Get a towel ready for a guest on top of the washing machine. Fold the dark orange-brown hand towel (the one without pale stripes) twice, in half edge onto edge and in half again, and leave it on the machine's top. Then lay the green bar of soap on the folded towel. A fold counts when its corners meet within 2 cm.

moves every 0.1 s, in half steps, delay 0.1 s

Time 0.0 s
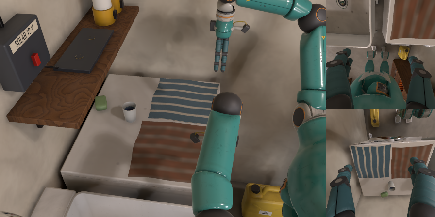C543 R549654485499600500484500401126t500425646i512574647m488574647e621619483 L538683384499600500516500599126t500575645i512426647m488426647e524636312

hold
R500494500 L500494500
R502480500e507474489 L502480500e498498504
R504464498500500502500e511450483 L502464500500500502500e498490506
R504450498e512438481 L502452500e504474504
R504444500500500502500e508436477 L502444498500500502500e508466503
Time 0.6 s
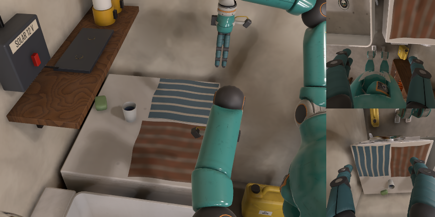C543 R550648485498600500484500401126t500425646i512574647m488574647e622613480 L538676384498600500515500599126t500575645i512426647m488426647e524635313

R502450500e508440481 L500448500e510464501
R502454500e507444485 L500456500e512462499
R502458498e507444485 L502460500e514460497
R502458500502500502500e507442483 L502458500500500502500e516460497
R500460500e505444482 L502460500e518462495
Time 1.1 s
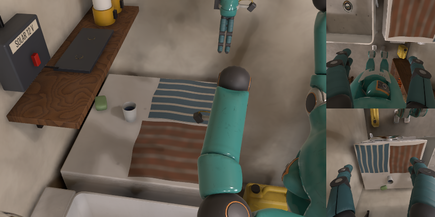C543 R551634485497600501484500401126t500425646i512574647m488574647e624596475 L538663384498600500515500599126t500575645i512426647m488426647e527624313

R500462500500500500500e501444482 L500462500e520462496
R498468500e497446482 L498468500500500498500e522466496
R494478502498500498500e493456489 L496478502500500496500e525472494
R490496501498500496500e486474497 L494498502500500496500e518488495
R490510501 L496508502e506504498
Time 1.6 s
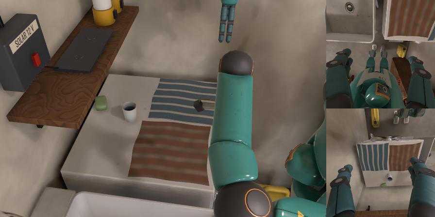C543 R550625485498600500484500401126t500425646i512574647m488574647e624582470 L538654384498600500515500599126t500575645i512426647m488426647e533614312

L496510500500500498500
R500500502 L498500500
hold
hold
hold
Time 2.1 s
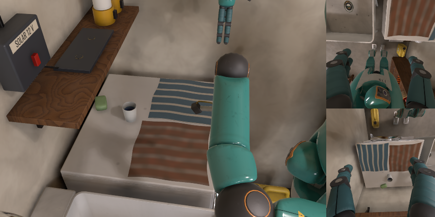C543 R549627485499600500485500401126t500425646i512574647m488574647e622581470 L537656384500600500516500599126t500575645i512426647m488426647e534615312

R504498504
R511500513502502500500
R520500522
R526502528502502500500
R531508537502502500500
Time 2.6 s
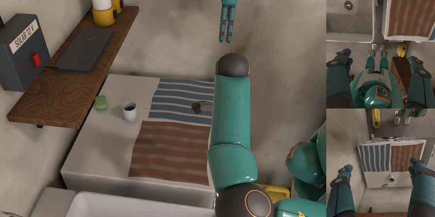C543 R552627489499600501483501401126t500425646i512574647m488574647e624581472 L538655384500600501516500599126t500575645i512426647m488426647e534615312

R537512543504502500500
R541518545
R543524545502500498500
R543532545502498496500e535532535
R541540543502496496500e535540539
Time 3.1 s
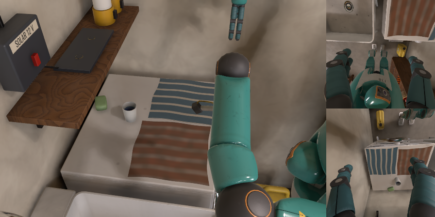C543 R563632501499600504482503402126t500425646i512574647m488574647e633586479 L538655384500600501516500599126t500575645i512426647m488426647e534615312

R535550539502494496500e531544541
R528556532502492496500e525548540
R520560524502488496500e517552539
R511568515502482494500e507556541
R497568508502480494500e497558538
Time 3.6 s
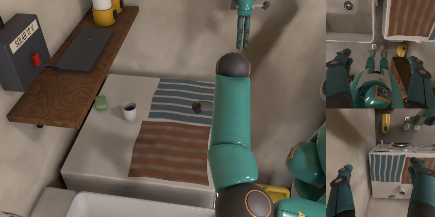C543 R571647510503600505491506401126t500425646i512574647m488574647e641599490 L538656384500600501516500599126t500575645i512426647m488426647e534615312

R484566497504476494500e487560537
R463576485502468498500e471564536
R438584471500458504500
R414596451495448508500
R403592432495442510500e428560520
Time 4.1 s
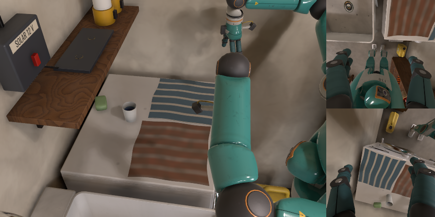C543 R560669506502600507523507403126t500425646i512574647m488574647e635616500 L538655384499600501516500599126t500575645i512426647m488426647e534615312

R400582416497440510500e421548512
R400568400499436512500e416536501
R412556395501438512500e418528494
R424546396503440510500e423522488
R432534398505444510500e425514482
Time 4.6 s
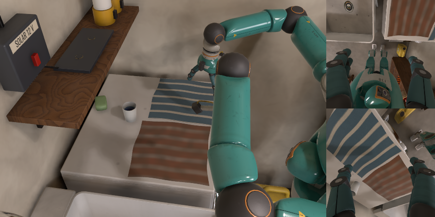C543 R534689481490599504572510431126t500425646i512574647m488574647e613629502 L538655384500600500516500599126t500575645i512426647m488426647e534615312

R443524403507448513500e433504479
R455522410507454511500e440500477
R464514423507460509500e450496478
R471508436508464507500e456494478
R480508446506472506500e467494483
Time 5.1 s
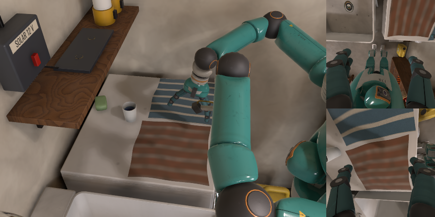C543 R520695456480598504593521470126t500425646i512574647m488574647e595631496 L537655384499600500516500599126t500575645i512426647m488426647e534615312

R487506461504480504500e477496488
R492502477502486502500e487496491
R497500490
hold
R502502500500500500500
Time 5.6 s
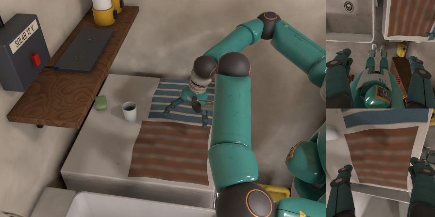C543 R517696449476597504596524485126t500425646i512574647m488574647e589629493 L538655384499600501516500599126t500575645i512426647m488426647e534615312

hold
L500498500
R500502500t500508500i500492500m500492500 L496508506500492500500t500492500i500509500m500509500e502492500
R500504500t500512500i500488500m500488500 L489524513502476502500t500488500i500512500m500512500e504486500
R500506500t500511500i500489500m500489500 L482536519506466504500t500489500i500511500m500511500e502496502
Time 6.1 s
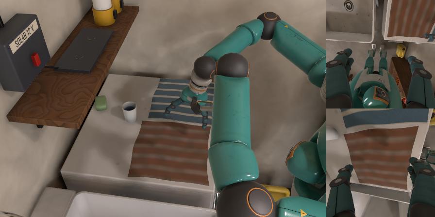C543 R518696449476597504596524485122t500429646i512569647m488569647e589630493 L537657385499600501511499599123t500571646i512431647m488431647e534614312

R500506500t500509499i500490499m500490499 L480538523506464504500t500491499i500511499m500511499e498506506
R500506500t500507500i500489500m500489500 L480540523506462504500t500493500i500511500m500511500
R500508502t500506500i500489500m500489500 L480540521506462504500t500494500i500511500m500511500
R498502502t500506500i500488500m500488500 L482536521506464504500t500494500i500512500m500512500
R500506500t500507500i500489500m500489500 L480540521506464504500t500493500i500512500m500512500
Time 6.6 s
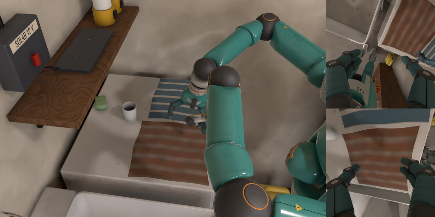C543 R517698449476597504596524485092t500443646i512552647m488552647e589631493 L531667391494600505476494597092t500557646i512449647m488449647e534616314

R500506500t500507500i500489500m500489500 L480540523506464504500t500492500i500512500m500512500
R500506500t500508500i500488500m500488500 L480538523506462502500t500492500i500512500m500512500
R500506500t500508500i500490500m500490500 L480538523506462502500t500491500i500505500m500505500
R500506500t500509500i500495500m500495500 L480538521506464504500t500491500i500505500m500505500
R500506500t500509500i500496500m500496500 L482540521504464504500t500491500i500504500m500504500
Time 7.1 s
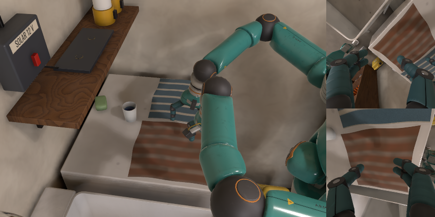C543 R517699449476597504596524485064t500454646i512536647m488536647e588631493 L526678397489599507444488582065t500545646i512463647m488463647e533620318

R500506500t500510500i500498500m500498500 L482540523506464504500t500490500
R500506500t500503499i500495499m500495499 L480538523506464504500t500493499i500507499m500507499
R500506498t500512498i500489498m500489498 L480538523506462504500t500498500i500501500m500501500
R500506498t500504499i500498499m500498499 L480538523506462504500t500493499i500504499m500504499
R500506500t500502500i500503500m500503500 L480538521506464504500t500499500i500498500m500498500
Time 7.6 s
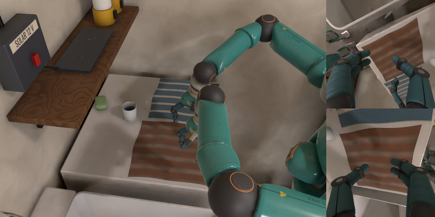C543 R517701449476597504596524485044t500467645i512528646m488528646e588632493 L520689403482598507419482556050t500535645i512469646m488469646e533625324

R500506500i500506501m500506501 L480538521506464504500
R500506500t500498501 L482540523506464504500
R500506500 L480538523506464504500
R500506500 L480538523504464504500
R500504500 L487530517504472502500
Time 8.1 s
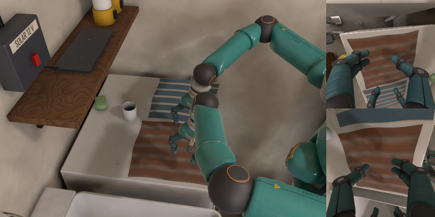C543 R517703449476597504596524485050t500466646i512533646m488533646e588633493 L514700409477597505406476524049t500534645i512468646m488468646e534631332

L493514508
R500500500500500502500
L500498500500500502500
L502500500
L502500500500500500500
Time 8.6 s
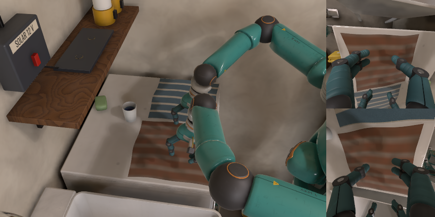C543 R517703449475597504596525485050t500466646i512533646m488533646e588633493 L513702411475597503404475515050t500534645i512468646m488468646e535634336

L500500500
R500514500 L502516500
R504540504 L506542498
R506560506 L508562499
R505564508 L506566498
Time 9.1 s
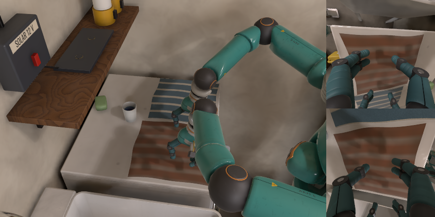C543 R518709449476597504596525485050t500466646i512533646m488533646e588635493 L514708411475597504404475515050t500534645i512468646m488468646e535636336

R506558506e496520498 L506558498
R502542502 L504542500
R500524500 L500524500
hold
hold
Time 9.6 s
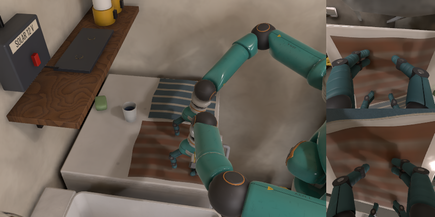C543 R519720450475597504596525485049t500466646i512532646m488532646e587640493 L515720411475597504404475515049t500534645i512468646m488468646e535643337

Li500499501m500499501
hold
Ri500502501m500502501e502512502 Li500498501m500498501
Re506530504 L498504500
R500504500e510542505 Li500497501m500497501
Ri500503501e510548505
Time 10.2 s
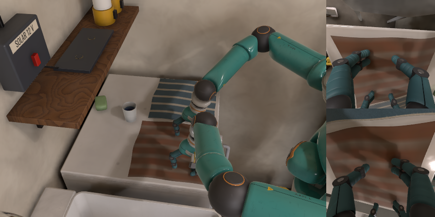C543 R519720450476597504596524485049t500466646i512532646m488532646e588643494 L515720411476597504404475515049t500534645i512468646m488468646e535643337

R498504500m500503501e510552503
Re510554501 Li500497501m500497501
Re512554497 Li500496501m500496501
Ri500503501e510556495
R500504500e511556493 Li500496501
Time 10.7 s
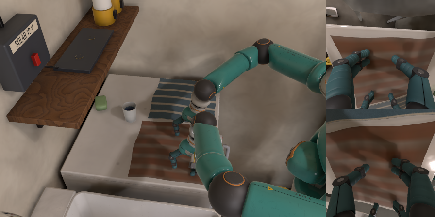C543 R519720450476597504596524485050t500466646i512533647m488533647e591656494 L515720411476597504404475515049t500534645i512468647m488468647e535643337

Re509558491
Re509560487 Lm500496501
Rm500503500e509562483 Li500496501
R498504500e508562479
Ri500503500e506562474
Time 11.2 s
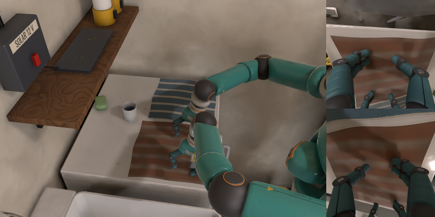C543 R519720450476597504596524485050t500466646i512533647m488533647e593671491 L515720411476597504404475515050t500534645i512468647m488467647e535643337

R502504500e508560475 L502506500m500496500
R522504498e521542488 L520504496i500495500
R547504494 L541504491m500495500
R559504491 L551502490
R559502491 L551498490
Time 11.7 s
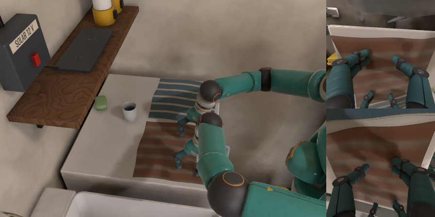C543 R525720449476597504596525485050t500466646i512533646m488533646e597683487 L520720410475597504404475515050t500534645i512467646m488467646e535643336

R539488493 L533484493i500496501m500497501
R516472499500500500500i500503501e505480514 L514470495i500498501
R521476510499494512500i500500501m500499500e534474529 L521474494499494510500i500502500m500502500
R540492521500486522500i500498500e583482541 L537490491500490522500i500504499m500504499
R554502526500484528500 L547502490500488528500
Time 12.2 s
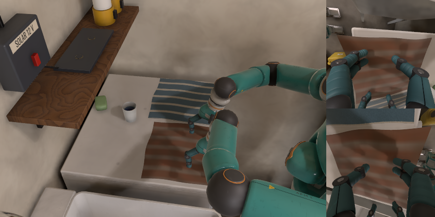C543 R534716449470595503595530488052t500466646i512535647m488535647e605680493 L529715408470595503405470512053t500534645i512464647m488464647e534638335

R552500524500484530500 L545502488500488530500i500502500m500502500
R552504524498484528500m500499500 L545504486500488530500
R550504524498484528500 L545502488502488530500
R550504524500484530500e628450508 L545504488502488528500
R550504522500484528500e627462494 L545504488500486528500
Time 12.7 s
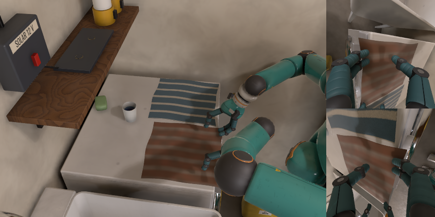C543 R548716456445583496583555502051t500466646i512533647m488533647e638674501 L541715404444583499417444502051t500534645i512467647m488467647e539635344

R548504522500482528500e628478478 L543504487500486528500
R548506524500484528500 L543504489500488526500
R535504519501490518500 L531502492501492518500
hold
hold
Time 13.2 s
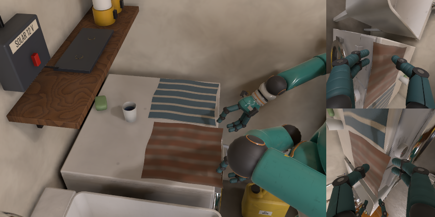C543 R558716461429569488568572513051t500466646i512533647m488533647e668665496 L551715402428569494431427494050t500534645i512467647m488467647e547638358

hold
R502502500 L500500500500500500500
hold
R498506498 L498506500
R492520495 L494520500
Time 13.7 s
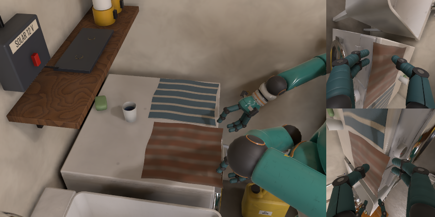C543 R558716461429570488568572512051t500466646i512533647m488533647e668665496 L550715401428569494431427494050t500534645i512467647m488467647e547638358

R488532495 L490532501
R489534493500500502500 L490534501e504514504
R487530493 L488530499
R478520494 L480520498
R476510494 L478512498
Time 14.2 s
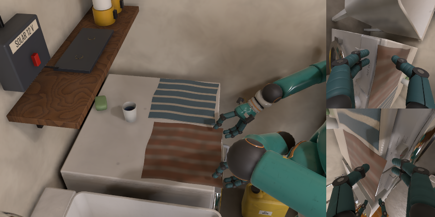C543 R555724459429569488568572512051t500466646i512533647m488533647e666674494 L547723401428569493431427494050t500534645i512467647m488467647e548642358

L486504499
hold
R502500500
hold
Rt500505500i500495500m500495500 Lt500495500i500505500m500505500
hold
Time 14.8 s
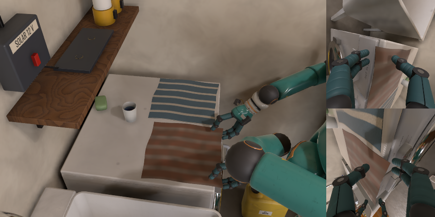C543 R552725459429569488568572512051t500466646i512533647m488533647e663677494 L545724401428569494431428494050t500534645i512467647m488467647e547642357

R500500500t500505500i500495500m500495500 Lt500495500i500505500m500505500
Rt500506500i500494500m500495500 Lt500495500i500505500m500505500
Rt500506500i500494500m500495500 Lt500495500i500505500m500505500
Rt500506500i500494500m500495500 Lt500495500i500505500m500505500
Rt500506500i500494500m500495500 Lt500495500i500505500m500505500
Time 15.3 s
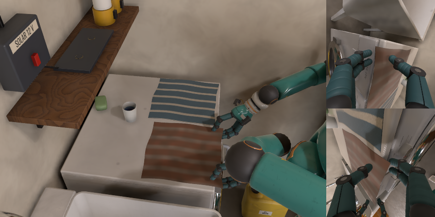C543 R552725459429569488568572512035t500474646i512526647m488526647e663677494 L545724401428569494431428494036t500527645i512474647m488474647e547642357

Rt500506500i500494500m500495500 Lt500495500i500505500m500505500
Rt500506500i500494500m500495500 Lt500495500i500505500m500505500
Rt500506500i500494500m500495500 Lt500495500i500505500m500505500
Rt500506500i500494500m500495500 Lt500495500i500505500m500505500
Rt500506500i500499500m500495500 Lt500495500i500505500m500505500
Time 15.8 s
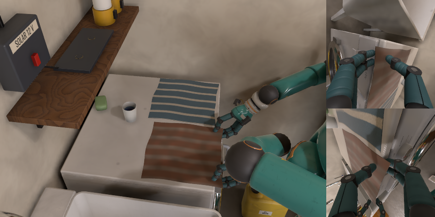C543 R552725459429569488568572512019t500483646i512518647m488519647e663677494 L545724401428569494431428494022t500519645i512481647m488481647e547642357

Rt500506500i500500499m500495500 Lt500495500i500505500m500505500
Rt500505500m500495500 Lt500495500i500506500m500505500
Rt500506500m500494500 Lt500495500i500506500m500505500
Rt500506500m500494500 Lt500495500i500506500m500505500
Rt500505499m500494499 Lt500495500i500506500m500506500
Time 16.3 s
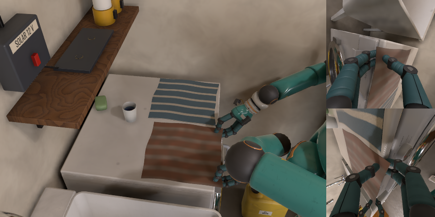C543 R552725459429569488568572512009t500489646i512518647m488513647e663676494 L545724401428569494431428494007t500512645i512488647m488488647e547642357

Rt500502499m500492499 Lt500495500i500506500m500506500
Rm500492499 Lt500494500i500507499m500506500
Rm500492499 Lt500499499i500509498m500506499
Rm500492499 Lt500496498i500508497m500504499
Rt500508497i500496499m500493497 Lt500490496i500510496m500506497
Rt500510496i500495499m500493496
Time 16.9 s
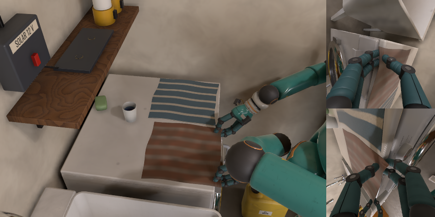C543 R553725459428569488568573512007t500488647i512518647m488508649e663676494 L545724401428569494431427494001t500511647i512492649m488495647e547642357

Rm500493496
Rt500510496
hold
L498500500
R500500502
L500498500
R498500502
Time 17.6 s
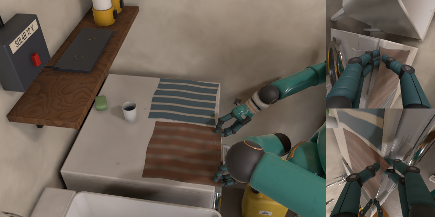C543 R553724459428569488568573512004t500490646i512517647m488507647e663676494 L545724401428569494431427494000t500510647i512492649m488495647e547642357

R498500502 Lt500490496i500509496
L498498500t500489496i500510496m500506498
R500500502 Lt500488495i500510495m500507497
Lt500489496
R498500500 Lt500491496i500508496m500506497
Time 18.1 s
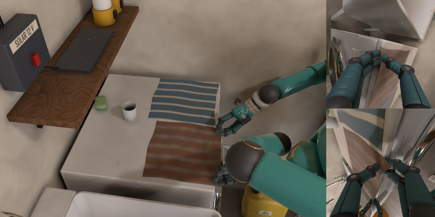C543 R553724459429569488568572512004t500491646i512517647m488506647e663676494 L545723401428569494431428494000t500509647i512492648m488495647e547642357

Lm500506498
hold
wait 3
R496492502500502496500e485486511 L496492500500500496500
R490468501501504486500e458468527 L490466501501504486500
R482450503502508478500t500507497e435460535 L482448503502506478500
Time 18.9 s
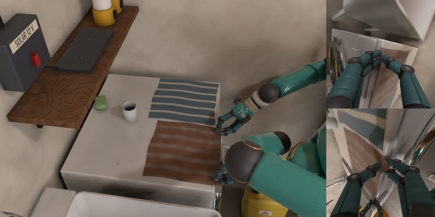C543 R552722459431571489570570511002t500493646i512516647m488506647e662675495 L544721401430571494429429494000t500509647i512493647m488494648e546641356

R480448500504510478500e427462530 L480450500502508478500t500490496i500508497m500507497
R484454501504512480500m500494497 L484454501500510480500t500489495
R486458501502512480500t500508496i500496498m500493497 L486456503499510482500t500488495i500509497m500508496
R484460503502512480500 L484460503500510480500m500509496
R476456504502512480500m500492497 L476456502500510480500t500487494i500510496
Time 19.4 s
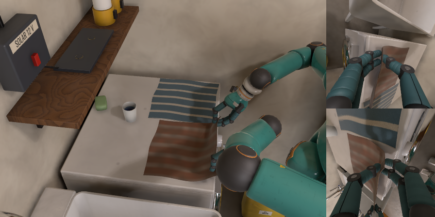C543 R548709459445583497583555504001t500493645i512515646m488506647e644665503 L540708402444583500417444500000t500509647i512494647m488494647e539630344

R472454504500514478500 L472454502500508480500t500486493m500510495
R474452504500514478500 L472454504500508480500t500485493i500511495
R474454504500512480500 L472456504500510480500t500484493i500512495m500511495
R470460504500512480500 L470460504498510480500t500483492i500512494m500511495
R465464505500512480500 L468464503498510480500i500513494m500512495
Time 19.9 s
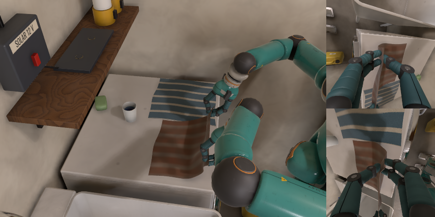C543 R541697461462593502592538493000t500493645i512515646m488506647e623659504 L533696403462592503408462509000t500509647i512494647m488495647e535625332

R463464505499512482500 L466466503497510482500t500482491m500512494
R470470504499510486500 L472472504499508484500i500514494m500513494
R486484503499506492500 L486484503t500481490i500514493
Lm500513494
L502500500
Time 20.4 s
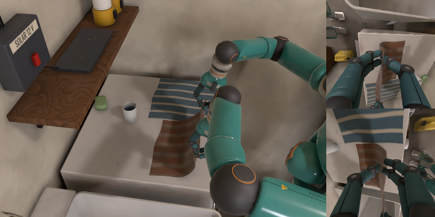C543 R534690461475597504596525485000t500493645i512515646m488506647e607657501 L527689404475597504405474515000t500509647i512494647m488495647e534624328

hold
hold
hold
R500500500 L500500500
hold
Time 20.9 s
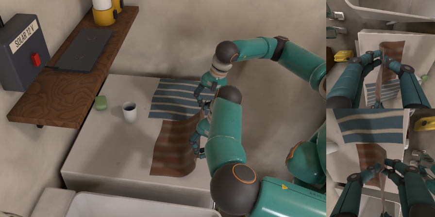C543 R535690461475597504595526485000t500493645i512515646m488506647e607657501 L527689404474597504405474515000t500509646i512495647m488495647e534624328

hold
hold
hold
R477504506501500492500 L480506504498500496500
R455508512499500486500e451496484 L459510511498500494500
R447512514497500482500e447486482 L449512514498500494500e501512512
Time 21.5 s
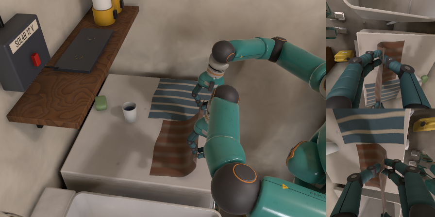C543 R531691462478598504596522485000t500493645i512515646m488506647e604658500 L524690405476597503404476515000t500509646i512495647m488495647e534624328

R449512514497500482500e447480480 L451512514498500494500e503512516
R451518512497500484500e450484478 L457518515500500494500e503518516
R453528512497500484500 L457530513501500492500
R451532512497500484500 L455532512500500494500
R451534512497500484500e449502466 L455534512498500494500
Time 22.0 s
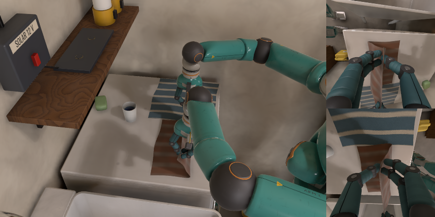C543 R518697466496600500599504484000t500493645i512515646m488506647e589655494 L511696408483598503403482515000t500509646i512494647m488496647e534630333

R457536511499500486500e456492470 L461536511
R463538511499500490500e460498471 L467540509500500496500
R467542509499500490500 L469544510500500496500
R465544507499500490500 L469544510500500496500
R469556508499500490500 L473556510500500496500
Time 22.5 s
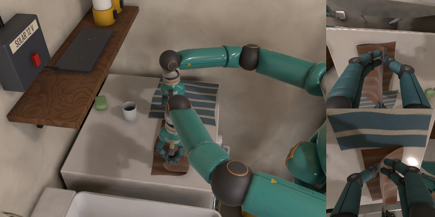C543 R508707469509600498598491484000t500493645i512515646m488506647e577656484 L501707411487599502402487515000t500509646i512494647m488496647e537639341

R473562506499500492500 L477562506
R486540505 L486540503500500500500
R496512502
hold
L502500500
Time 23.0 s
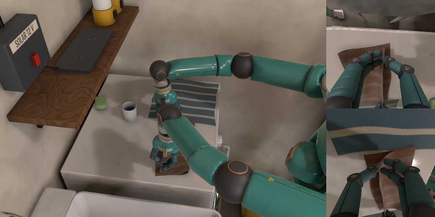C543 R503717470513599497598486485000t500493645i512515646m488506647e570659477 L497716412489599502402489515000t500509646i512494647m488496647e540647347

hold
hold
hold
hold
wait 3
R500500504 L506502498
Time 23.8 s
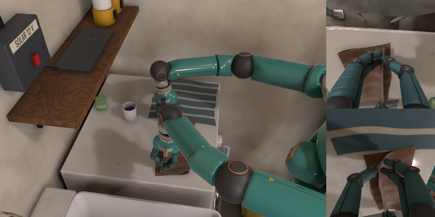C543 R503718470513599498598486485000t500493645i512515646m488506647e570659477 L497716412489599502402489515000t500509646i512494647m488496647e540647347

R500500506 L512502497
R499500508 L516504497
R501500508 L514504497
Ri500496499 L508502497
R502500504t500510495i500495498m500490496
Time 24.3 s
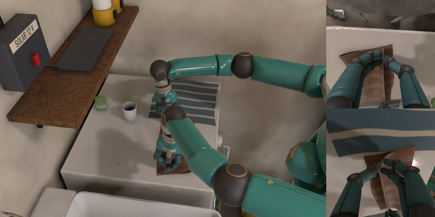C543 R503718471513599497598486485000t500493645i512515646m488506647e570659477 L500717412489599502402488515000t500509646i512494647m488496647e539646344

Rt500512495i500494498m500489496
Rt500513494i500493498m500488495
Ri500493498 Lm500512494
Rt500497500i500506502m500503500 Lt500491494i500504496m500503497
Rt500466504i500530504m500532504 Lt500510499i500486500m500485500
Rt500445501i500544502m500550501 Lt500524499i500478500m500474500
Ri500539500m500545500 Lt500526500i500473501m500474501
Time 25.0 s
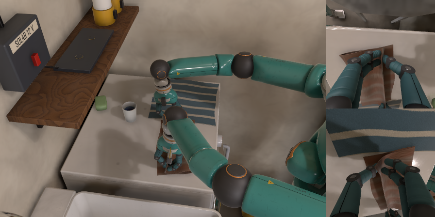C543 R503717472513599497598487485013t500487647i512521648m488513648e570659477 L501717412489599501402489515001t500510645i512492646m488492646e538646344

Rt500470496i500526497m500532496 Lt500518500i500482500m500482500
Rm500516496 Lt500507500
Lt500501500
Lm500499500
hold
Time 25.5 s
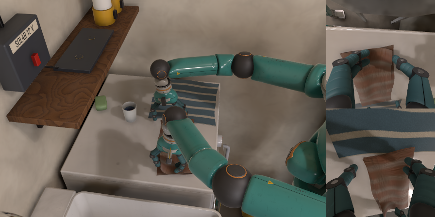C543 R504718472513599498598486485108t500437646i512562647m488561647e570659477 L501717411489599502402489515051t500535646i512467647m488467647e538646344

hold
hold
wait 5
R494500502 L494500502
R488500501 L488500501
R478500500 L480502500
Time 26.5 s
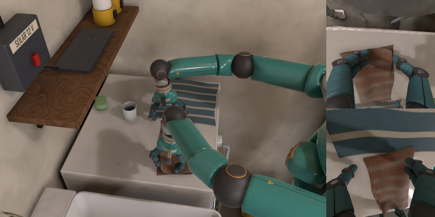C543 R503717472513599498598486485109t500436646i512563647m488563646e570659477 L500717412489599502402489515051t500534646i512467647m488467647e539646344

R470500500502500502500 L470502502
R468498499503500512500 L468500501502500506500
R468496501502500520500 L468496501503500514500
R468492503503500514500 L466492501502500520500
R468488501 L468488501503500518500
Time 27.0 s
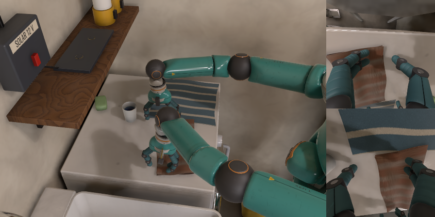C543 R495717472505600499599494485109t500436646i512563647m488563646e567658473 L492717412484599502403484515051t500534646i512467647m488467647e540647347

R476468500500500502500 L478468498501500510500
R490450499500502502500 L490448499
R502454494500508500500 L504450498
R511474487500516500500 L512466495
R511482485500520500500 L513474493500500500500
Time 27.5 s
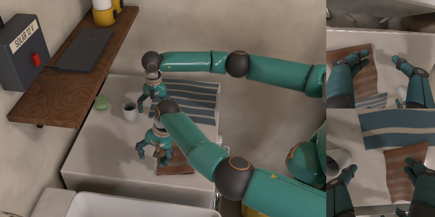C543 R491708472503600499598497482109t500436646i512563647m488563646e563653470 L488707412475597503404475515051t500534646i512467647m488467647e539641345

R511484485500520500500 L513476493
R514490481500524500500 L523482492500500502500
R516500479500532500500 L535492487500498504500
R514504479500534500500 L539498485502498506500
R514504477500534500500 L539500485502498506500
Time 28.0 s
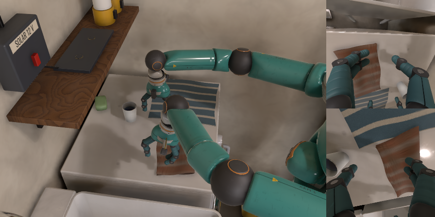C543 R494705467502600499591498459109t500436646i512563647m488563646e567653474 L494702410474596503405473514051t500534646i512467647m488467647e536636338

R514504477500534500500 L539498487500498506500
R516504479500534500500 L541496487500498506500
R516502479500534500500 L539496487500498506500
R514504479500534500500 L539500487500498506500
R514504477500534500500 L537500485502496506500
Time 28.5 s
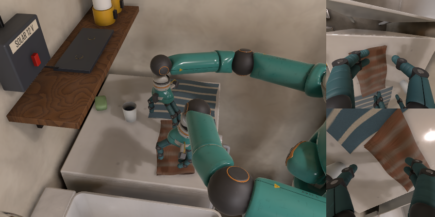C543 R498706461501600499574498432109t500436646i512563647m488563646e569656477 L505702406467594504406467512051t500534646i512467647m488467647e534631331

R514504477500534500500e506516500 L539498485502496504500
R514504479500534500500 L539496487500498506500
R514504477500534500500 L539496487500498506500
R516504479500536498500 L539498487500498506500
R514502479500536500500 L539498487500498506500
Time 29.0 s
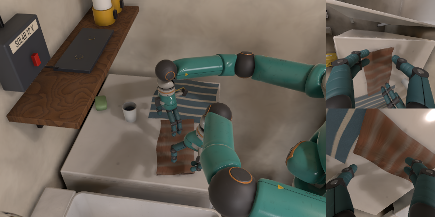C543 R502707454501600499548499412109t500436646i512563647m488563646e571660478 L515701402461592504408461510051t500534646i512467647m488467647e533627328

R514502477500534500500 L539498487502498506500
R516504477500534500500 L539498487502498504500
R514504477500534500500 L537498487500498506500
R514504479500534500500e504502504 L539498487500498506500
R514504479500534500500e504494506 L539498487500498506500
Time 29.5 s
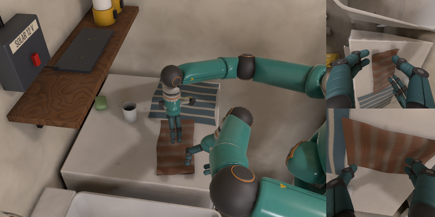C543 R506708448500600499516499401109t500436646i512563647m488563646e573662479 L526700398456590504411456508051t500534646i512467647m488467647e534625328

R514502479500532500500e502496504 L535498487500496506500
R507500487500520500500 L523498492
L508500497500500500500
hold
R500500500
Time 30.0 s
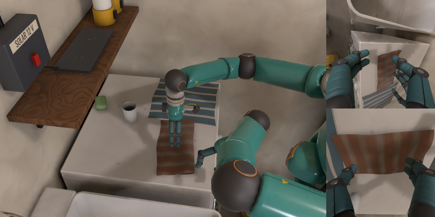C543 R508709444500600499494499400109t500436646i512563647m488563646e573662479 L533700396452588503412452506051t500534646i512467647m488467647e534624329

R502504498
R502528494500496500500
R503554490500494500500
R502552494
R500538498
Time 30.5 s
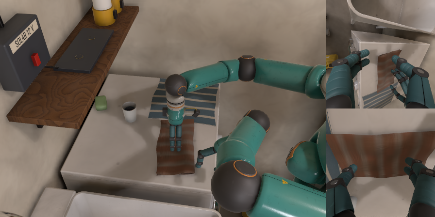C543 R509715443500600499497499400109t500436646i512563647m488563646e574665479 L533700396453588503412453506051t500534646i512467647m488467647e534624329

R500530500
R502526498500498500500
R502514494500486500500
R503504488500472500500
R505504486500466500500
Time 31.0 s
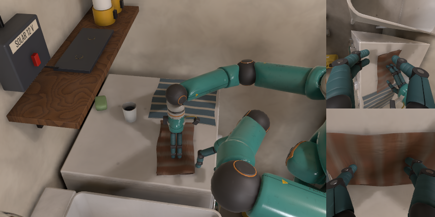C543 R509722442500600499501499400110t500436645i512563647m488563646e574668478 L533700396453588503412452506051t500534646i512467647m488467647e534624329

R505502484498464500500
R505502484498464500500
R505502486498464500500
R505502486498464500500
R507502485500466500500t500502500
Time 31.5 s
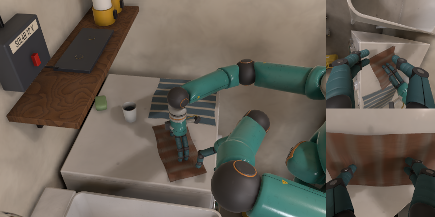C543 R510722438500600499533499406111t500435645i512563647m488563646e574667478 L533700396453588503412453506051t500534646i512467647m488467647e534624329

R507502485500466500500
R505502486498464498500t500502500
R505502486498464498500
R505502484500464500500t500502501
R505502484500464500500
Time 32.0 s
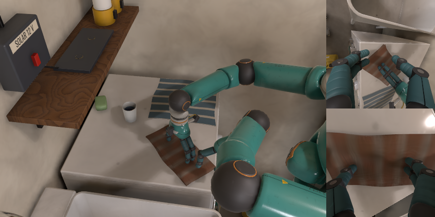C543 R512722435500600499562499421110t500436645i512563647m488563646e573667477 L533700396453588503412453506051t500534646i512467647m488467647e534624329

R507502485498464500500
R507502485498466498500m500501501
R507504487500466498500
R505504486500464498500
R505504484498464498500
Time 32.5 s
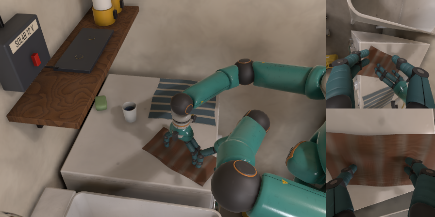C543 R513722431500600500583500445110t500436645i512563647m488564647e572666476 L533700396453588503412453506051t500534646i512467647m488467647e534624329

R507504485498464500500m500499500
R507504485500464500500
R507504487500464498500m500500499
R507504487500466498500
R505504492500478498500
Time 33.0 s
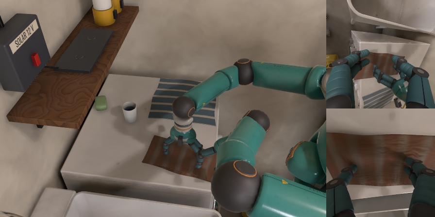C543 R514722427500600500597500475109t500436646i512563647m488563647e571665475 L533700396453588503412453506051t500534646i512467647m488467647e534624329

Rt500501501
hold
hold
R508504499500494498500t500505501i500497501m500495501
R514504497500490498500t500518502i500487502m500485502
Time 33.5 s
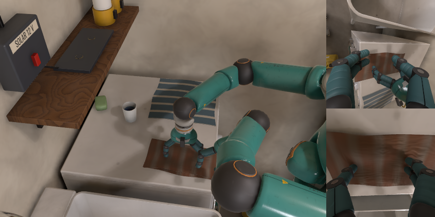C543 R515722426500600500599500484110t500436646i512563647m488563646e571665475 L533700396453588503412453506051t500534646i512467647m488467647e534624329

R510504499500492498500t500531501i500477502m500476502
R506500500t500532499i500476501m500476501
R502488502t500520498i500484500m500484500
R500470506t500505498i500494499m500493499 L500502504
R502448522t500479499i500513498m500514499 L513510515502500506500
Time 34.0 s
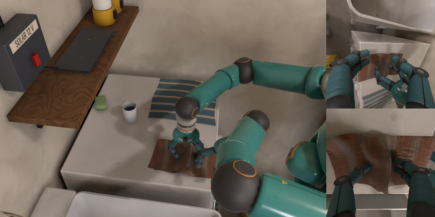C543 R517720426501600500599499489053t500468646i512539649m488538648e571665476 L533700396453588503412453506051t500534646i512467647m488467647e534624329

R507436543t500471500i500522499m500522499 L528520526501502512500
R506452551500498500500i500519499 L528520526501502512500
R502482530t500488499
hold
hold
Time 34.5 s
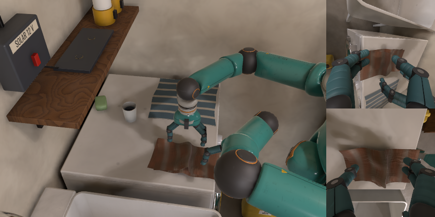C543 R518709434500600500599500490102t500440646i512559647m488559647e574658482 L538703401446584504416446506051t500534646i512467647m488467647e537626337

hold
L502500502
R498500500500496500500t500508500i500495500m500496500 L500502502
R490500497500482500500i500491500 L498504506
R484502497500468500500i500496500m500496500 L495506512500502498500
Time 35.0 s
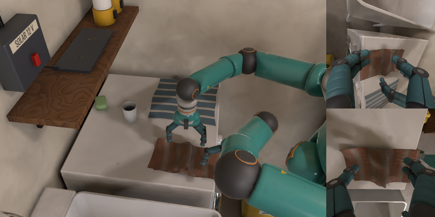C543 R517709434500600500600500493098t500443646i512558647m488558647e574658481 L537703401447584504416446506051t500534646i512467647m488467647e537626337

R482502497500464500500t500501500i500496500m500496500 L495508514
R482502497500464500500i500497500m500496500 L495508514500502498500
R482502497500464500500t500501500m500496500 L495506514
R482502497500464500500t500499500i500500499m500499500 L495506516500502498500
R480502496500464500500t500509500i500493500m500492500 L495508516
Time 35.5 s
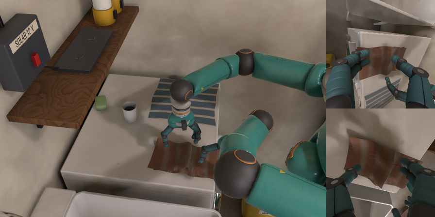C543 R512710433501600500596499527088t500447646i512551647m488552647e571657478 L536705405448585505415448508051t500534646i512467647m488467647e537628338

R480502496500466500500t500501500i500500499m500499500 L495508514500502498500
R482502495500464500500i500501500 L495508514500502498500
R482502497500464500500t500497500i500503500 L495506514500502498500
R482502497500466500500 L495506514500502498500
R482502497500464500500 L495508514500502498500
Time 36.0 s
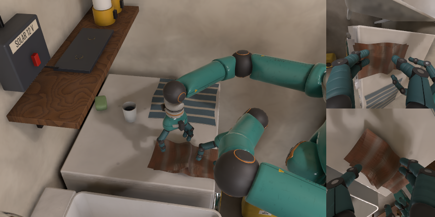C543 R507710432501600501582499557086t500448646i512551647m488551647e568656475 L535707409450586506414449510051t500534646i512467647m488467647e537630340

R482502497500464500500 L497508514
R482502497500464500500 L495508514500502498500
R482502497500464500500 L495506516500502498500
R480502496500464502500 L495506516498502498500
R480502496500464502500 L495506514500502498500
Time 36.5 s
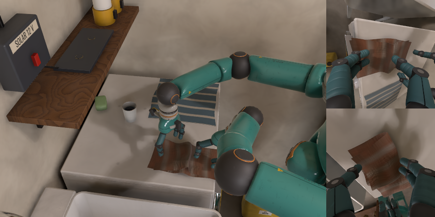C543 R502711431501600501557499582086t500448646i512551647m488551647e565655471 L533709413451587506414451511051t500534646i512467647m488467647e538632343

R482504497500464500500 L495508514500502498500
R482508495500466500500 L495508514500502498500
R482512497500466500500 L495508514500502498500
R482516497500464500500 L497508514500502498500
R484520497500468500500 L497512514500502498500
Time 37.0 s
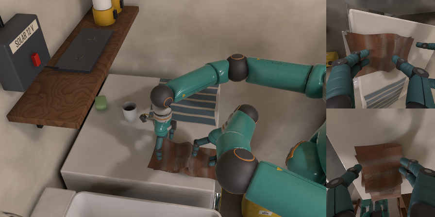C543 R497713430500600501527499596086t500448646i512551647m488551647e562655467 L532711416453588507413453513051t500534646i512467647m488467647e539634345

R492534497500482500500 L497524508
R498542498 L498534502
R500538500 L500534500
R500524502 L500524500
L500512498
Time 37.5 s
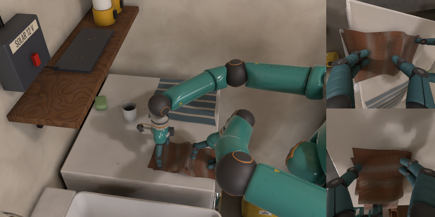C543 R496721430500600501515499599086t500448646i512551647m488551647e561659464 L532718418454588507413453513049t500534646i512468646m488468646e540639347

R498504500 L500508498
R492504501500504500500 L502508498i500497501m500497501
R486504503500506500500 L506508498i500496501m500496501
R482504503500508500500 L508506497i500495501m500495501
R480504502500508500500 L510506497i500493502m500493502
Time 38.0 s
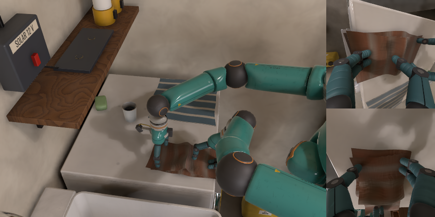C543 R494722430500600501518499598087t500448646i512551646m488551647e560659463 L533719418454588507413453513046t500534646i512472646m488472646e540639347

R480504504500508500500 L510506499i500492502m500492502
R484504505500508500500i500499500 L510506499i500491502m500491502
R490504503 Li500490502m500490502
Rt500501500 Li500489502m500489502
Li500488502m500488502
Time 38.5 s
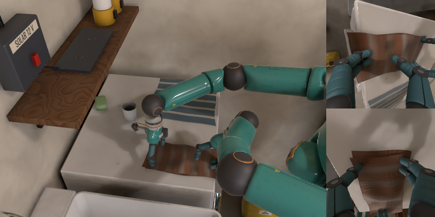C543 R490722430500600501524499597087t500448646i512551646m488551647e558659460 L534719417454588508413453513046t500534646i512472646m488471646e540639347

Ri500499501 Li500487502m500487502
R498504502 L504506498i500486502
R494502506 L506508498i500486501m500486501
R489502507 L508508499i500486501
R487504509 L510508499i500485501m500486501
R489502509
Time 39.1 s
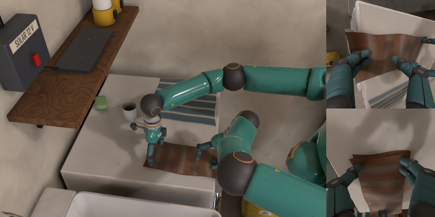C543 R489722431500600501524499597086t500448645i512551647m488551647e558659459 L535718417454588508413453513049t500534646i512469646m488468646e540639347

L506510498i500486501m500487501
Li500486501
hold
R498504502 Li500486501
Rt500499500i500501500
Li500486501
hold
Li500485501m500487502
R498500502 L504506498
R498494502 L504498498
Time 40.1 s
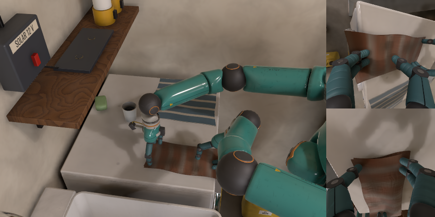C543 R488722432500600501524499597086t500448645i512551647m488551647e557658458 L535718417454588508413453513051t500534646i512467646m488467646e540639347

R498480502i500501500 L504488498
R500462502 L504476498
R503444516 L512478499502500506500i500496500m500496500e507476509
R507430539 L528492500503500516500i500508500m500507499e516482523
R515438561500498500500 L540504503502500520500i500512500m500511499
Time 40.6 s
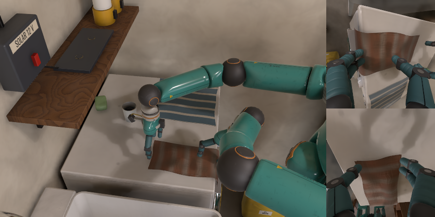C543 R488712435500600501524499597087t500448645i512551647m488551647e557654460 L537713417451587508414450513063t500534646i512454647m488455648e540635347

R526462576500494498500 L542510503502500522500i500511499m500510499
R532478583500492498500 L540510503502500522500i500507499m500506499
R531478585500492500500 L540508503502500520500
R531478585500490500500 L540508503504500520500
R532480583500490498500 L540508503504500522500
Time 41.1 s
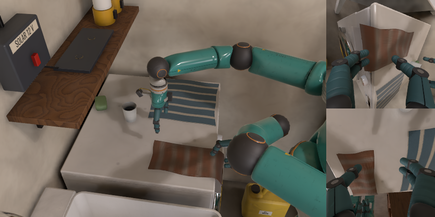C543 R495702456499600501518499598087t500448645i512551647m488551647e566648474 L548715418434575511426434511051t500534646i512466647m488467647e547636358

R529480585500492498500 L530506502501500516500
R529478585500492500500 L514504501500500506500
R532480583500490500500
R531480585500490498500
R523486562500494498500
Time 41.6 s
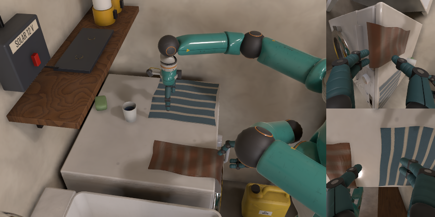C543 R504696479500600501509499600087t500448645i512551647m488551647e577644486 L553716419428568512433427511051t500534646i512467647m488467647e553638364

R510494527500498500500
hold
hold
hold
hold
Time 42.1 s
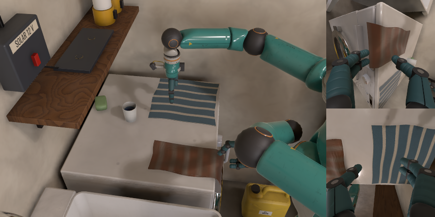C543 R506694485500600501507499600087t500448645i512551647m488551647e580642489 L553716419428568512433427511051t500534646i512467647m488467647e553638364

R489512463500502500500
R478524426500504500500
R475530412500504500500
R477530412500504500500
R477528412500504500500
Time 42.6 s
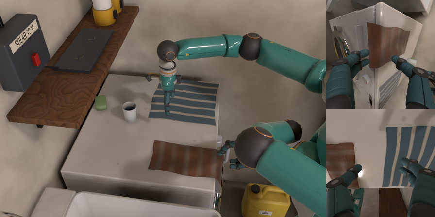C543 R502699470500600501510499600087t500448645i512551647m488551647e576645485 L553716419428568512433427511051t500534646i512467647m488467647e553638364

R477528412500504500500
R475528412500506500500
R475530414500506500500
R477528414500504500500
R479530416500504500500
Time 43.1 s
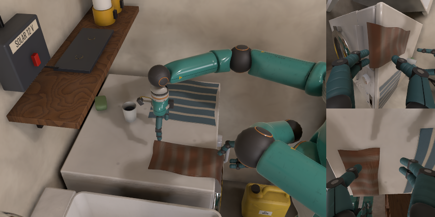C543 R495707446500600501514499599087t500448645i512551647m488551647e565650473 L553716419428568511433427511051t500534646i512467647m488467647e553638364

R484542426
R488552443
R494550469
R499542492
R500530500
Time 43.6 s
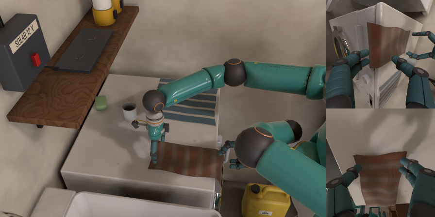C543 R491719431500600501516499599087t500448645i512551647m488551647e559656462 L553716419428568512433427511051t500534646i512467647m488467647e553638364

R500520500
R500512500
R496504500
R492504501i500499500
R486504503t500501500
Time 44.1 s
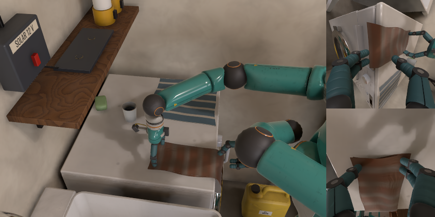C543 R491722431500600501516499599087t500447645i512552647m488551647e559658461 L553716419428568512433427511051t500534646i512467647m488467647e553638364

R484504505
R484504503
hold
R496502502
hold
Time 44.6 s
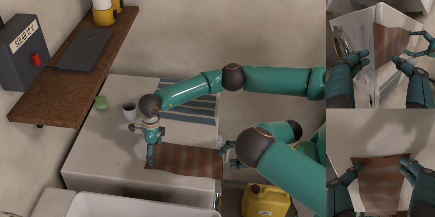C543 R488722431500600501516499599086t500448645i512551647m488551647e557658457 L554716419428568512433427511051t500534646i512467647m488467647e553638364

Rm500499500
hold
L498504500
Rt500500501 L494516500
L490528499
L486534499
L484532501
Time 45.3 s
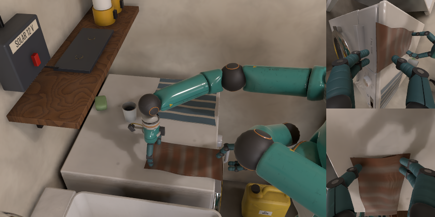C543 R488722431500600501516499599086t500448646i512551647m488551647e557658457 L552720418428568511433427511051t500534646i512467647m488467647e553640364

L480522502
L476512504
L484506503
hold
Rt500500499
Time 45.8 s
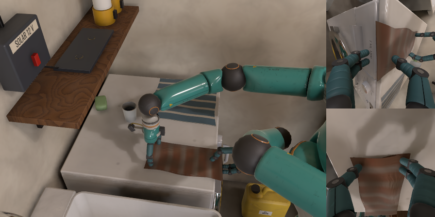C543 R488722431500600501515499599086t500448646i512551647m488551647e557658457 L547725419428568512433427511051t500534646i512467647m488467647e552643363

hold
Lt500495500i500505500m500505500
hold
Lt500495500i500505500m500505500
Lt500495500i500505500m500505500
Lt500495500i500505500m500505500
Rt500500501m500501500 Lt500495500i500505500m500505500
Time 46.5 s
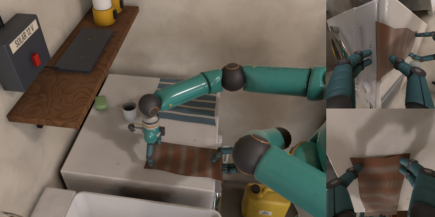C543 R488722431500600501516499599086t500448645i512551647m488551647e557658457 L547725419428568512433427511038t500528646i512473647m488473647e552643363

Rm500501500 Lt500495500i500505500m500505500
Rm500501500 Lt500495500i500505500m500505500
Rm500499500 Lt500495500i500505500m500505500
Rm500499500 Lt500495500i500505500m500505500
Lt500495500i500505500m500505500
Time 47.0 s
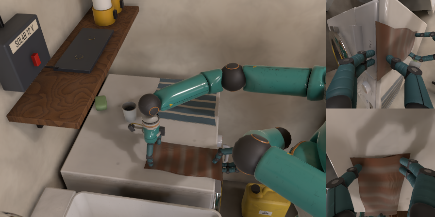C543 R488722431500600501516499599086t500448646i512551647m488551647e557658457 L547725419428568512433427511023t500520646i512480647m488480647e552643363

Lt500495500i500505500m500505500
Ri500501500 Lt500495500i500505500m500505500
Lt500495500i500505500m500505500
Lt500494500i500505500m500505500
Lt500494500i500505500m500505500
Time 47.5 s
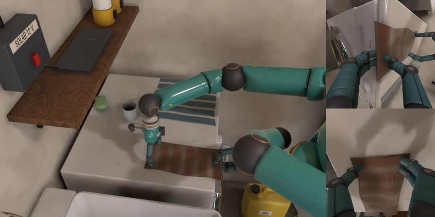C543 R488722431500600501516499599086t500448646i512551647m488551647e557658457 L547724419428568512433427511011t500515646i512487647m488487647e552643363

Lt500498499i500505500m500505500
Rt500501500 Li500506500m500506500
Li500507499m500507499
Li500507499m500507499
Rm500501500 Li500507499m500507499
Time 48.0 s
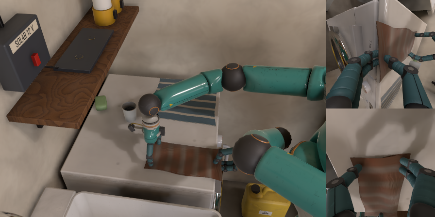C543 R488722431500600501516499599086t500448646i512551647m488551647e557658457 L547724419428568512433427511006t500516647i512493647m488493647e552643363

Rt500500499m500501500 Lt500497499i500505499m500504499
Rm500499500 Lt500490496i500506497m500506497
Rm500499500 Lt500483493i500510495m500510495
Lt500479491i500513493m500513493
Lm500512494
Rt500500501
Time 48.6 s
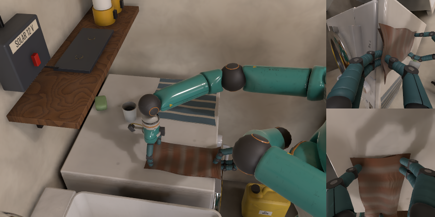C543 R488722431500600501516499599086t500448645i512551647m488551647e557658457 L547724419427568512433426511001t500515646i512497646m488498646e552643363

L502504500
L502502500
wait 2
L502502500
hold
L500500500
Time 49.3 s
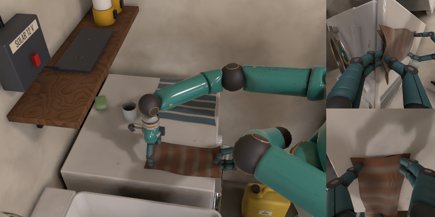C543 R488722431500600501516499599086t500448646i512551647m488551647e557658457 L547724419427568512433426511000t500514646i512498646m488498646e552643363

hold
hold
hold
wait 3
Ri500499500 L500496500500500496500
Ri500499500 L494474502499500488500
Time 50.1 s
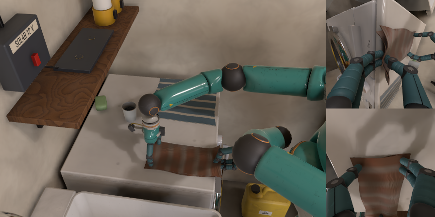C543 R488722431500600501516499599086t500448646i512551647m488551647e557658457 L547723419428568512433427511000t500514646i512498646m488498646e552642363

Rt500501500i500499500 L486448503496500478500
R500496502i500501500 L474428504494500469500e466444453
R500486504 L465420505495500465500
R499464508 L451414510495500465500
R504452520t500499500i500500501 L439416513495500465500
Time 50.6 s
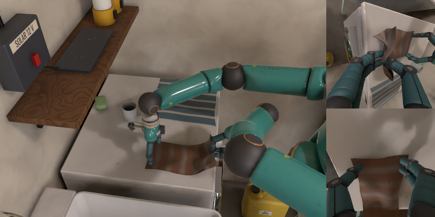C543 R488720432500600501516499599086t500448645i512551647m488551647e557657458 L541707420447584508417446513000t500512645i512499645m488499645e544632353

R514456549500498500500i500499500 L424430516495500467500
R524466576500496500500i500499500e531490559 L422450518496502474500
R527470586498496500500 L453474512499502486500
R527470586500496500500 L486492503
R527466584500494500500
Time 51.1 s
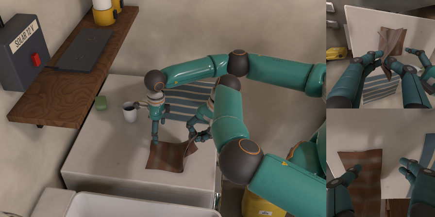C543 R493709449500600501513499599086t500448646i512550647m488551647e563652470 L526693423467594506407467515000t500512645i512499645m488499645e541628346

R529470585 L500502498
R527472584500496498500
R524474576500496498500
R512484545
hold
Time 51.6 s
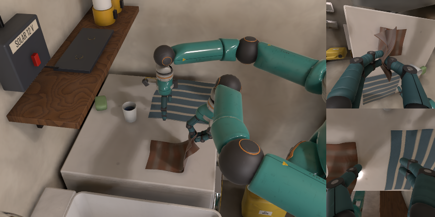C543 R500700471500600501509499600086t500448646i512550647m488551647e573647482 L526693423467594506407466515000t500512645i512499645m488499645e540627346

R500500500
hold
hold
hold
R500500498 L500500500
R498498498 L500498500
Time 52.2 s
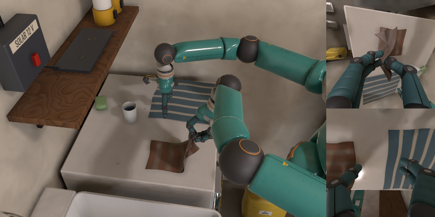C543 R500700471500600501509499600086t500448646i512550647m488551647e573646483 L526693423466594506407466515000t500512645i512499645m488499645e540627346

Re500504506 Le494502502
R500498500 L500498500
R502500502500500500500e499514514 Le486508501
Re499512518 Le486506501
R502504500e495522516 Le480518502
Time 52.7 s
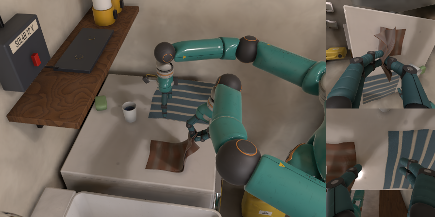C543 R500700471500600501509499600086t500448646i512550647m488551647e573647484 L526692423467594506407466515000t500512645i512499645m488499645e539628346

Re495516516 Le484514503
Re493520513 L500494500e484518503
Re493524513 L500496500e484522503
Re493526511 Le486522503
Re491526509 Le488524503
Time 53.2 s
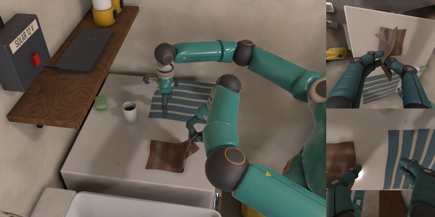C543 R500700471500600501509499600086t500448646i512550647m488551647e571654488 L526692423467594506407466515000t500512645i512499645m488499645e534633346

Re491526507 Le490524503
Re492526505 Le492524503
Re492524505 Le494520504
R500500500e490528503 L498500500498500500500e496524504
Re490532501 Le496528504
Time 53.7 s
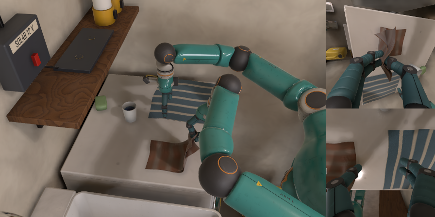C543 R500700471500600501509499600086t500448646i512550647m488551647e569661490 L526692423467594506407466515000t500512645i512499645m488499645e531640346

R500498500e490528499 L500498500e498524504
R500500500e490526499 Le498520502
Re490522499 Le500520502
Re490522497 Le500522502
Re490522497 Le500522502
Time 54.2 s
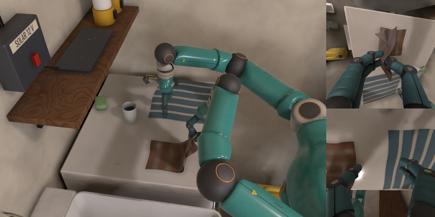C543 R500700471500600501509499600086t500448646i512550647m488551647e567669490 L526692423467594505407466515000t500512645i512499645m488499645e530646347

R500500500e492514497 Le502518502
Re496508498 L500502500e502520502
Re498504498 Le502520502
Re498502498 Le504518502
R500502500e498506496 Le504520504
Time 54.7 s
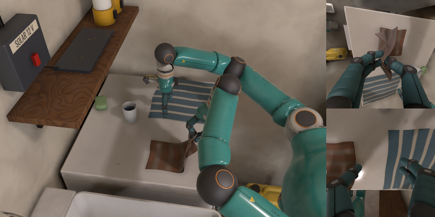C543 R500700471500600501509499600086t500448646i512550647m488551647e565672490 L526692423467594505407466515000t500512645i512499645m488499645e530652348

Re496508496 Le504522504
Re496506496 Le504520504
Re498504496 Le504516502
Re498502496 Le502512502
R500502500e500502498 L500502500e502510502
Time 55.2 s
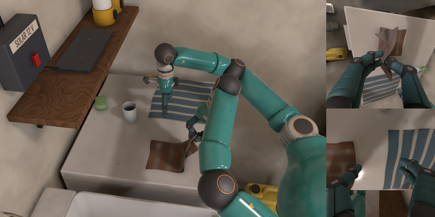C543 R500700471500600501509499600086t500448646i512550647m488551647e565674489 L526692423467594505407466515000t500512645i512499645m488499645e531657349

Le502508502
hold
hold
hold
hold
hold
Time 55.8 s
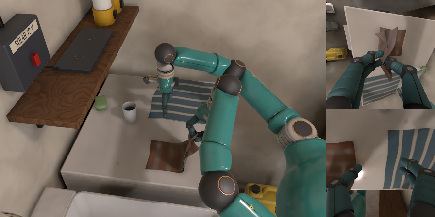C543 R500700471500600501509499600086t500448646i512550647m488551647e565674488 L526692423467594505407466515000t500512645i512499645m488499645e532659350

hold
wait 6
L475502506500500496500
L453504510500502494500
L445506512499502492500
L447508512499502492500
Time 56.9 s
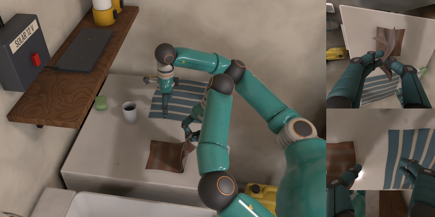C543 R500700471500600501509499600086t500448646i512550647m488551647e565675488 L521693424469595505406469515000t500512645i512499645m488499645e531660350

L449516512498504494500
L449524510500504494500
L453528510500502494500
L453530510498502494500
L461534509498502494500
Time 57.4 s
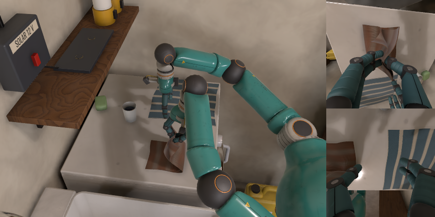C543 R500700471500600501509499600086t500448646i512550647m488551647e565675488 L507698427476597505405476518000t500512645i512499645m488499645e532665354

L467538507498502494500
L467542507498502494500
L469544508500502494500
L473554506500504494500
L478558504498504494500
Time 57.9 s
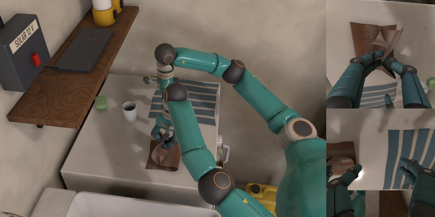C543 R500700471500600501509499600086t500448646i512550647m488551647e565675488 L497709429483598504404483520000t500512645i512499645m488499645e533671360

L488540503498502496500
L498516504
hold
L500500500
hold
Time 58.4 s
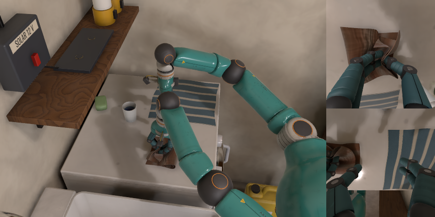C543 R500700471500600501509499600086t500448646i512550647m488551647e565675488 L494717430486599503404486522000t500511645i512498645m488499645e533676362

hold
hold
hold
hold
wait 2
L508482505
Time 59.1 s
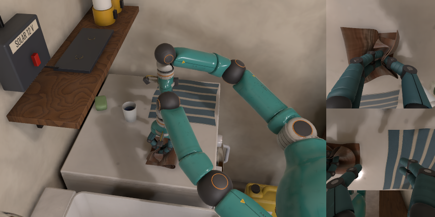C543 R500700471500600501509499600086t500448646i512550647m488551647e565675488 L494717430486599503404486522000t500511645i512498645m488499645e533676362

L517464507500500502500
L529458510
L535460511500500498500
L524476506
hold
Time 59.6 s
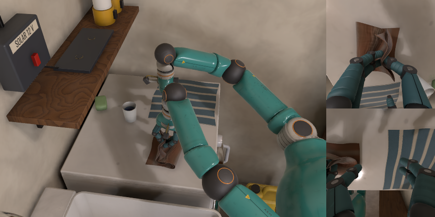C543 R500700471500600501509499600086t500448646i512550647m488551647e565675488 L500709432486599503404485522000t500511645i512499645m488499645e536671364

hold
hold
hold
hold
hold
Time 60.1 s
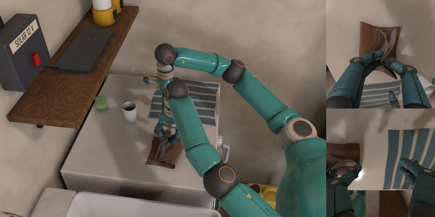C543 R500700471500600501509499600086t500448646i512550647m488551647e565675488 L501708432486599503403486522000t500511645i512499645m488499645e537671364

hold
hold
hold
hold
hold
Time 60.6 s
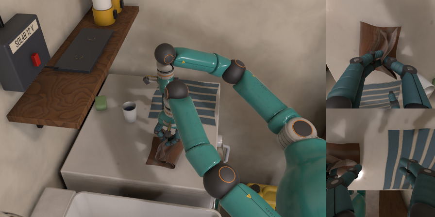C543 R500700471500600501509499600086t500448646i512550647m488551647e565675488 L501708432486599503403486522000t500511645i512499645m488499645e537671364

hold
L514484499498490498500
L528470496498478496500
L536470497499478490500
L531480494499486486500
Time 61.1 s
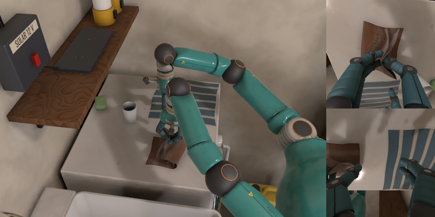C543 R500700471500600501509499600086t500448646i512550647m488551647e565675488 L504704432488599502402488514000t500511645i512499645m488499645e538669365

L512498499498496494500
L490514503500504504500
L475528508501510508500
L469534508501512508500
L480524504
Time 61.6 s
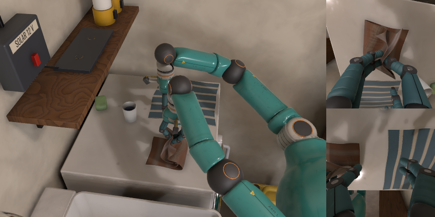C543 R500700471500600501509499600086t500448646i512550647m488551647e565675488 L505705432490599502401490512000t500511645i512499645m488499645e539669365

L494508502500504502500
hold
hold
L498500500
hold
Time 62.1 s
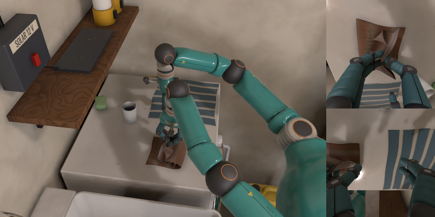C543 R500700471500600501509499600086t500448646i512550647m488551647e565675488 L503708432488599502402488516000t500511645i512498645m488499645e538671365

hold
hold
L500500502t500487493i500507496m500507496
L498502502t500497497i500496499m500495499
L496502502t500508500i500483501m500483501
L494502502t500513501i500479502m500479502
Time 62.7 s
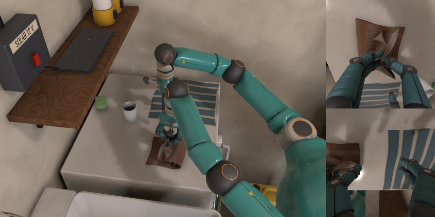C543 R500700471500600501509499600086t500448646i512550647m488551647e565675488 L502708433488599502402488516000t500511645i512498645m488498645e539671366

L492502501t500513502i500481502m500482502
L488504501502500502500i500490501m500490501
L480500502503500514500i500497500
L470498502504498524500t500501500m500499500
L460504503504500524500
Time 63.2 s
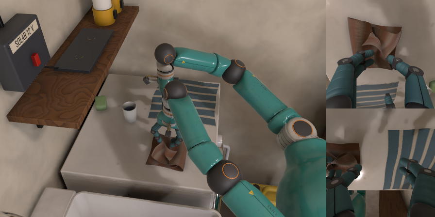C543 R500700471500600501509499600086t500448646i512550647m488551647e565675488 L499709433483599503403483516031t500524646i512477647m488477647e539672366

L451512506502500520500
L451520506503500518500
L453522506503500518500
L454522504505500518500
L457518509505500518500
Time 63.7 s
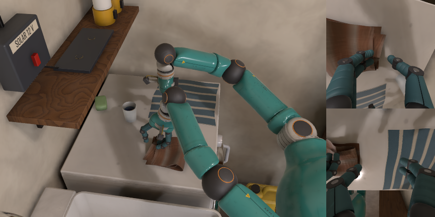C543 R500700471500600501509499600086t500448646i512550647m488551647e565675488 L486712434464593505408464515031t500524646i512477647m488477647e536674364

L461510507503500518500
L467494505503500518500
L480460496503500514500
L493432485501500510500
L507426466
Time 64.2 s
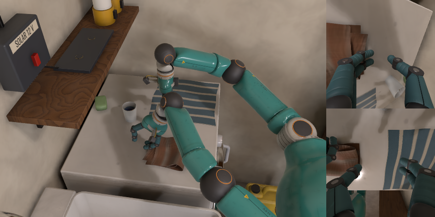C543 R500700471500600501509499600086t500448646i512550647m488551647e565675488 L476711436450586508415449513031t500524646i512477647m488477647e535674363

L520436451
L535456433500502496500
L550474422499506492500
L555482414497508490500
L557484410497508488500
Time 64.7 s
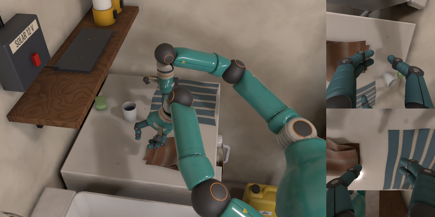C543 R500700471500600500509500600086t500448646i512550647m488551647e565675489 L483696421450586509415449515031t500525646i512477647m488477647e526663344

L559484410497508488500
L559484412495508488500
L559484412495508488500
L557484414495506488500
L557486412495506488500
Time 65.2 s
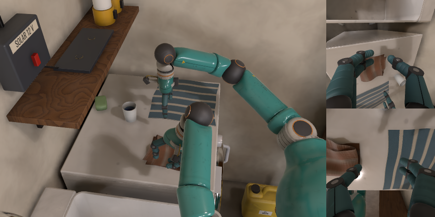C543 R500700471500600500509500600086t500448646i512550647m488551647e565675488 L500692397459590511413457523031t500524646i512477647m488477647e521660319

L559484412497508486500
L559484412497508486500
L555484418495508488500e520484425
L536490449e520482449
L514496481e510490481
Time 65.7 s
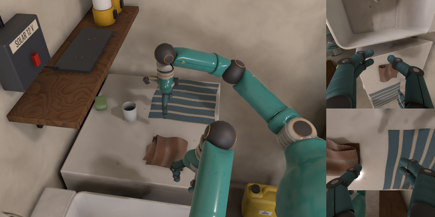C543 R500700471500600501509500600086t500448646i512550647m488551647e565675488 L515687373469594511411467530031t500524646i512477647m488477647e523657297

hold
hold
R474510478500494498500e481488480 L500500502500500498500
R445518456500488498500e461478459
R434522445502488500500e454480450
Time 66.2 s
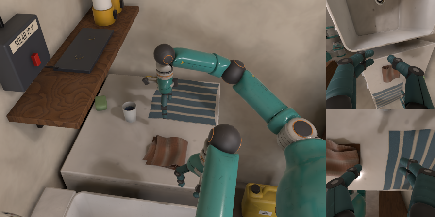C543 R498701469500600500507500600086t500448646i512551647m488551647e563674487 L517687371470595510410469531031t500524646i512477647m488477647e524656295

R436522447502488500500e454484446 L500500500
R438520449500488500500e452492442
R438520449500488502500
R448524450500490502500
R462528451500492500500
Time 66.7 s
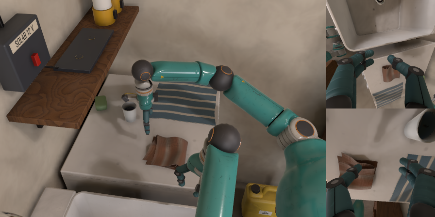C543 R480707455501600501495499600086t500448646i512551647m488551647e549671471 L517687371471595510410469531031t500524646i512477647m488477647e524656295

R468530451500494500500
R470528453500494502500
R480518472
R495506492
R500500500500500500500
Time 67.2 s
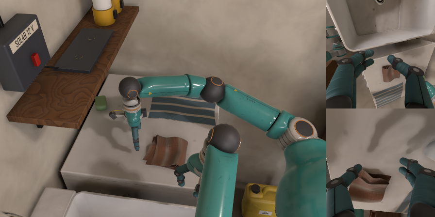C543 R471714443500600501489499599086t500448646i512551647m488551647e541674461 L517687371471595510410469531031t500524646i512477647m488477647e524656295

hold
hold
R509520511
R520538522
R523534518
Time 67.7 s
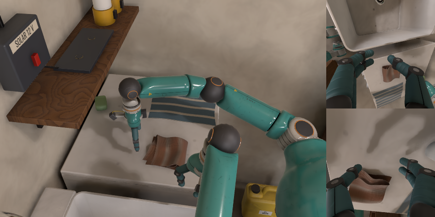C543 R472716444500600501489499599086t500448646i512551647m488551647e542675462 L517687371471595510410469531031t500524646i512477647m488477647e524656295

R520520506
R520508498 L500500498
R522502496
R524500496
R525500494
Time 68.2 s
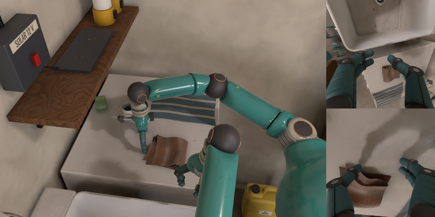C543 R478721445500600501489499599086t500448646i512551647m488551647e547677471 L517687371471595510410469531031t500524646i512477647m488477647e524656295

R514500495
hold
hold
R491496493498490500500
R483492485496480500500
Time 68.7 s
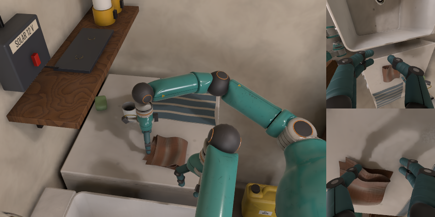C543 R481721445500600501489499599086t500448646i512551647m488551647e548677473 L517687371471595510410469531031t500524646i512477647m488477647e524656295

R480494472494472498500
R481500464494468498500
R490510473496478500500
R499518490
R500512498
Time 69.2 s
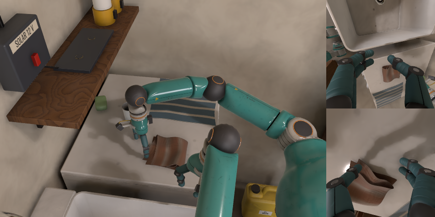C543 R477721438502600497467503594086t500448646i512551647m488551647e544678467 L517687370471595510410469531031t500524646i512477647m488477647e524656295

R500504500
Ri500501500
hold
R500504500m500501500
R505504492
R507504485
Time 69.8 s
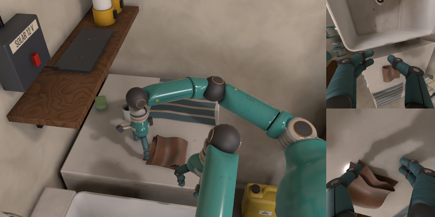C543 R477722438501600497467503594086t500448646i512551646m488551647e544678468 L517687371471595510410469531031t500524646i512477647m488477647e524656295

R510504481m500499500
R510502479
R507502487i500498500
Ri500497501
Rm500498501
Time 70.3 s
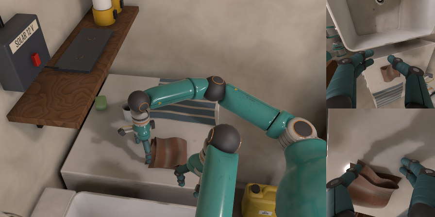C543 R479722433501600497467503594088t500448646i512553646m488552646e544678468 L517687371471595510410469531031t500524646i512477647m488477647e524656295

Ri500497501
Ri500496500m500499500
R500500500t500503500i500495500m500496500
R500474500t500511500i500488500m500489500
R500450498498498498500t500511500i500488500m500488500
R505460492498486500500t500509500i500488500m500488500e501476490
R509486487500472500500t500505500i500488500m500488500
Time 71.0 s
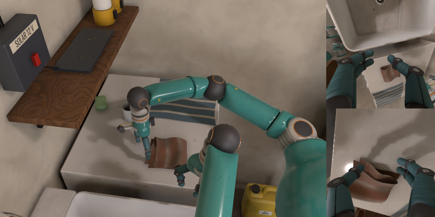C543 R479716433502600497466504594070t500456646i512543647m488543647e544676466 L517687371471595510410469531031t500524646i512477647m488477647e524656295

R507496485500466500500t500504500i500488500m500488500
R507500485500464500500t500509500i500488500m500488500
R509500485500464500500t500512500i500495500m500495500
R509498485500464498500t500511500i500496500m500496500
R509498483500464498500t500504499i500495499m500495499
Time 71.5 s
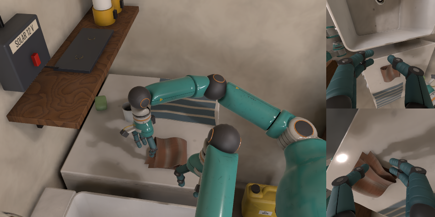C543 R482714429502600497440504580044t500467646i512527647m488527647e544674465 L517687371471595510410469531031t500524646i512477647m488477647e524656295

R509498483500466500500t500503500i500498500m500498500
R509498483500466500500t500505499i500496499m500496499
R507498485498466500500t500511497i500494498m500493498
R507498485498466500500t500501500i500501500m500501500
R509498485500464500500
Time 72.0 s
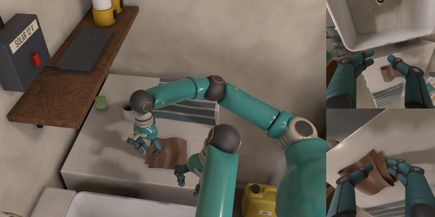C543 R484714424504600498417504555029t500476644i512522646m488522646e543675464 L517687371471595510410469531031t500524646i512477647m488477647e524656295

R509498483500464500500
R509498483500466498500e501486492
R509498483500466498500e503482492
R507502485500468500500e500488494
R505520490500480500500
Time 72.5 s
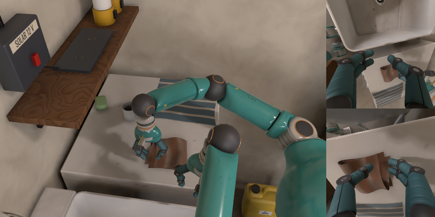C543 R487713420505600500403505524033t500474645i512525646m488525646e543672462 L517687371471595510410469531031t500524646i512477647m488477647e524656295

R502532498
R500526502
hold
hold
hold
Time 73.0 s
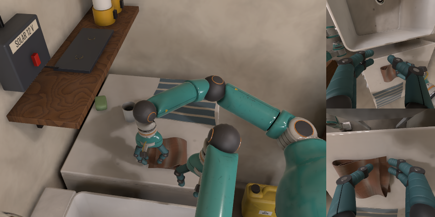C543 R487718419505600500401505516033t500474645i512525646m488525646e543674463 L517687371471595510410469531031t500524646i512477647m488477647e524656295

R504512498
R506522496500500502500
R504522498
R502514500
hold
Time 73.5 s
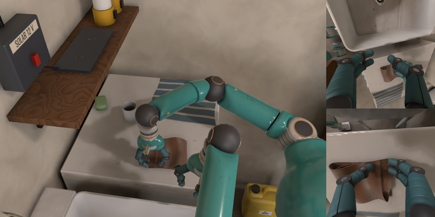C543 R488721418503600500401503516033t500475645i512525646m488525646e543676464 L517687371471595510410469531031t500524646i512477647m488477647e524656295

hold
R496506502498500496500t500503500i500497500m500497500
R494506502498500494500t500504500i500496500m500496500
R492506501500500494500i500496500
R492506501500500496500t500504500i500496500m500497501
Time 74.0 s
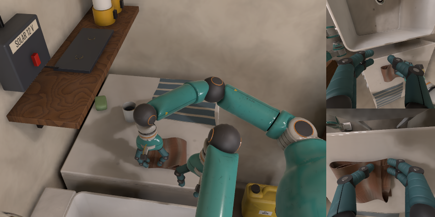C543 R487722418506600499401506516028t500477645i512522646m488522646e542676464 L517687371471595510410469531031t500524646i512477647m488477647e524656295

R492506501t500504500i500496500m500497501
R494506502498500496500t500504500i500496500m500498501
R496506502t500502500i500499500m500500501
Rt500509497i500494498m500496499
Rt500515494i500490496m500491497
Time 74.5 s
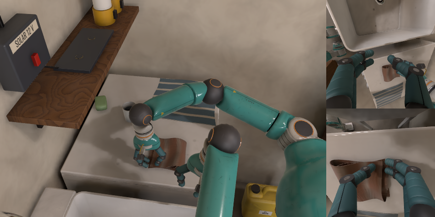C543 R486722419508600499402508516020t500480645i512518646m488516645e541676461 L517687370471595510410469531031t500524646i512477647m488477647e524656295

Rt500516494i500489496m500490497
R500504500i500492498
Rt500505499m500495499
Rt500499502i500499501m500499501
Rt500496503i500501502m500501502
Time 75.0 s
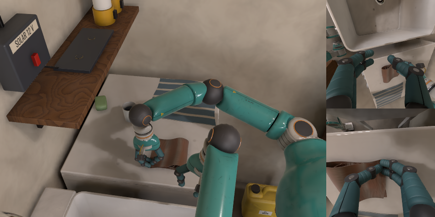C543 R486722419509600499402509516000t500496640i512507643m488507643e541677462 L517687371471595510410469531031t500524646i512477647m488477647e524656295

Rt500495503i500502502m500502502
Rt500496503i500502502m500503502
Rt500496502i500502501
Rt500497502
R500494500i500501501m500503502
R500480500t500497502
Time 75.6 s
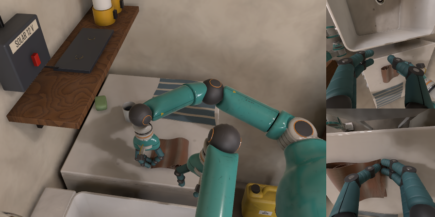C543 R486722419509600499402509516000t500491643i512509645m488508644e541677461 L517687371471595510410469531031t500524646i512477647m488477647e524656295

R508462503
R522446506t500493501i500506501m500506501e517466509
R524454506m500506500e517464509
R512480503m500505500e506484502
Ri500503500
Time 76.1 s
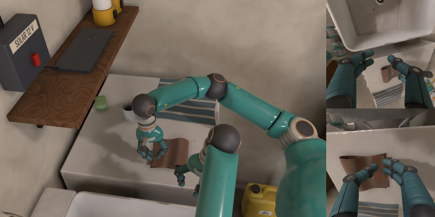C543 R489712420508600499402508515012t500485645i512514647m488514646e543670462 L517687371471595510410469531031t500524646i512477647m488477647e524656295

R498502500500500500500
hold
R496508498502508502500t500497500i500503500m500503500
R490522495502518504500
R487532493502524504500t500497500m500503500
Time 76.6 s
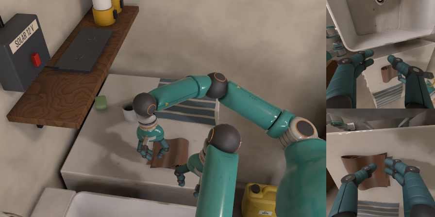C543 R489712419508600499402508518017t500482646i512517647m488517646e543671462 L517687371471595510410469531031t500524646i512477647m488477647e524656295

R484532495502528504500
R488530495500520504500
R496526498500508502500
R500520500
R500512500
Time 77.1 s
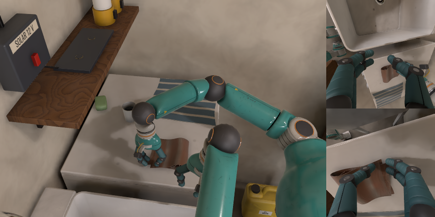C543 R486721418505600499407505535023t500479646i512519647m488519646e542674463 L517687371471595510410469531031t500524646i512477647m488477647e524656295

R500506500
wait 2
Rm500501501
R500506500498500500500t500505500i500494500m500496501
R502506500492500503500
R506506500488500505500i500494499m500496500
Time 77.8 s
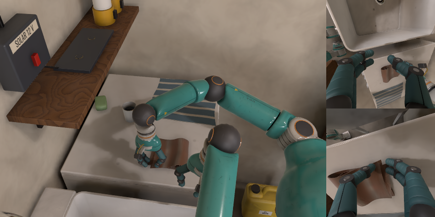C543 R486722418504600498407504536021t500480645i512518647m488518646e543674463 L517687371471595510410469531031t500524646i512477647m488477647e524656295

R506508500i500499499m500498500
R506508498496500500500t500506498i500495498m500494498
R506508496498500498500t500512496i500491497m500490497
R506508496498500496500t500515494i500488496m500487496
R504506498i500490496
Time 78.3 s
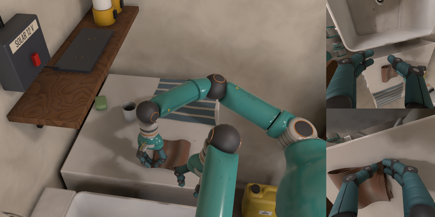C543 R487722418502600492407504536006t500488644i512510645m488513645e545675467 L517687370471595510410469531031t500524646i512477647m488477647e524656295

Rt500507497i500493498m500492498
Rt500502500i500497500m500497500
Rt500499501i500499501m500501501
Rt500497502i500500501m500503502
Rt500496502i500501501
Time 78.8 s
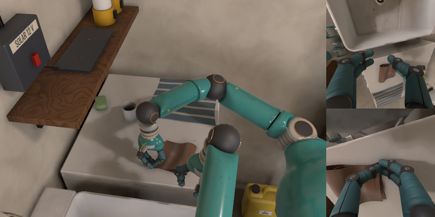C543 R488722418503600492407506536000t500496642i512504644m488505644e544676467 L517687371471595510410469531031t500524646i512477647m488477647e524656295

Ri500501501m500503502
Rt500496502m500503502
R500494500t500494502i500504501m500506502
R500484500t500486503i500512501m500514502
R504472498502500502500t500479502i500521501m500520501
R512462497508500505500t500481501i500521500m500519500
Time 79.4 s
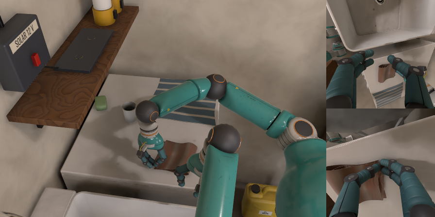C543 R488721417503600492407506535005t500488644i512509646m488511646e544675467 L517687371471595510410469531031t500524646i512477647m488477647e524656295

R522458500512500505500i500515500m500513500
R530460502512500505500t500494500
R524472502510500505500i500503500
R510488501
hold
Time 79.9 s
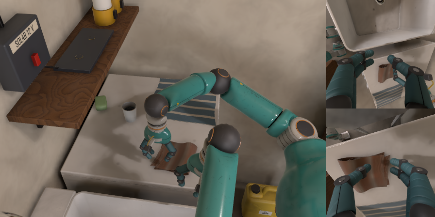C543 R493711418498600501407498536043t500469645i512530646m488529646e547669467 L517687371471595510410469531031t500524646i512477647m488477647e524656295

hold
R500502500500502498500t500501500i500499500
R500510498504510496500t500502500m500499500e497492490
R498518498508520495500t500507498i500495499m500495499e491496483
R498522496510524495500t500502500i500499500m500499500e487502481
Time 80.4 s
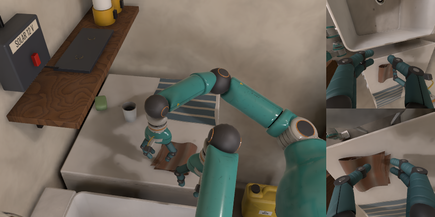C543 R493712418500600502408499539043t500470646i512529646m488529646e547668466 L517687371471595510410469531031t500524646i512477647m488477647e524656295

R498526496510524495500t500507498i500494499m500495499
R498524498511526493500t500500501i500499501m500499501
R498524498511524493500t500505500i500496500m500497500
R498526498506514496500t500498501i500501501m500500501
R500526498
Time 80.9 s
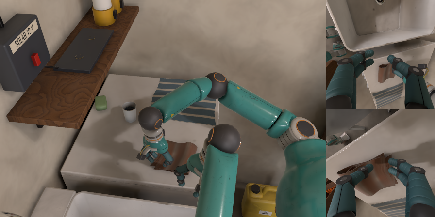C543 R493718417508599511419500559033t500475645i512525646m488525646e543669460 L517687371471595510410469531031t500524646i512477647m488477647e524656295

R500518500
R500510500
R500508500t500498500
Ri500501500
Rt500498501
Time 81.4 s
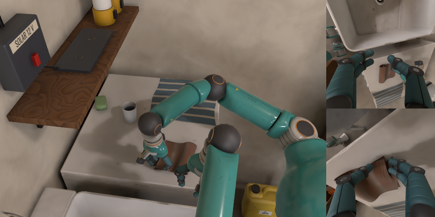C543 R493722417508599512420499561034t500474645i512525647m488526647e542671461 L517687371471595510410469531031t500524646i512477647m488477647e524656295

Rt500498501
R500506500
R500506500502500498500t500503501i500496500m500495500
R500506498508502495500t500504500
R502506496513504491500t500504500m500495500e490486469
R504508496517504491500t500501500i500500501m500499500e493476463
R504508496517504491500t500507498i500496499m500495498e493478461
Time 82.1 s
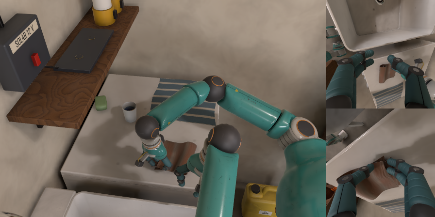C543 R493721416513598518422499562027t500477645i512522646m488521647e541670457 L517687370471595510410469531031t500524646i512477647m488477647e524656295

R504508496515504493500t500513496i500491498m500490497e495484467
R502506498510504495500t500515495i500488497m500488496e496492478
R502506500i500489497m500490497
Rt500506499i500493499m500494499
Rt500500501i500499501m500498501
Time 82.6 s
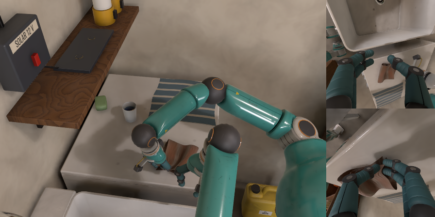C543 R494722416517595526424496564004t500491641i512512643m488511644e540666450 L517687371471595510410469531031t500524646i512477647m488477647e524656295

Rt500498502i500501502m500500501
Rt500497502i500502502m500501501
Rt500497502
Rt500497502
Rt500497502i500503502
R500504502t500496502m500501501
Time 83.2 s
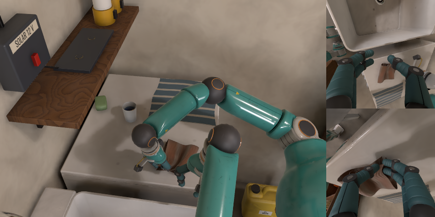C543 R494722416517595526424496564007t500489643i512512644m488513645e540666450 L517687370471595510410469531031t500524646i512477647m488477647e524656295

R498498502t500490502i500509502m500507501
R494492504t500481502i500517502m500517501
R487490507t500477501i500521501m500521500
R481492509i500517500m500517500
R477494508i500510500
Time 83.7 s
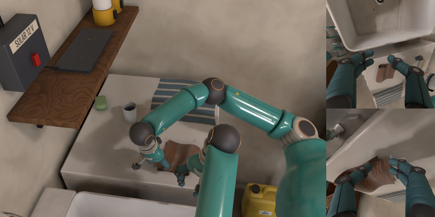C543 R492720417517595526424496564043t500469646i512529647m488529647e540666449 L517687371471595510410469531031t500524646i512477647m488477647e524656295

R475492510498498502500i500504500
R479484510490492505500
R483474511481486511500
R491464507477484514500
R500458506475482514500
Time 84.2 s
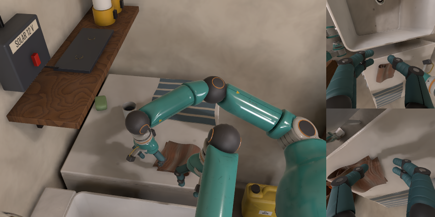C543 R486715419510598518419498559055t500463645i512536647m488536646e540665451 L517687371471595510410469531031t500524646i512477647m488477647e524656295

R507458511475482514500
R513462515477484512500e536486555
R509478511487490507500
hold
hold
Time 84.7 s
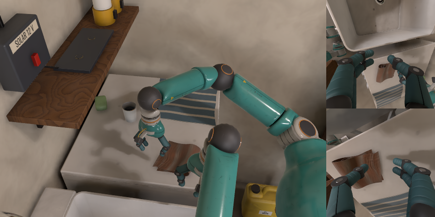C543 R488707421499600501412498548055t500463645i512536647m488536646e548662463 L517687371471595510410469531031t500524646i512477647m488477647e524656295

hold
L499510536
L496520570
L495526584
R500500502 L496526582
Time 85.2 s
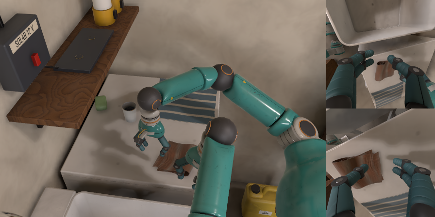C543 R488707421499600501412499548055t500463645i512536647m488536646e548662463 L517690380471595510410469531031t500525646i512477647m488477647e523656302

L496524580
L496526580
L496534576
L494540572
L492542570
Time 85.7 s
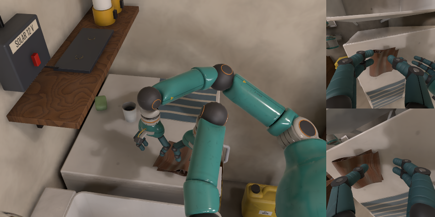C543 R488707422499600501412499548055t500463645i512536647m488536646e548662463 L515698402471595510410469531031t500525646i512477647m488477647e522659323

L494542570
L494544570e511516559
L495544564
L501544538
L507542511
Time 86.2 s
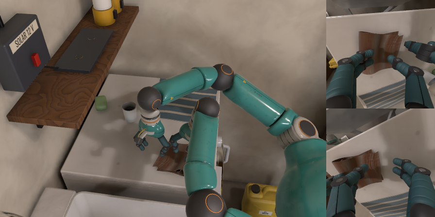C543 R488707422499600501412499548055t500463645i512536647m488536646e548662463 L514710420471595510410469531031t500524646i512477647m488477647e524664340

L508534499
L508528499
L508522499
L506516498
L502508498
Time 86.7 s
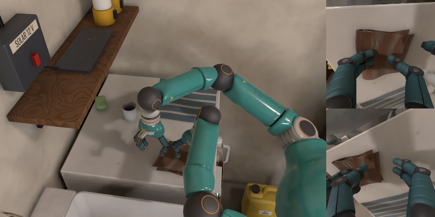C543 R488707422499600501412499548055t500463645i512536647m488536646e548662463 L516718420470595510410469531031t500524646i512477647m488477647e523668341

hold
hold
Li500499500
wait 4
Lm500499500
L500496500
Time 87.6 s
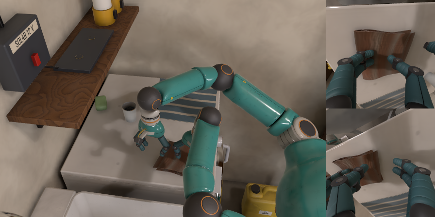C543 R488707421499600501412499548055t500463645i512536647m488536646e548662463 L516719420471595510410469531030t500525646i512478646m488478647e523669341

L498478498i500498501
L497462490i500499501
L491468467
L486490451i500501500
L491514461
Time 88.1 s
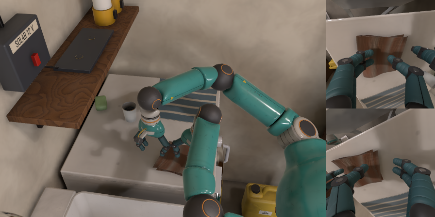C543 R488707422499600501412499548055t500463645i512536647m488536646e548662463 L515713415470595510410469531031t500525646i512476647m488477647e522666337

L498528480
L503530492
L502524496
L502514498
hold
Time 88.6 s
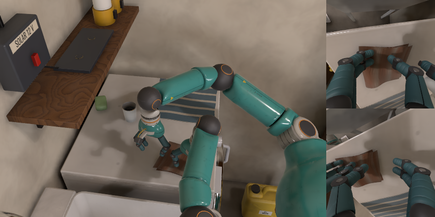C543 R488707421499600501412499548055t500463645i512536647m488536646e548662463 L514719411471595510410469531030t500525646i512477647m488477646e519669331

Li500499500
hold
L500500500
L498488498
L500472494m500498501
L504452476
L507440456m500500501
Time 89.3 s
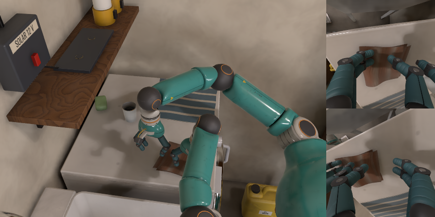C543 R488707421499600501412499548055t500463645i512536647m488536646e548662463 L515716410471595510410469531031t500525646i512477647m488477647e520668331

L509448437m500501500
L508462430
L503482456
L501494486
hold
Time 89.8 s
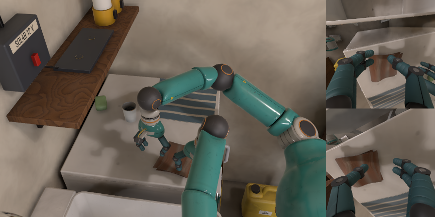C543 R488707421499600501412499548055t500463645i512536647m488536646e548662463 L516704396470595511410469531031t500525646i512477647m488477647e520662318

hold
R507512492502502498500t500505500i500495500m500495500 L506488480
R513522487506506494500t500512500i500488500m500488500 L513476461
R513526485508506495500t500512500i500488500m500488500 L516470453
R513526485508506495500t500503500i500498500m500498500 L514470453e509480457
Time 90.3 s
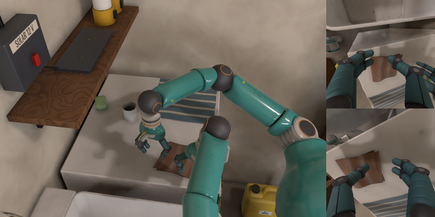C543 R489709420501600503413499550047t500468646i512532647m488532647e547662463 L518702392471595510410469531031t500525646i512477647m488477647e520661314

R515526485508506495500t500508498i500494499m500494499 L514470453
R515526485510506495500t500502500i500499500m500499500 L514470453
R515526485510506495500t500508498i500493499m500493499 L514470453
R513526487508506495500t500499501i500499501m500499501 L513472457
R509528493t500504499i500496499m500496499 L510484475
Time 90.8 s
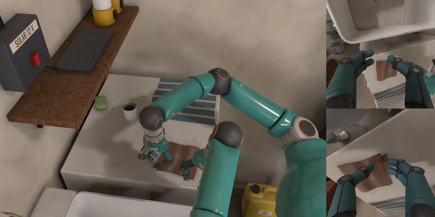C543 R493716416506599512416499555029t500477645i512523646m488523646e545664459 L522693379471595511410469531031t500525646i512477647m488477647e522657302

R502526498t500497501i500501500m500501500 L503496492
R500520500i500501500m500501500
R500512500
R500506500500500498500 L500500500
hold
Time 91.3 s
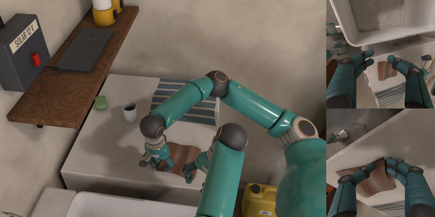C543 R495721415508599514417499556027t500478645i512521646m488522646e544666459 L523691376471595510410469531031t500525646i512477647m488477647e523656300

Rt500497501i500502501
hold
Rt500496501
Ri500495501
hold
Ri500495501
Ri500494500
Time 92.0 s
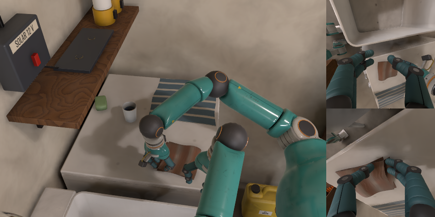C543 R494721415508599514417499556026t500477645i512518646m488522646e543666458 L523691376471595510410469531031t500525646i512477647m488477647e523656300

Rt500498501i500494500
hold
hold
hold
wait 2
R500492500t500497500i500515500m500503500
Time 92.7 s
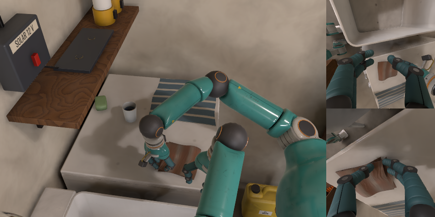C543 R494721415508599514417499556024t500476645i512512646m488522646e543666458 L523691376471595510410469531031t500525646i512477647m488477647e523656300

R500476502500502500500t500487500i500527499m500512500
R495464508496510506500t500482500i500531499m500516500
R491460515491520507500t500487500i500518500
R486460519489524509500t500494500i500506500
R486462521489526509500e519482518
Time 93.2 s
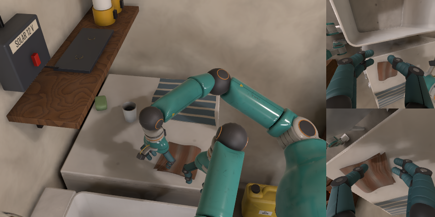C543 R493715417507599510422499562060t500461645i512540646m488536646e545664460 L523691376471595510410469531031t500525646i512477647m488477647e523656300

R486462521491526509500
R489466517491524509500
R493480511494514506500
R498492504498504502500
hold
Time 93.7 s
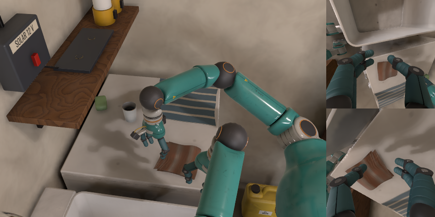C543 R490706421500600501437499577062t500460645i512540646m488539646e549660464 L523691376471595510410469531031t500525646i512477647m488477647e523656300

hold
R480488530497504514500t500496500i500504500m500505500
R459476559492510527500t500487500i500512500m500513500
R454470573490512531500t500480500i500520500m500521500
R454472571490512531500m500517500
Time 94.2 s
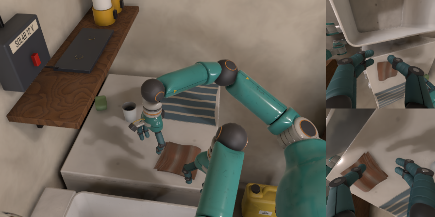C543 R485703428490599498440495580071t500456646i512544646m488543647e553660469 L523691376471595510410469531031t500525646i512477647m488477647e523656300

R452470570490512531500i500510500
R454470569490510531500
R454472569490512531500
R452474570490512531500e530506530
R446486576489512533500
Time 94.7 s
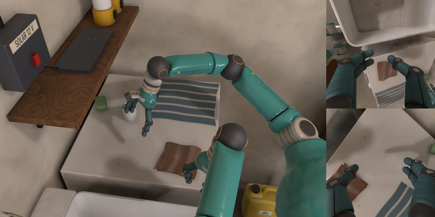C543 R472694447461592491452488587103t500440646i512560647m488560647e561663480 L523691376471595510410469531031t500525646i512477647m488477647e523656300

R441498584489512533500
R439506587489512533500
R437506585489512533500
R437506585489514533500
R439506585489514533500
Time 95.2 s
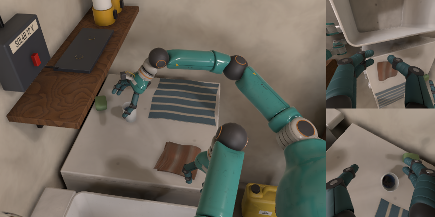C543 R455693470434574489467484593104t500439646i512560647m488560647e565669487 L523691376471595510410469531031t500525646i512477647m488477647e523656300

R439506585489512535500
R437510581489512533500
R441528568492510527500
R442548550494508524500
R443556542494508524500
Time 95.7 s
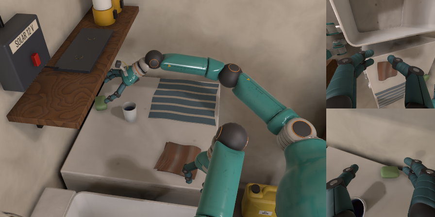C543 R438696493414551492482486597104t500439646i512560647m488560647e561680488 L523691376471595510410469531031t500525646i512477647m488477647e523656300

R447552538492508521500
R468534526495506514500
hold
hold
hold
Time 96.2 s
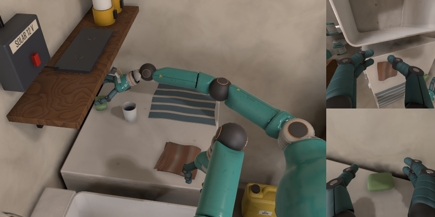C543 R428706501407537495489488599104t500439646i512560647m488560647e553691483 L523691376471595510410469531031t500525646i512477647m488477647e523656300

R500524504500496500500t500504500i500496500m500496500
R502546506500494500500t500507501i500497501m500497501
R502552504500496500500t500503500i500497500m500497500
R502542502500498500500t500504500i500497500m500497500
R500534498t500509501i500492501m500492501
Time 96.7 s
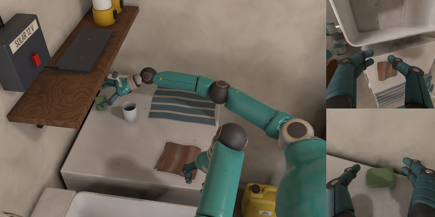C543 R428714502408537492487488598096t500444646i512557647m488557647e553696483 L523691376471595510410469531031t500525646i512477647m488477647e523656300

R500526500t500499500i500499500m500500499
R500518500i500501500m500502500
R500510500t500494499i500503499
hold
hold
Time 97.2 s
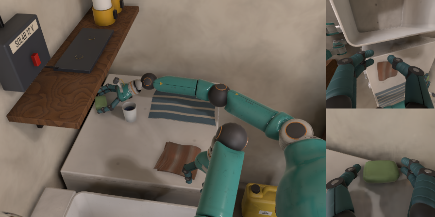C543 R428720502408538492486488598094t500444646i512555647m488556647e553700483 L523691376471595510410469531031t500525646i512477647m488477647e523656300

R500500500
hold
Rt500507500i500496500m500497500
Rt500515500i500488500m500489500
Ri500488500
Rt500507500i500488500m500489500
Rt500502500i500495500m500496500
Rt500502500i500495500m500496500
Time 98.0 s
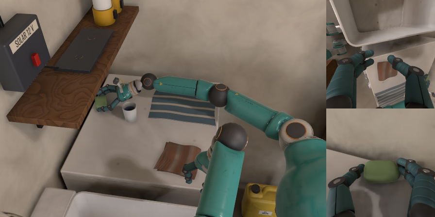C543 R428720502408538492486488598072t500456646i512544646m488546647e553700483 L523691376471595510410469531031t500525646i512477647m488477647e523656300

Rt500495500i500498500m500498500
Rt500501500i500494500m500494500
Rt500508499i500490499m500489499
Rt500515498i500486498m500485498
Rt500516498i500487498m500484498
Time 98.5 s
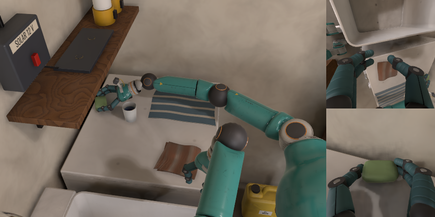C543 R428720502408538492486488598067t500455646i512536646m488542647e553700483 L523691376471595510410469531031t500525646i512477647m488477647e523656300

Rt500515498i500490499m500482498
Rt500512499i500498500m500485498
Rt500509500i500503501m500487499
Rt500506500i500506501m500489499
Rt500504500i500507501m500491499
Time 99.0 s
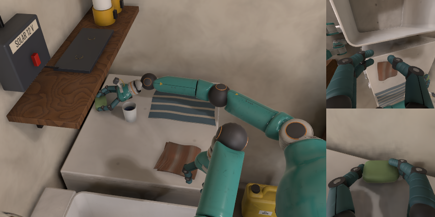C543 R428720502408538492486488598060t500457645i512526645m488542647e553700483 L523691376471595510410469531031t500525646i512477647m488477647e523656300

Rt500503500i500506501
Rt500503500i500503501m500492500
R500498500t500506499i500498500m500489499
R500488500t500510499i500494499m500487499
R502472500t500513499i500493499m500486499
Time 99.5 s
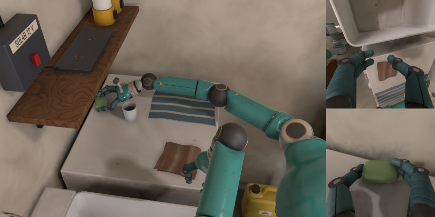C543 R428720502408538492486488598064t500456646i512532646m488542647e553700483 L523691376471595510410469531031t500525646i512477647m488477647e523656300

R508444497t500511499
R513430493t500508499i500501500m500489499
R510452497t500505500i500504501m500490499
R504484498t500504500i500505501m500491499
Rt500503500i500504501m500492499
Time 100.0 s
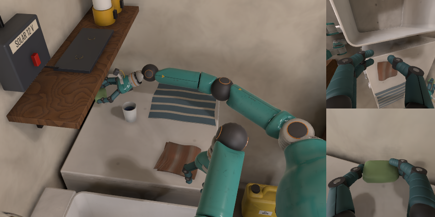C543 R430708501408538492486488598061t500457645i512528646m488542647e556693485 L523691376471595510410469531031t500525646i512477647m488477647e523656300

Rt500503500
R502496498t500505500i500499500m500491500
R509480493500496500500t500508499i500498499m500490499e508484507
R517460485500492500500t500510499i500496499m500489499e519470512
R524450482500490500500e523474514
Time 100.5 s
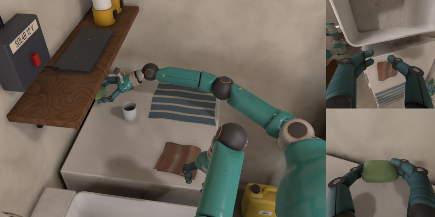C543 R431706500408538491485488598063t500455645i512530646m488541647e557691486 L523691376471595510410469531031t500525646i512477647m488477647e523656300

R528452478500490500500t500508500i500499500
R541470463500484500500t500505500i500501500m500491499
R556480446500476500500t500504500i500503500m500492499
R565486439500472500500t500503500
R565488437500472500500
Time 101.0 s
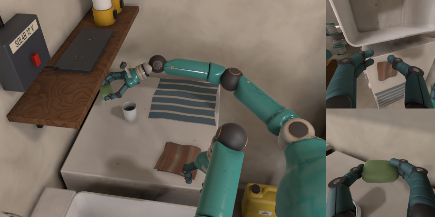C543 R441696491410538478472487595062t500456645i512529646m488542647e567686493 L523691376471595510410469531031t500525646i512477647m488477647e523656300

R565490435500472498500t500507499i500499500m500491499
R565490437500472498500t500511499i500496500m500489499
R565496439498470500500t500513499i500495500m500487499
R565502441498470500500t500511500
R563508443500470500500t500508500i500501500m500489499
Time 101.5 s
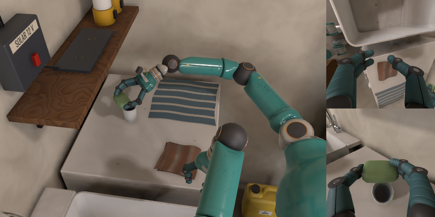C543 R459693473419538456448488585061t500456645i512528646m488541647e580685500 L523691376471595510410469531031t500525646i512477647m488477647e523656300

R563508443500470500500t500505500i500504500m500490499e533496511
R563508443498472500500t500504500i500505501m500491500e529492508
R563506443498472500500t500503500m500492500
R561506443500470500500i500501500
R561508443500470500500t500507499i500498499m500489499
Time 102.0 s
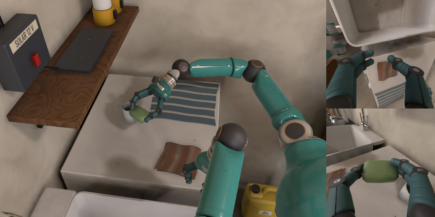C543 R477696456433538436428488568063t500456646i512531646m488542647e589684503 L523691376471595510410469531031t500525646i512477647m488477647e523656300

R558516446500474500500t500510499i500496499m500488498
R556524448500478498500t500511499i500496499m500487498
R554528448500480498500m500488499
R554526450500480500500t500507499i500500501m500489499
R554526450498478500500t500505500i500502501m500491499
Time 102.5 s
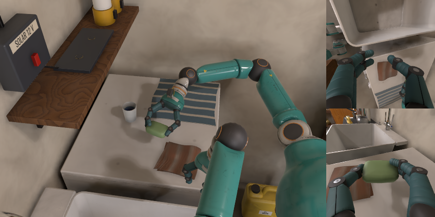C543 R493701441450538422414488549061t500456645i512527645m488542647e594684504 L523691376471595510410469531031t500525646i512477647m488477647e523656300

R554530450498478500500t500504500i500503501m500492499
R552544450500484500500t500503500i500503500
R548554456500490500500t500503500m500493500
R530538474500494500500t500504500
R509514493t500508500i500499500m500491500
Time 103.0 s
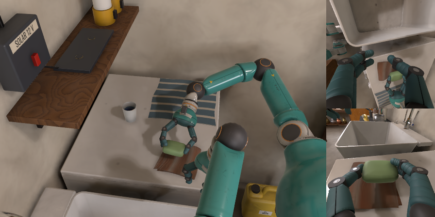C543 R508712427463538415407488535064t500455645i512530646m488541647e598684505 L523691376471595510410469531031t500525646i512477647m488477647e523656300

Rt500511499i500496499m500488498
R500500500t500512499i500495499m500487498
R500500500t500510499i500497499m500488498
R502512500t500507499i500501500m500489499
R504524500t500505500i500503501m500491499
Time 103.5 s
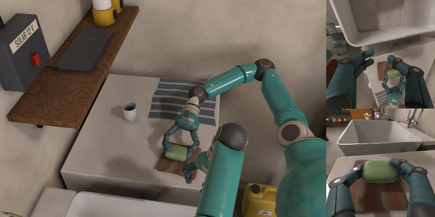C543 R509713426464538415407488534061t500457645i512527645m488542647e598685505 L523691376471595510410469531031t500525646i512477647m488477647e523656300

R502524500t500504500i500504501m500492500
R500518500t500503500e498512502
R500512500t500503500m500493500e498514502
R500510500t500506500i500499500m500491499e500512502
Rt500509500i500497500m500488499
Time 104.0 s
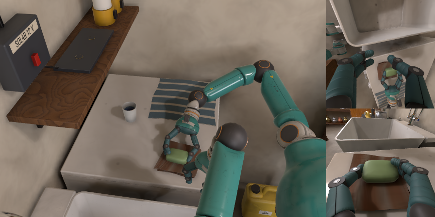C543 R509719426464538415407488534064t500456645i512531646m488542647e598687505 L523691376471595510410469531031t500525646i512477647m488477647e523656300

Rt500510499i500496499
Rt500509499
Rt500508500i500498500m500489499
Rt500505500i500499500m500492499
Rt500502500i500501500m500497500
Rt500499500m500501500
Rt500498500i500503500m500502500
Rt500497500i500504500m500503500
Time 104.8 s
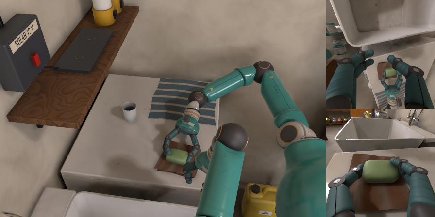C543 R509719426464537415407487534063t500456646i512529646m488543647e598688505 L523691376471595510410469531031t500525646i512477647m488477647e523656300

Rt500496500i500505500m500504500
Rt500489500i500524501m500511500
Rt500483500i500536499m500517500
Rt500488500i500536498m500512500
Ri500518498
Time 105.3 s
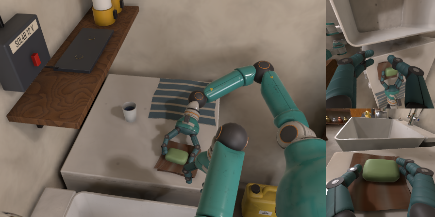C543 R509719426464538415407488534090t500445646i512550647m488554647e598688505 L523691376471595510410469531031t500525646i512477647m488477647e523656300

Ri500500501
Ri500493501
Ri500493501
R500498500
hold
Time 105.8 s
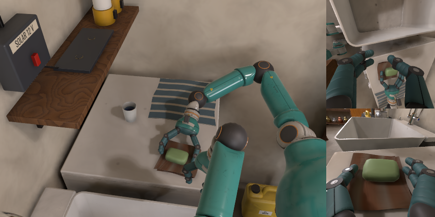C543 R509719426464538415407488534105t500439646i512562646m488560647e598688505 L523691376471595510410469531031t500525646i512477647m488477647e523656300

R500498500
hold
R500498500
hold
R500498500
R500496500
R500488500
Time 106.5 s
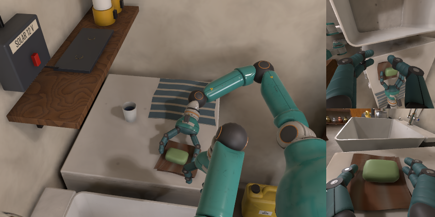C543 R509719426464538415407488534105t500438646i512561646m488560647e598688505 L523691376471595510410469531031t500525646i512477647m488477647e523656300

R500474502
R501450510
R502430520500502500500
R499428538504508498500
R494434556506516496500
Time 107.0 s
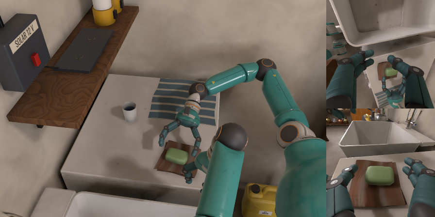C543 R510708428464538415407488534105t500438646i512561646m488560647e600684505 L523691376471595510410469531031t500525646i512477647m488477647e523656300

R493440564506520494500
R493440564508522495500
R491440563508522495500
R491444559508520497500
R495466536504512498500
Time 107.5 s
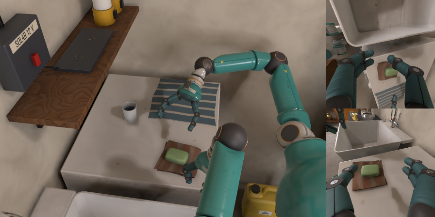C543 R508691445451545426414489550105t500438646i512561646m488560647e609675503 L523691376471595510410469531031t500525646i512477647m488477647e523656300

hold
hold
R500500500
R500500500
hold
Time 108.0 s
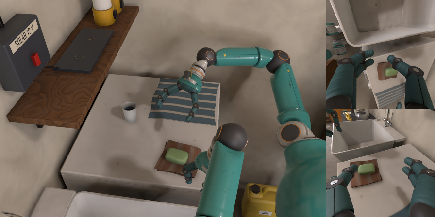C543 R507686450447547429417489554105t500438646i512561646m488560647e610674503 L523691376471595510410469531031t500525646i512477647m488477647e523656300

hold
hold
hold
hold
hold
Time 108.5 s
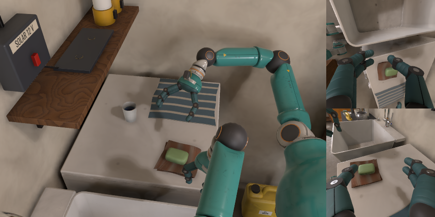C543 R507686450447547429417489554105t500438646i512561646m488560647e610674503 L523691376471595510410469531031t500525646i512477647m488477647e523656300

done
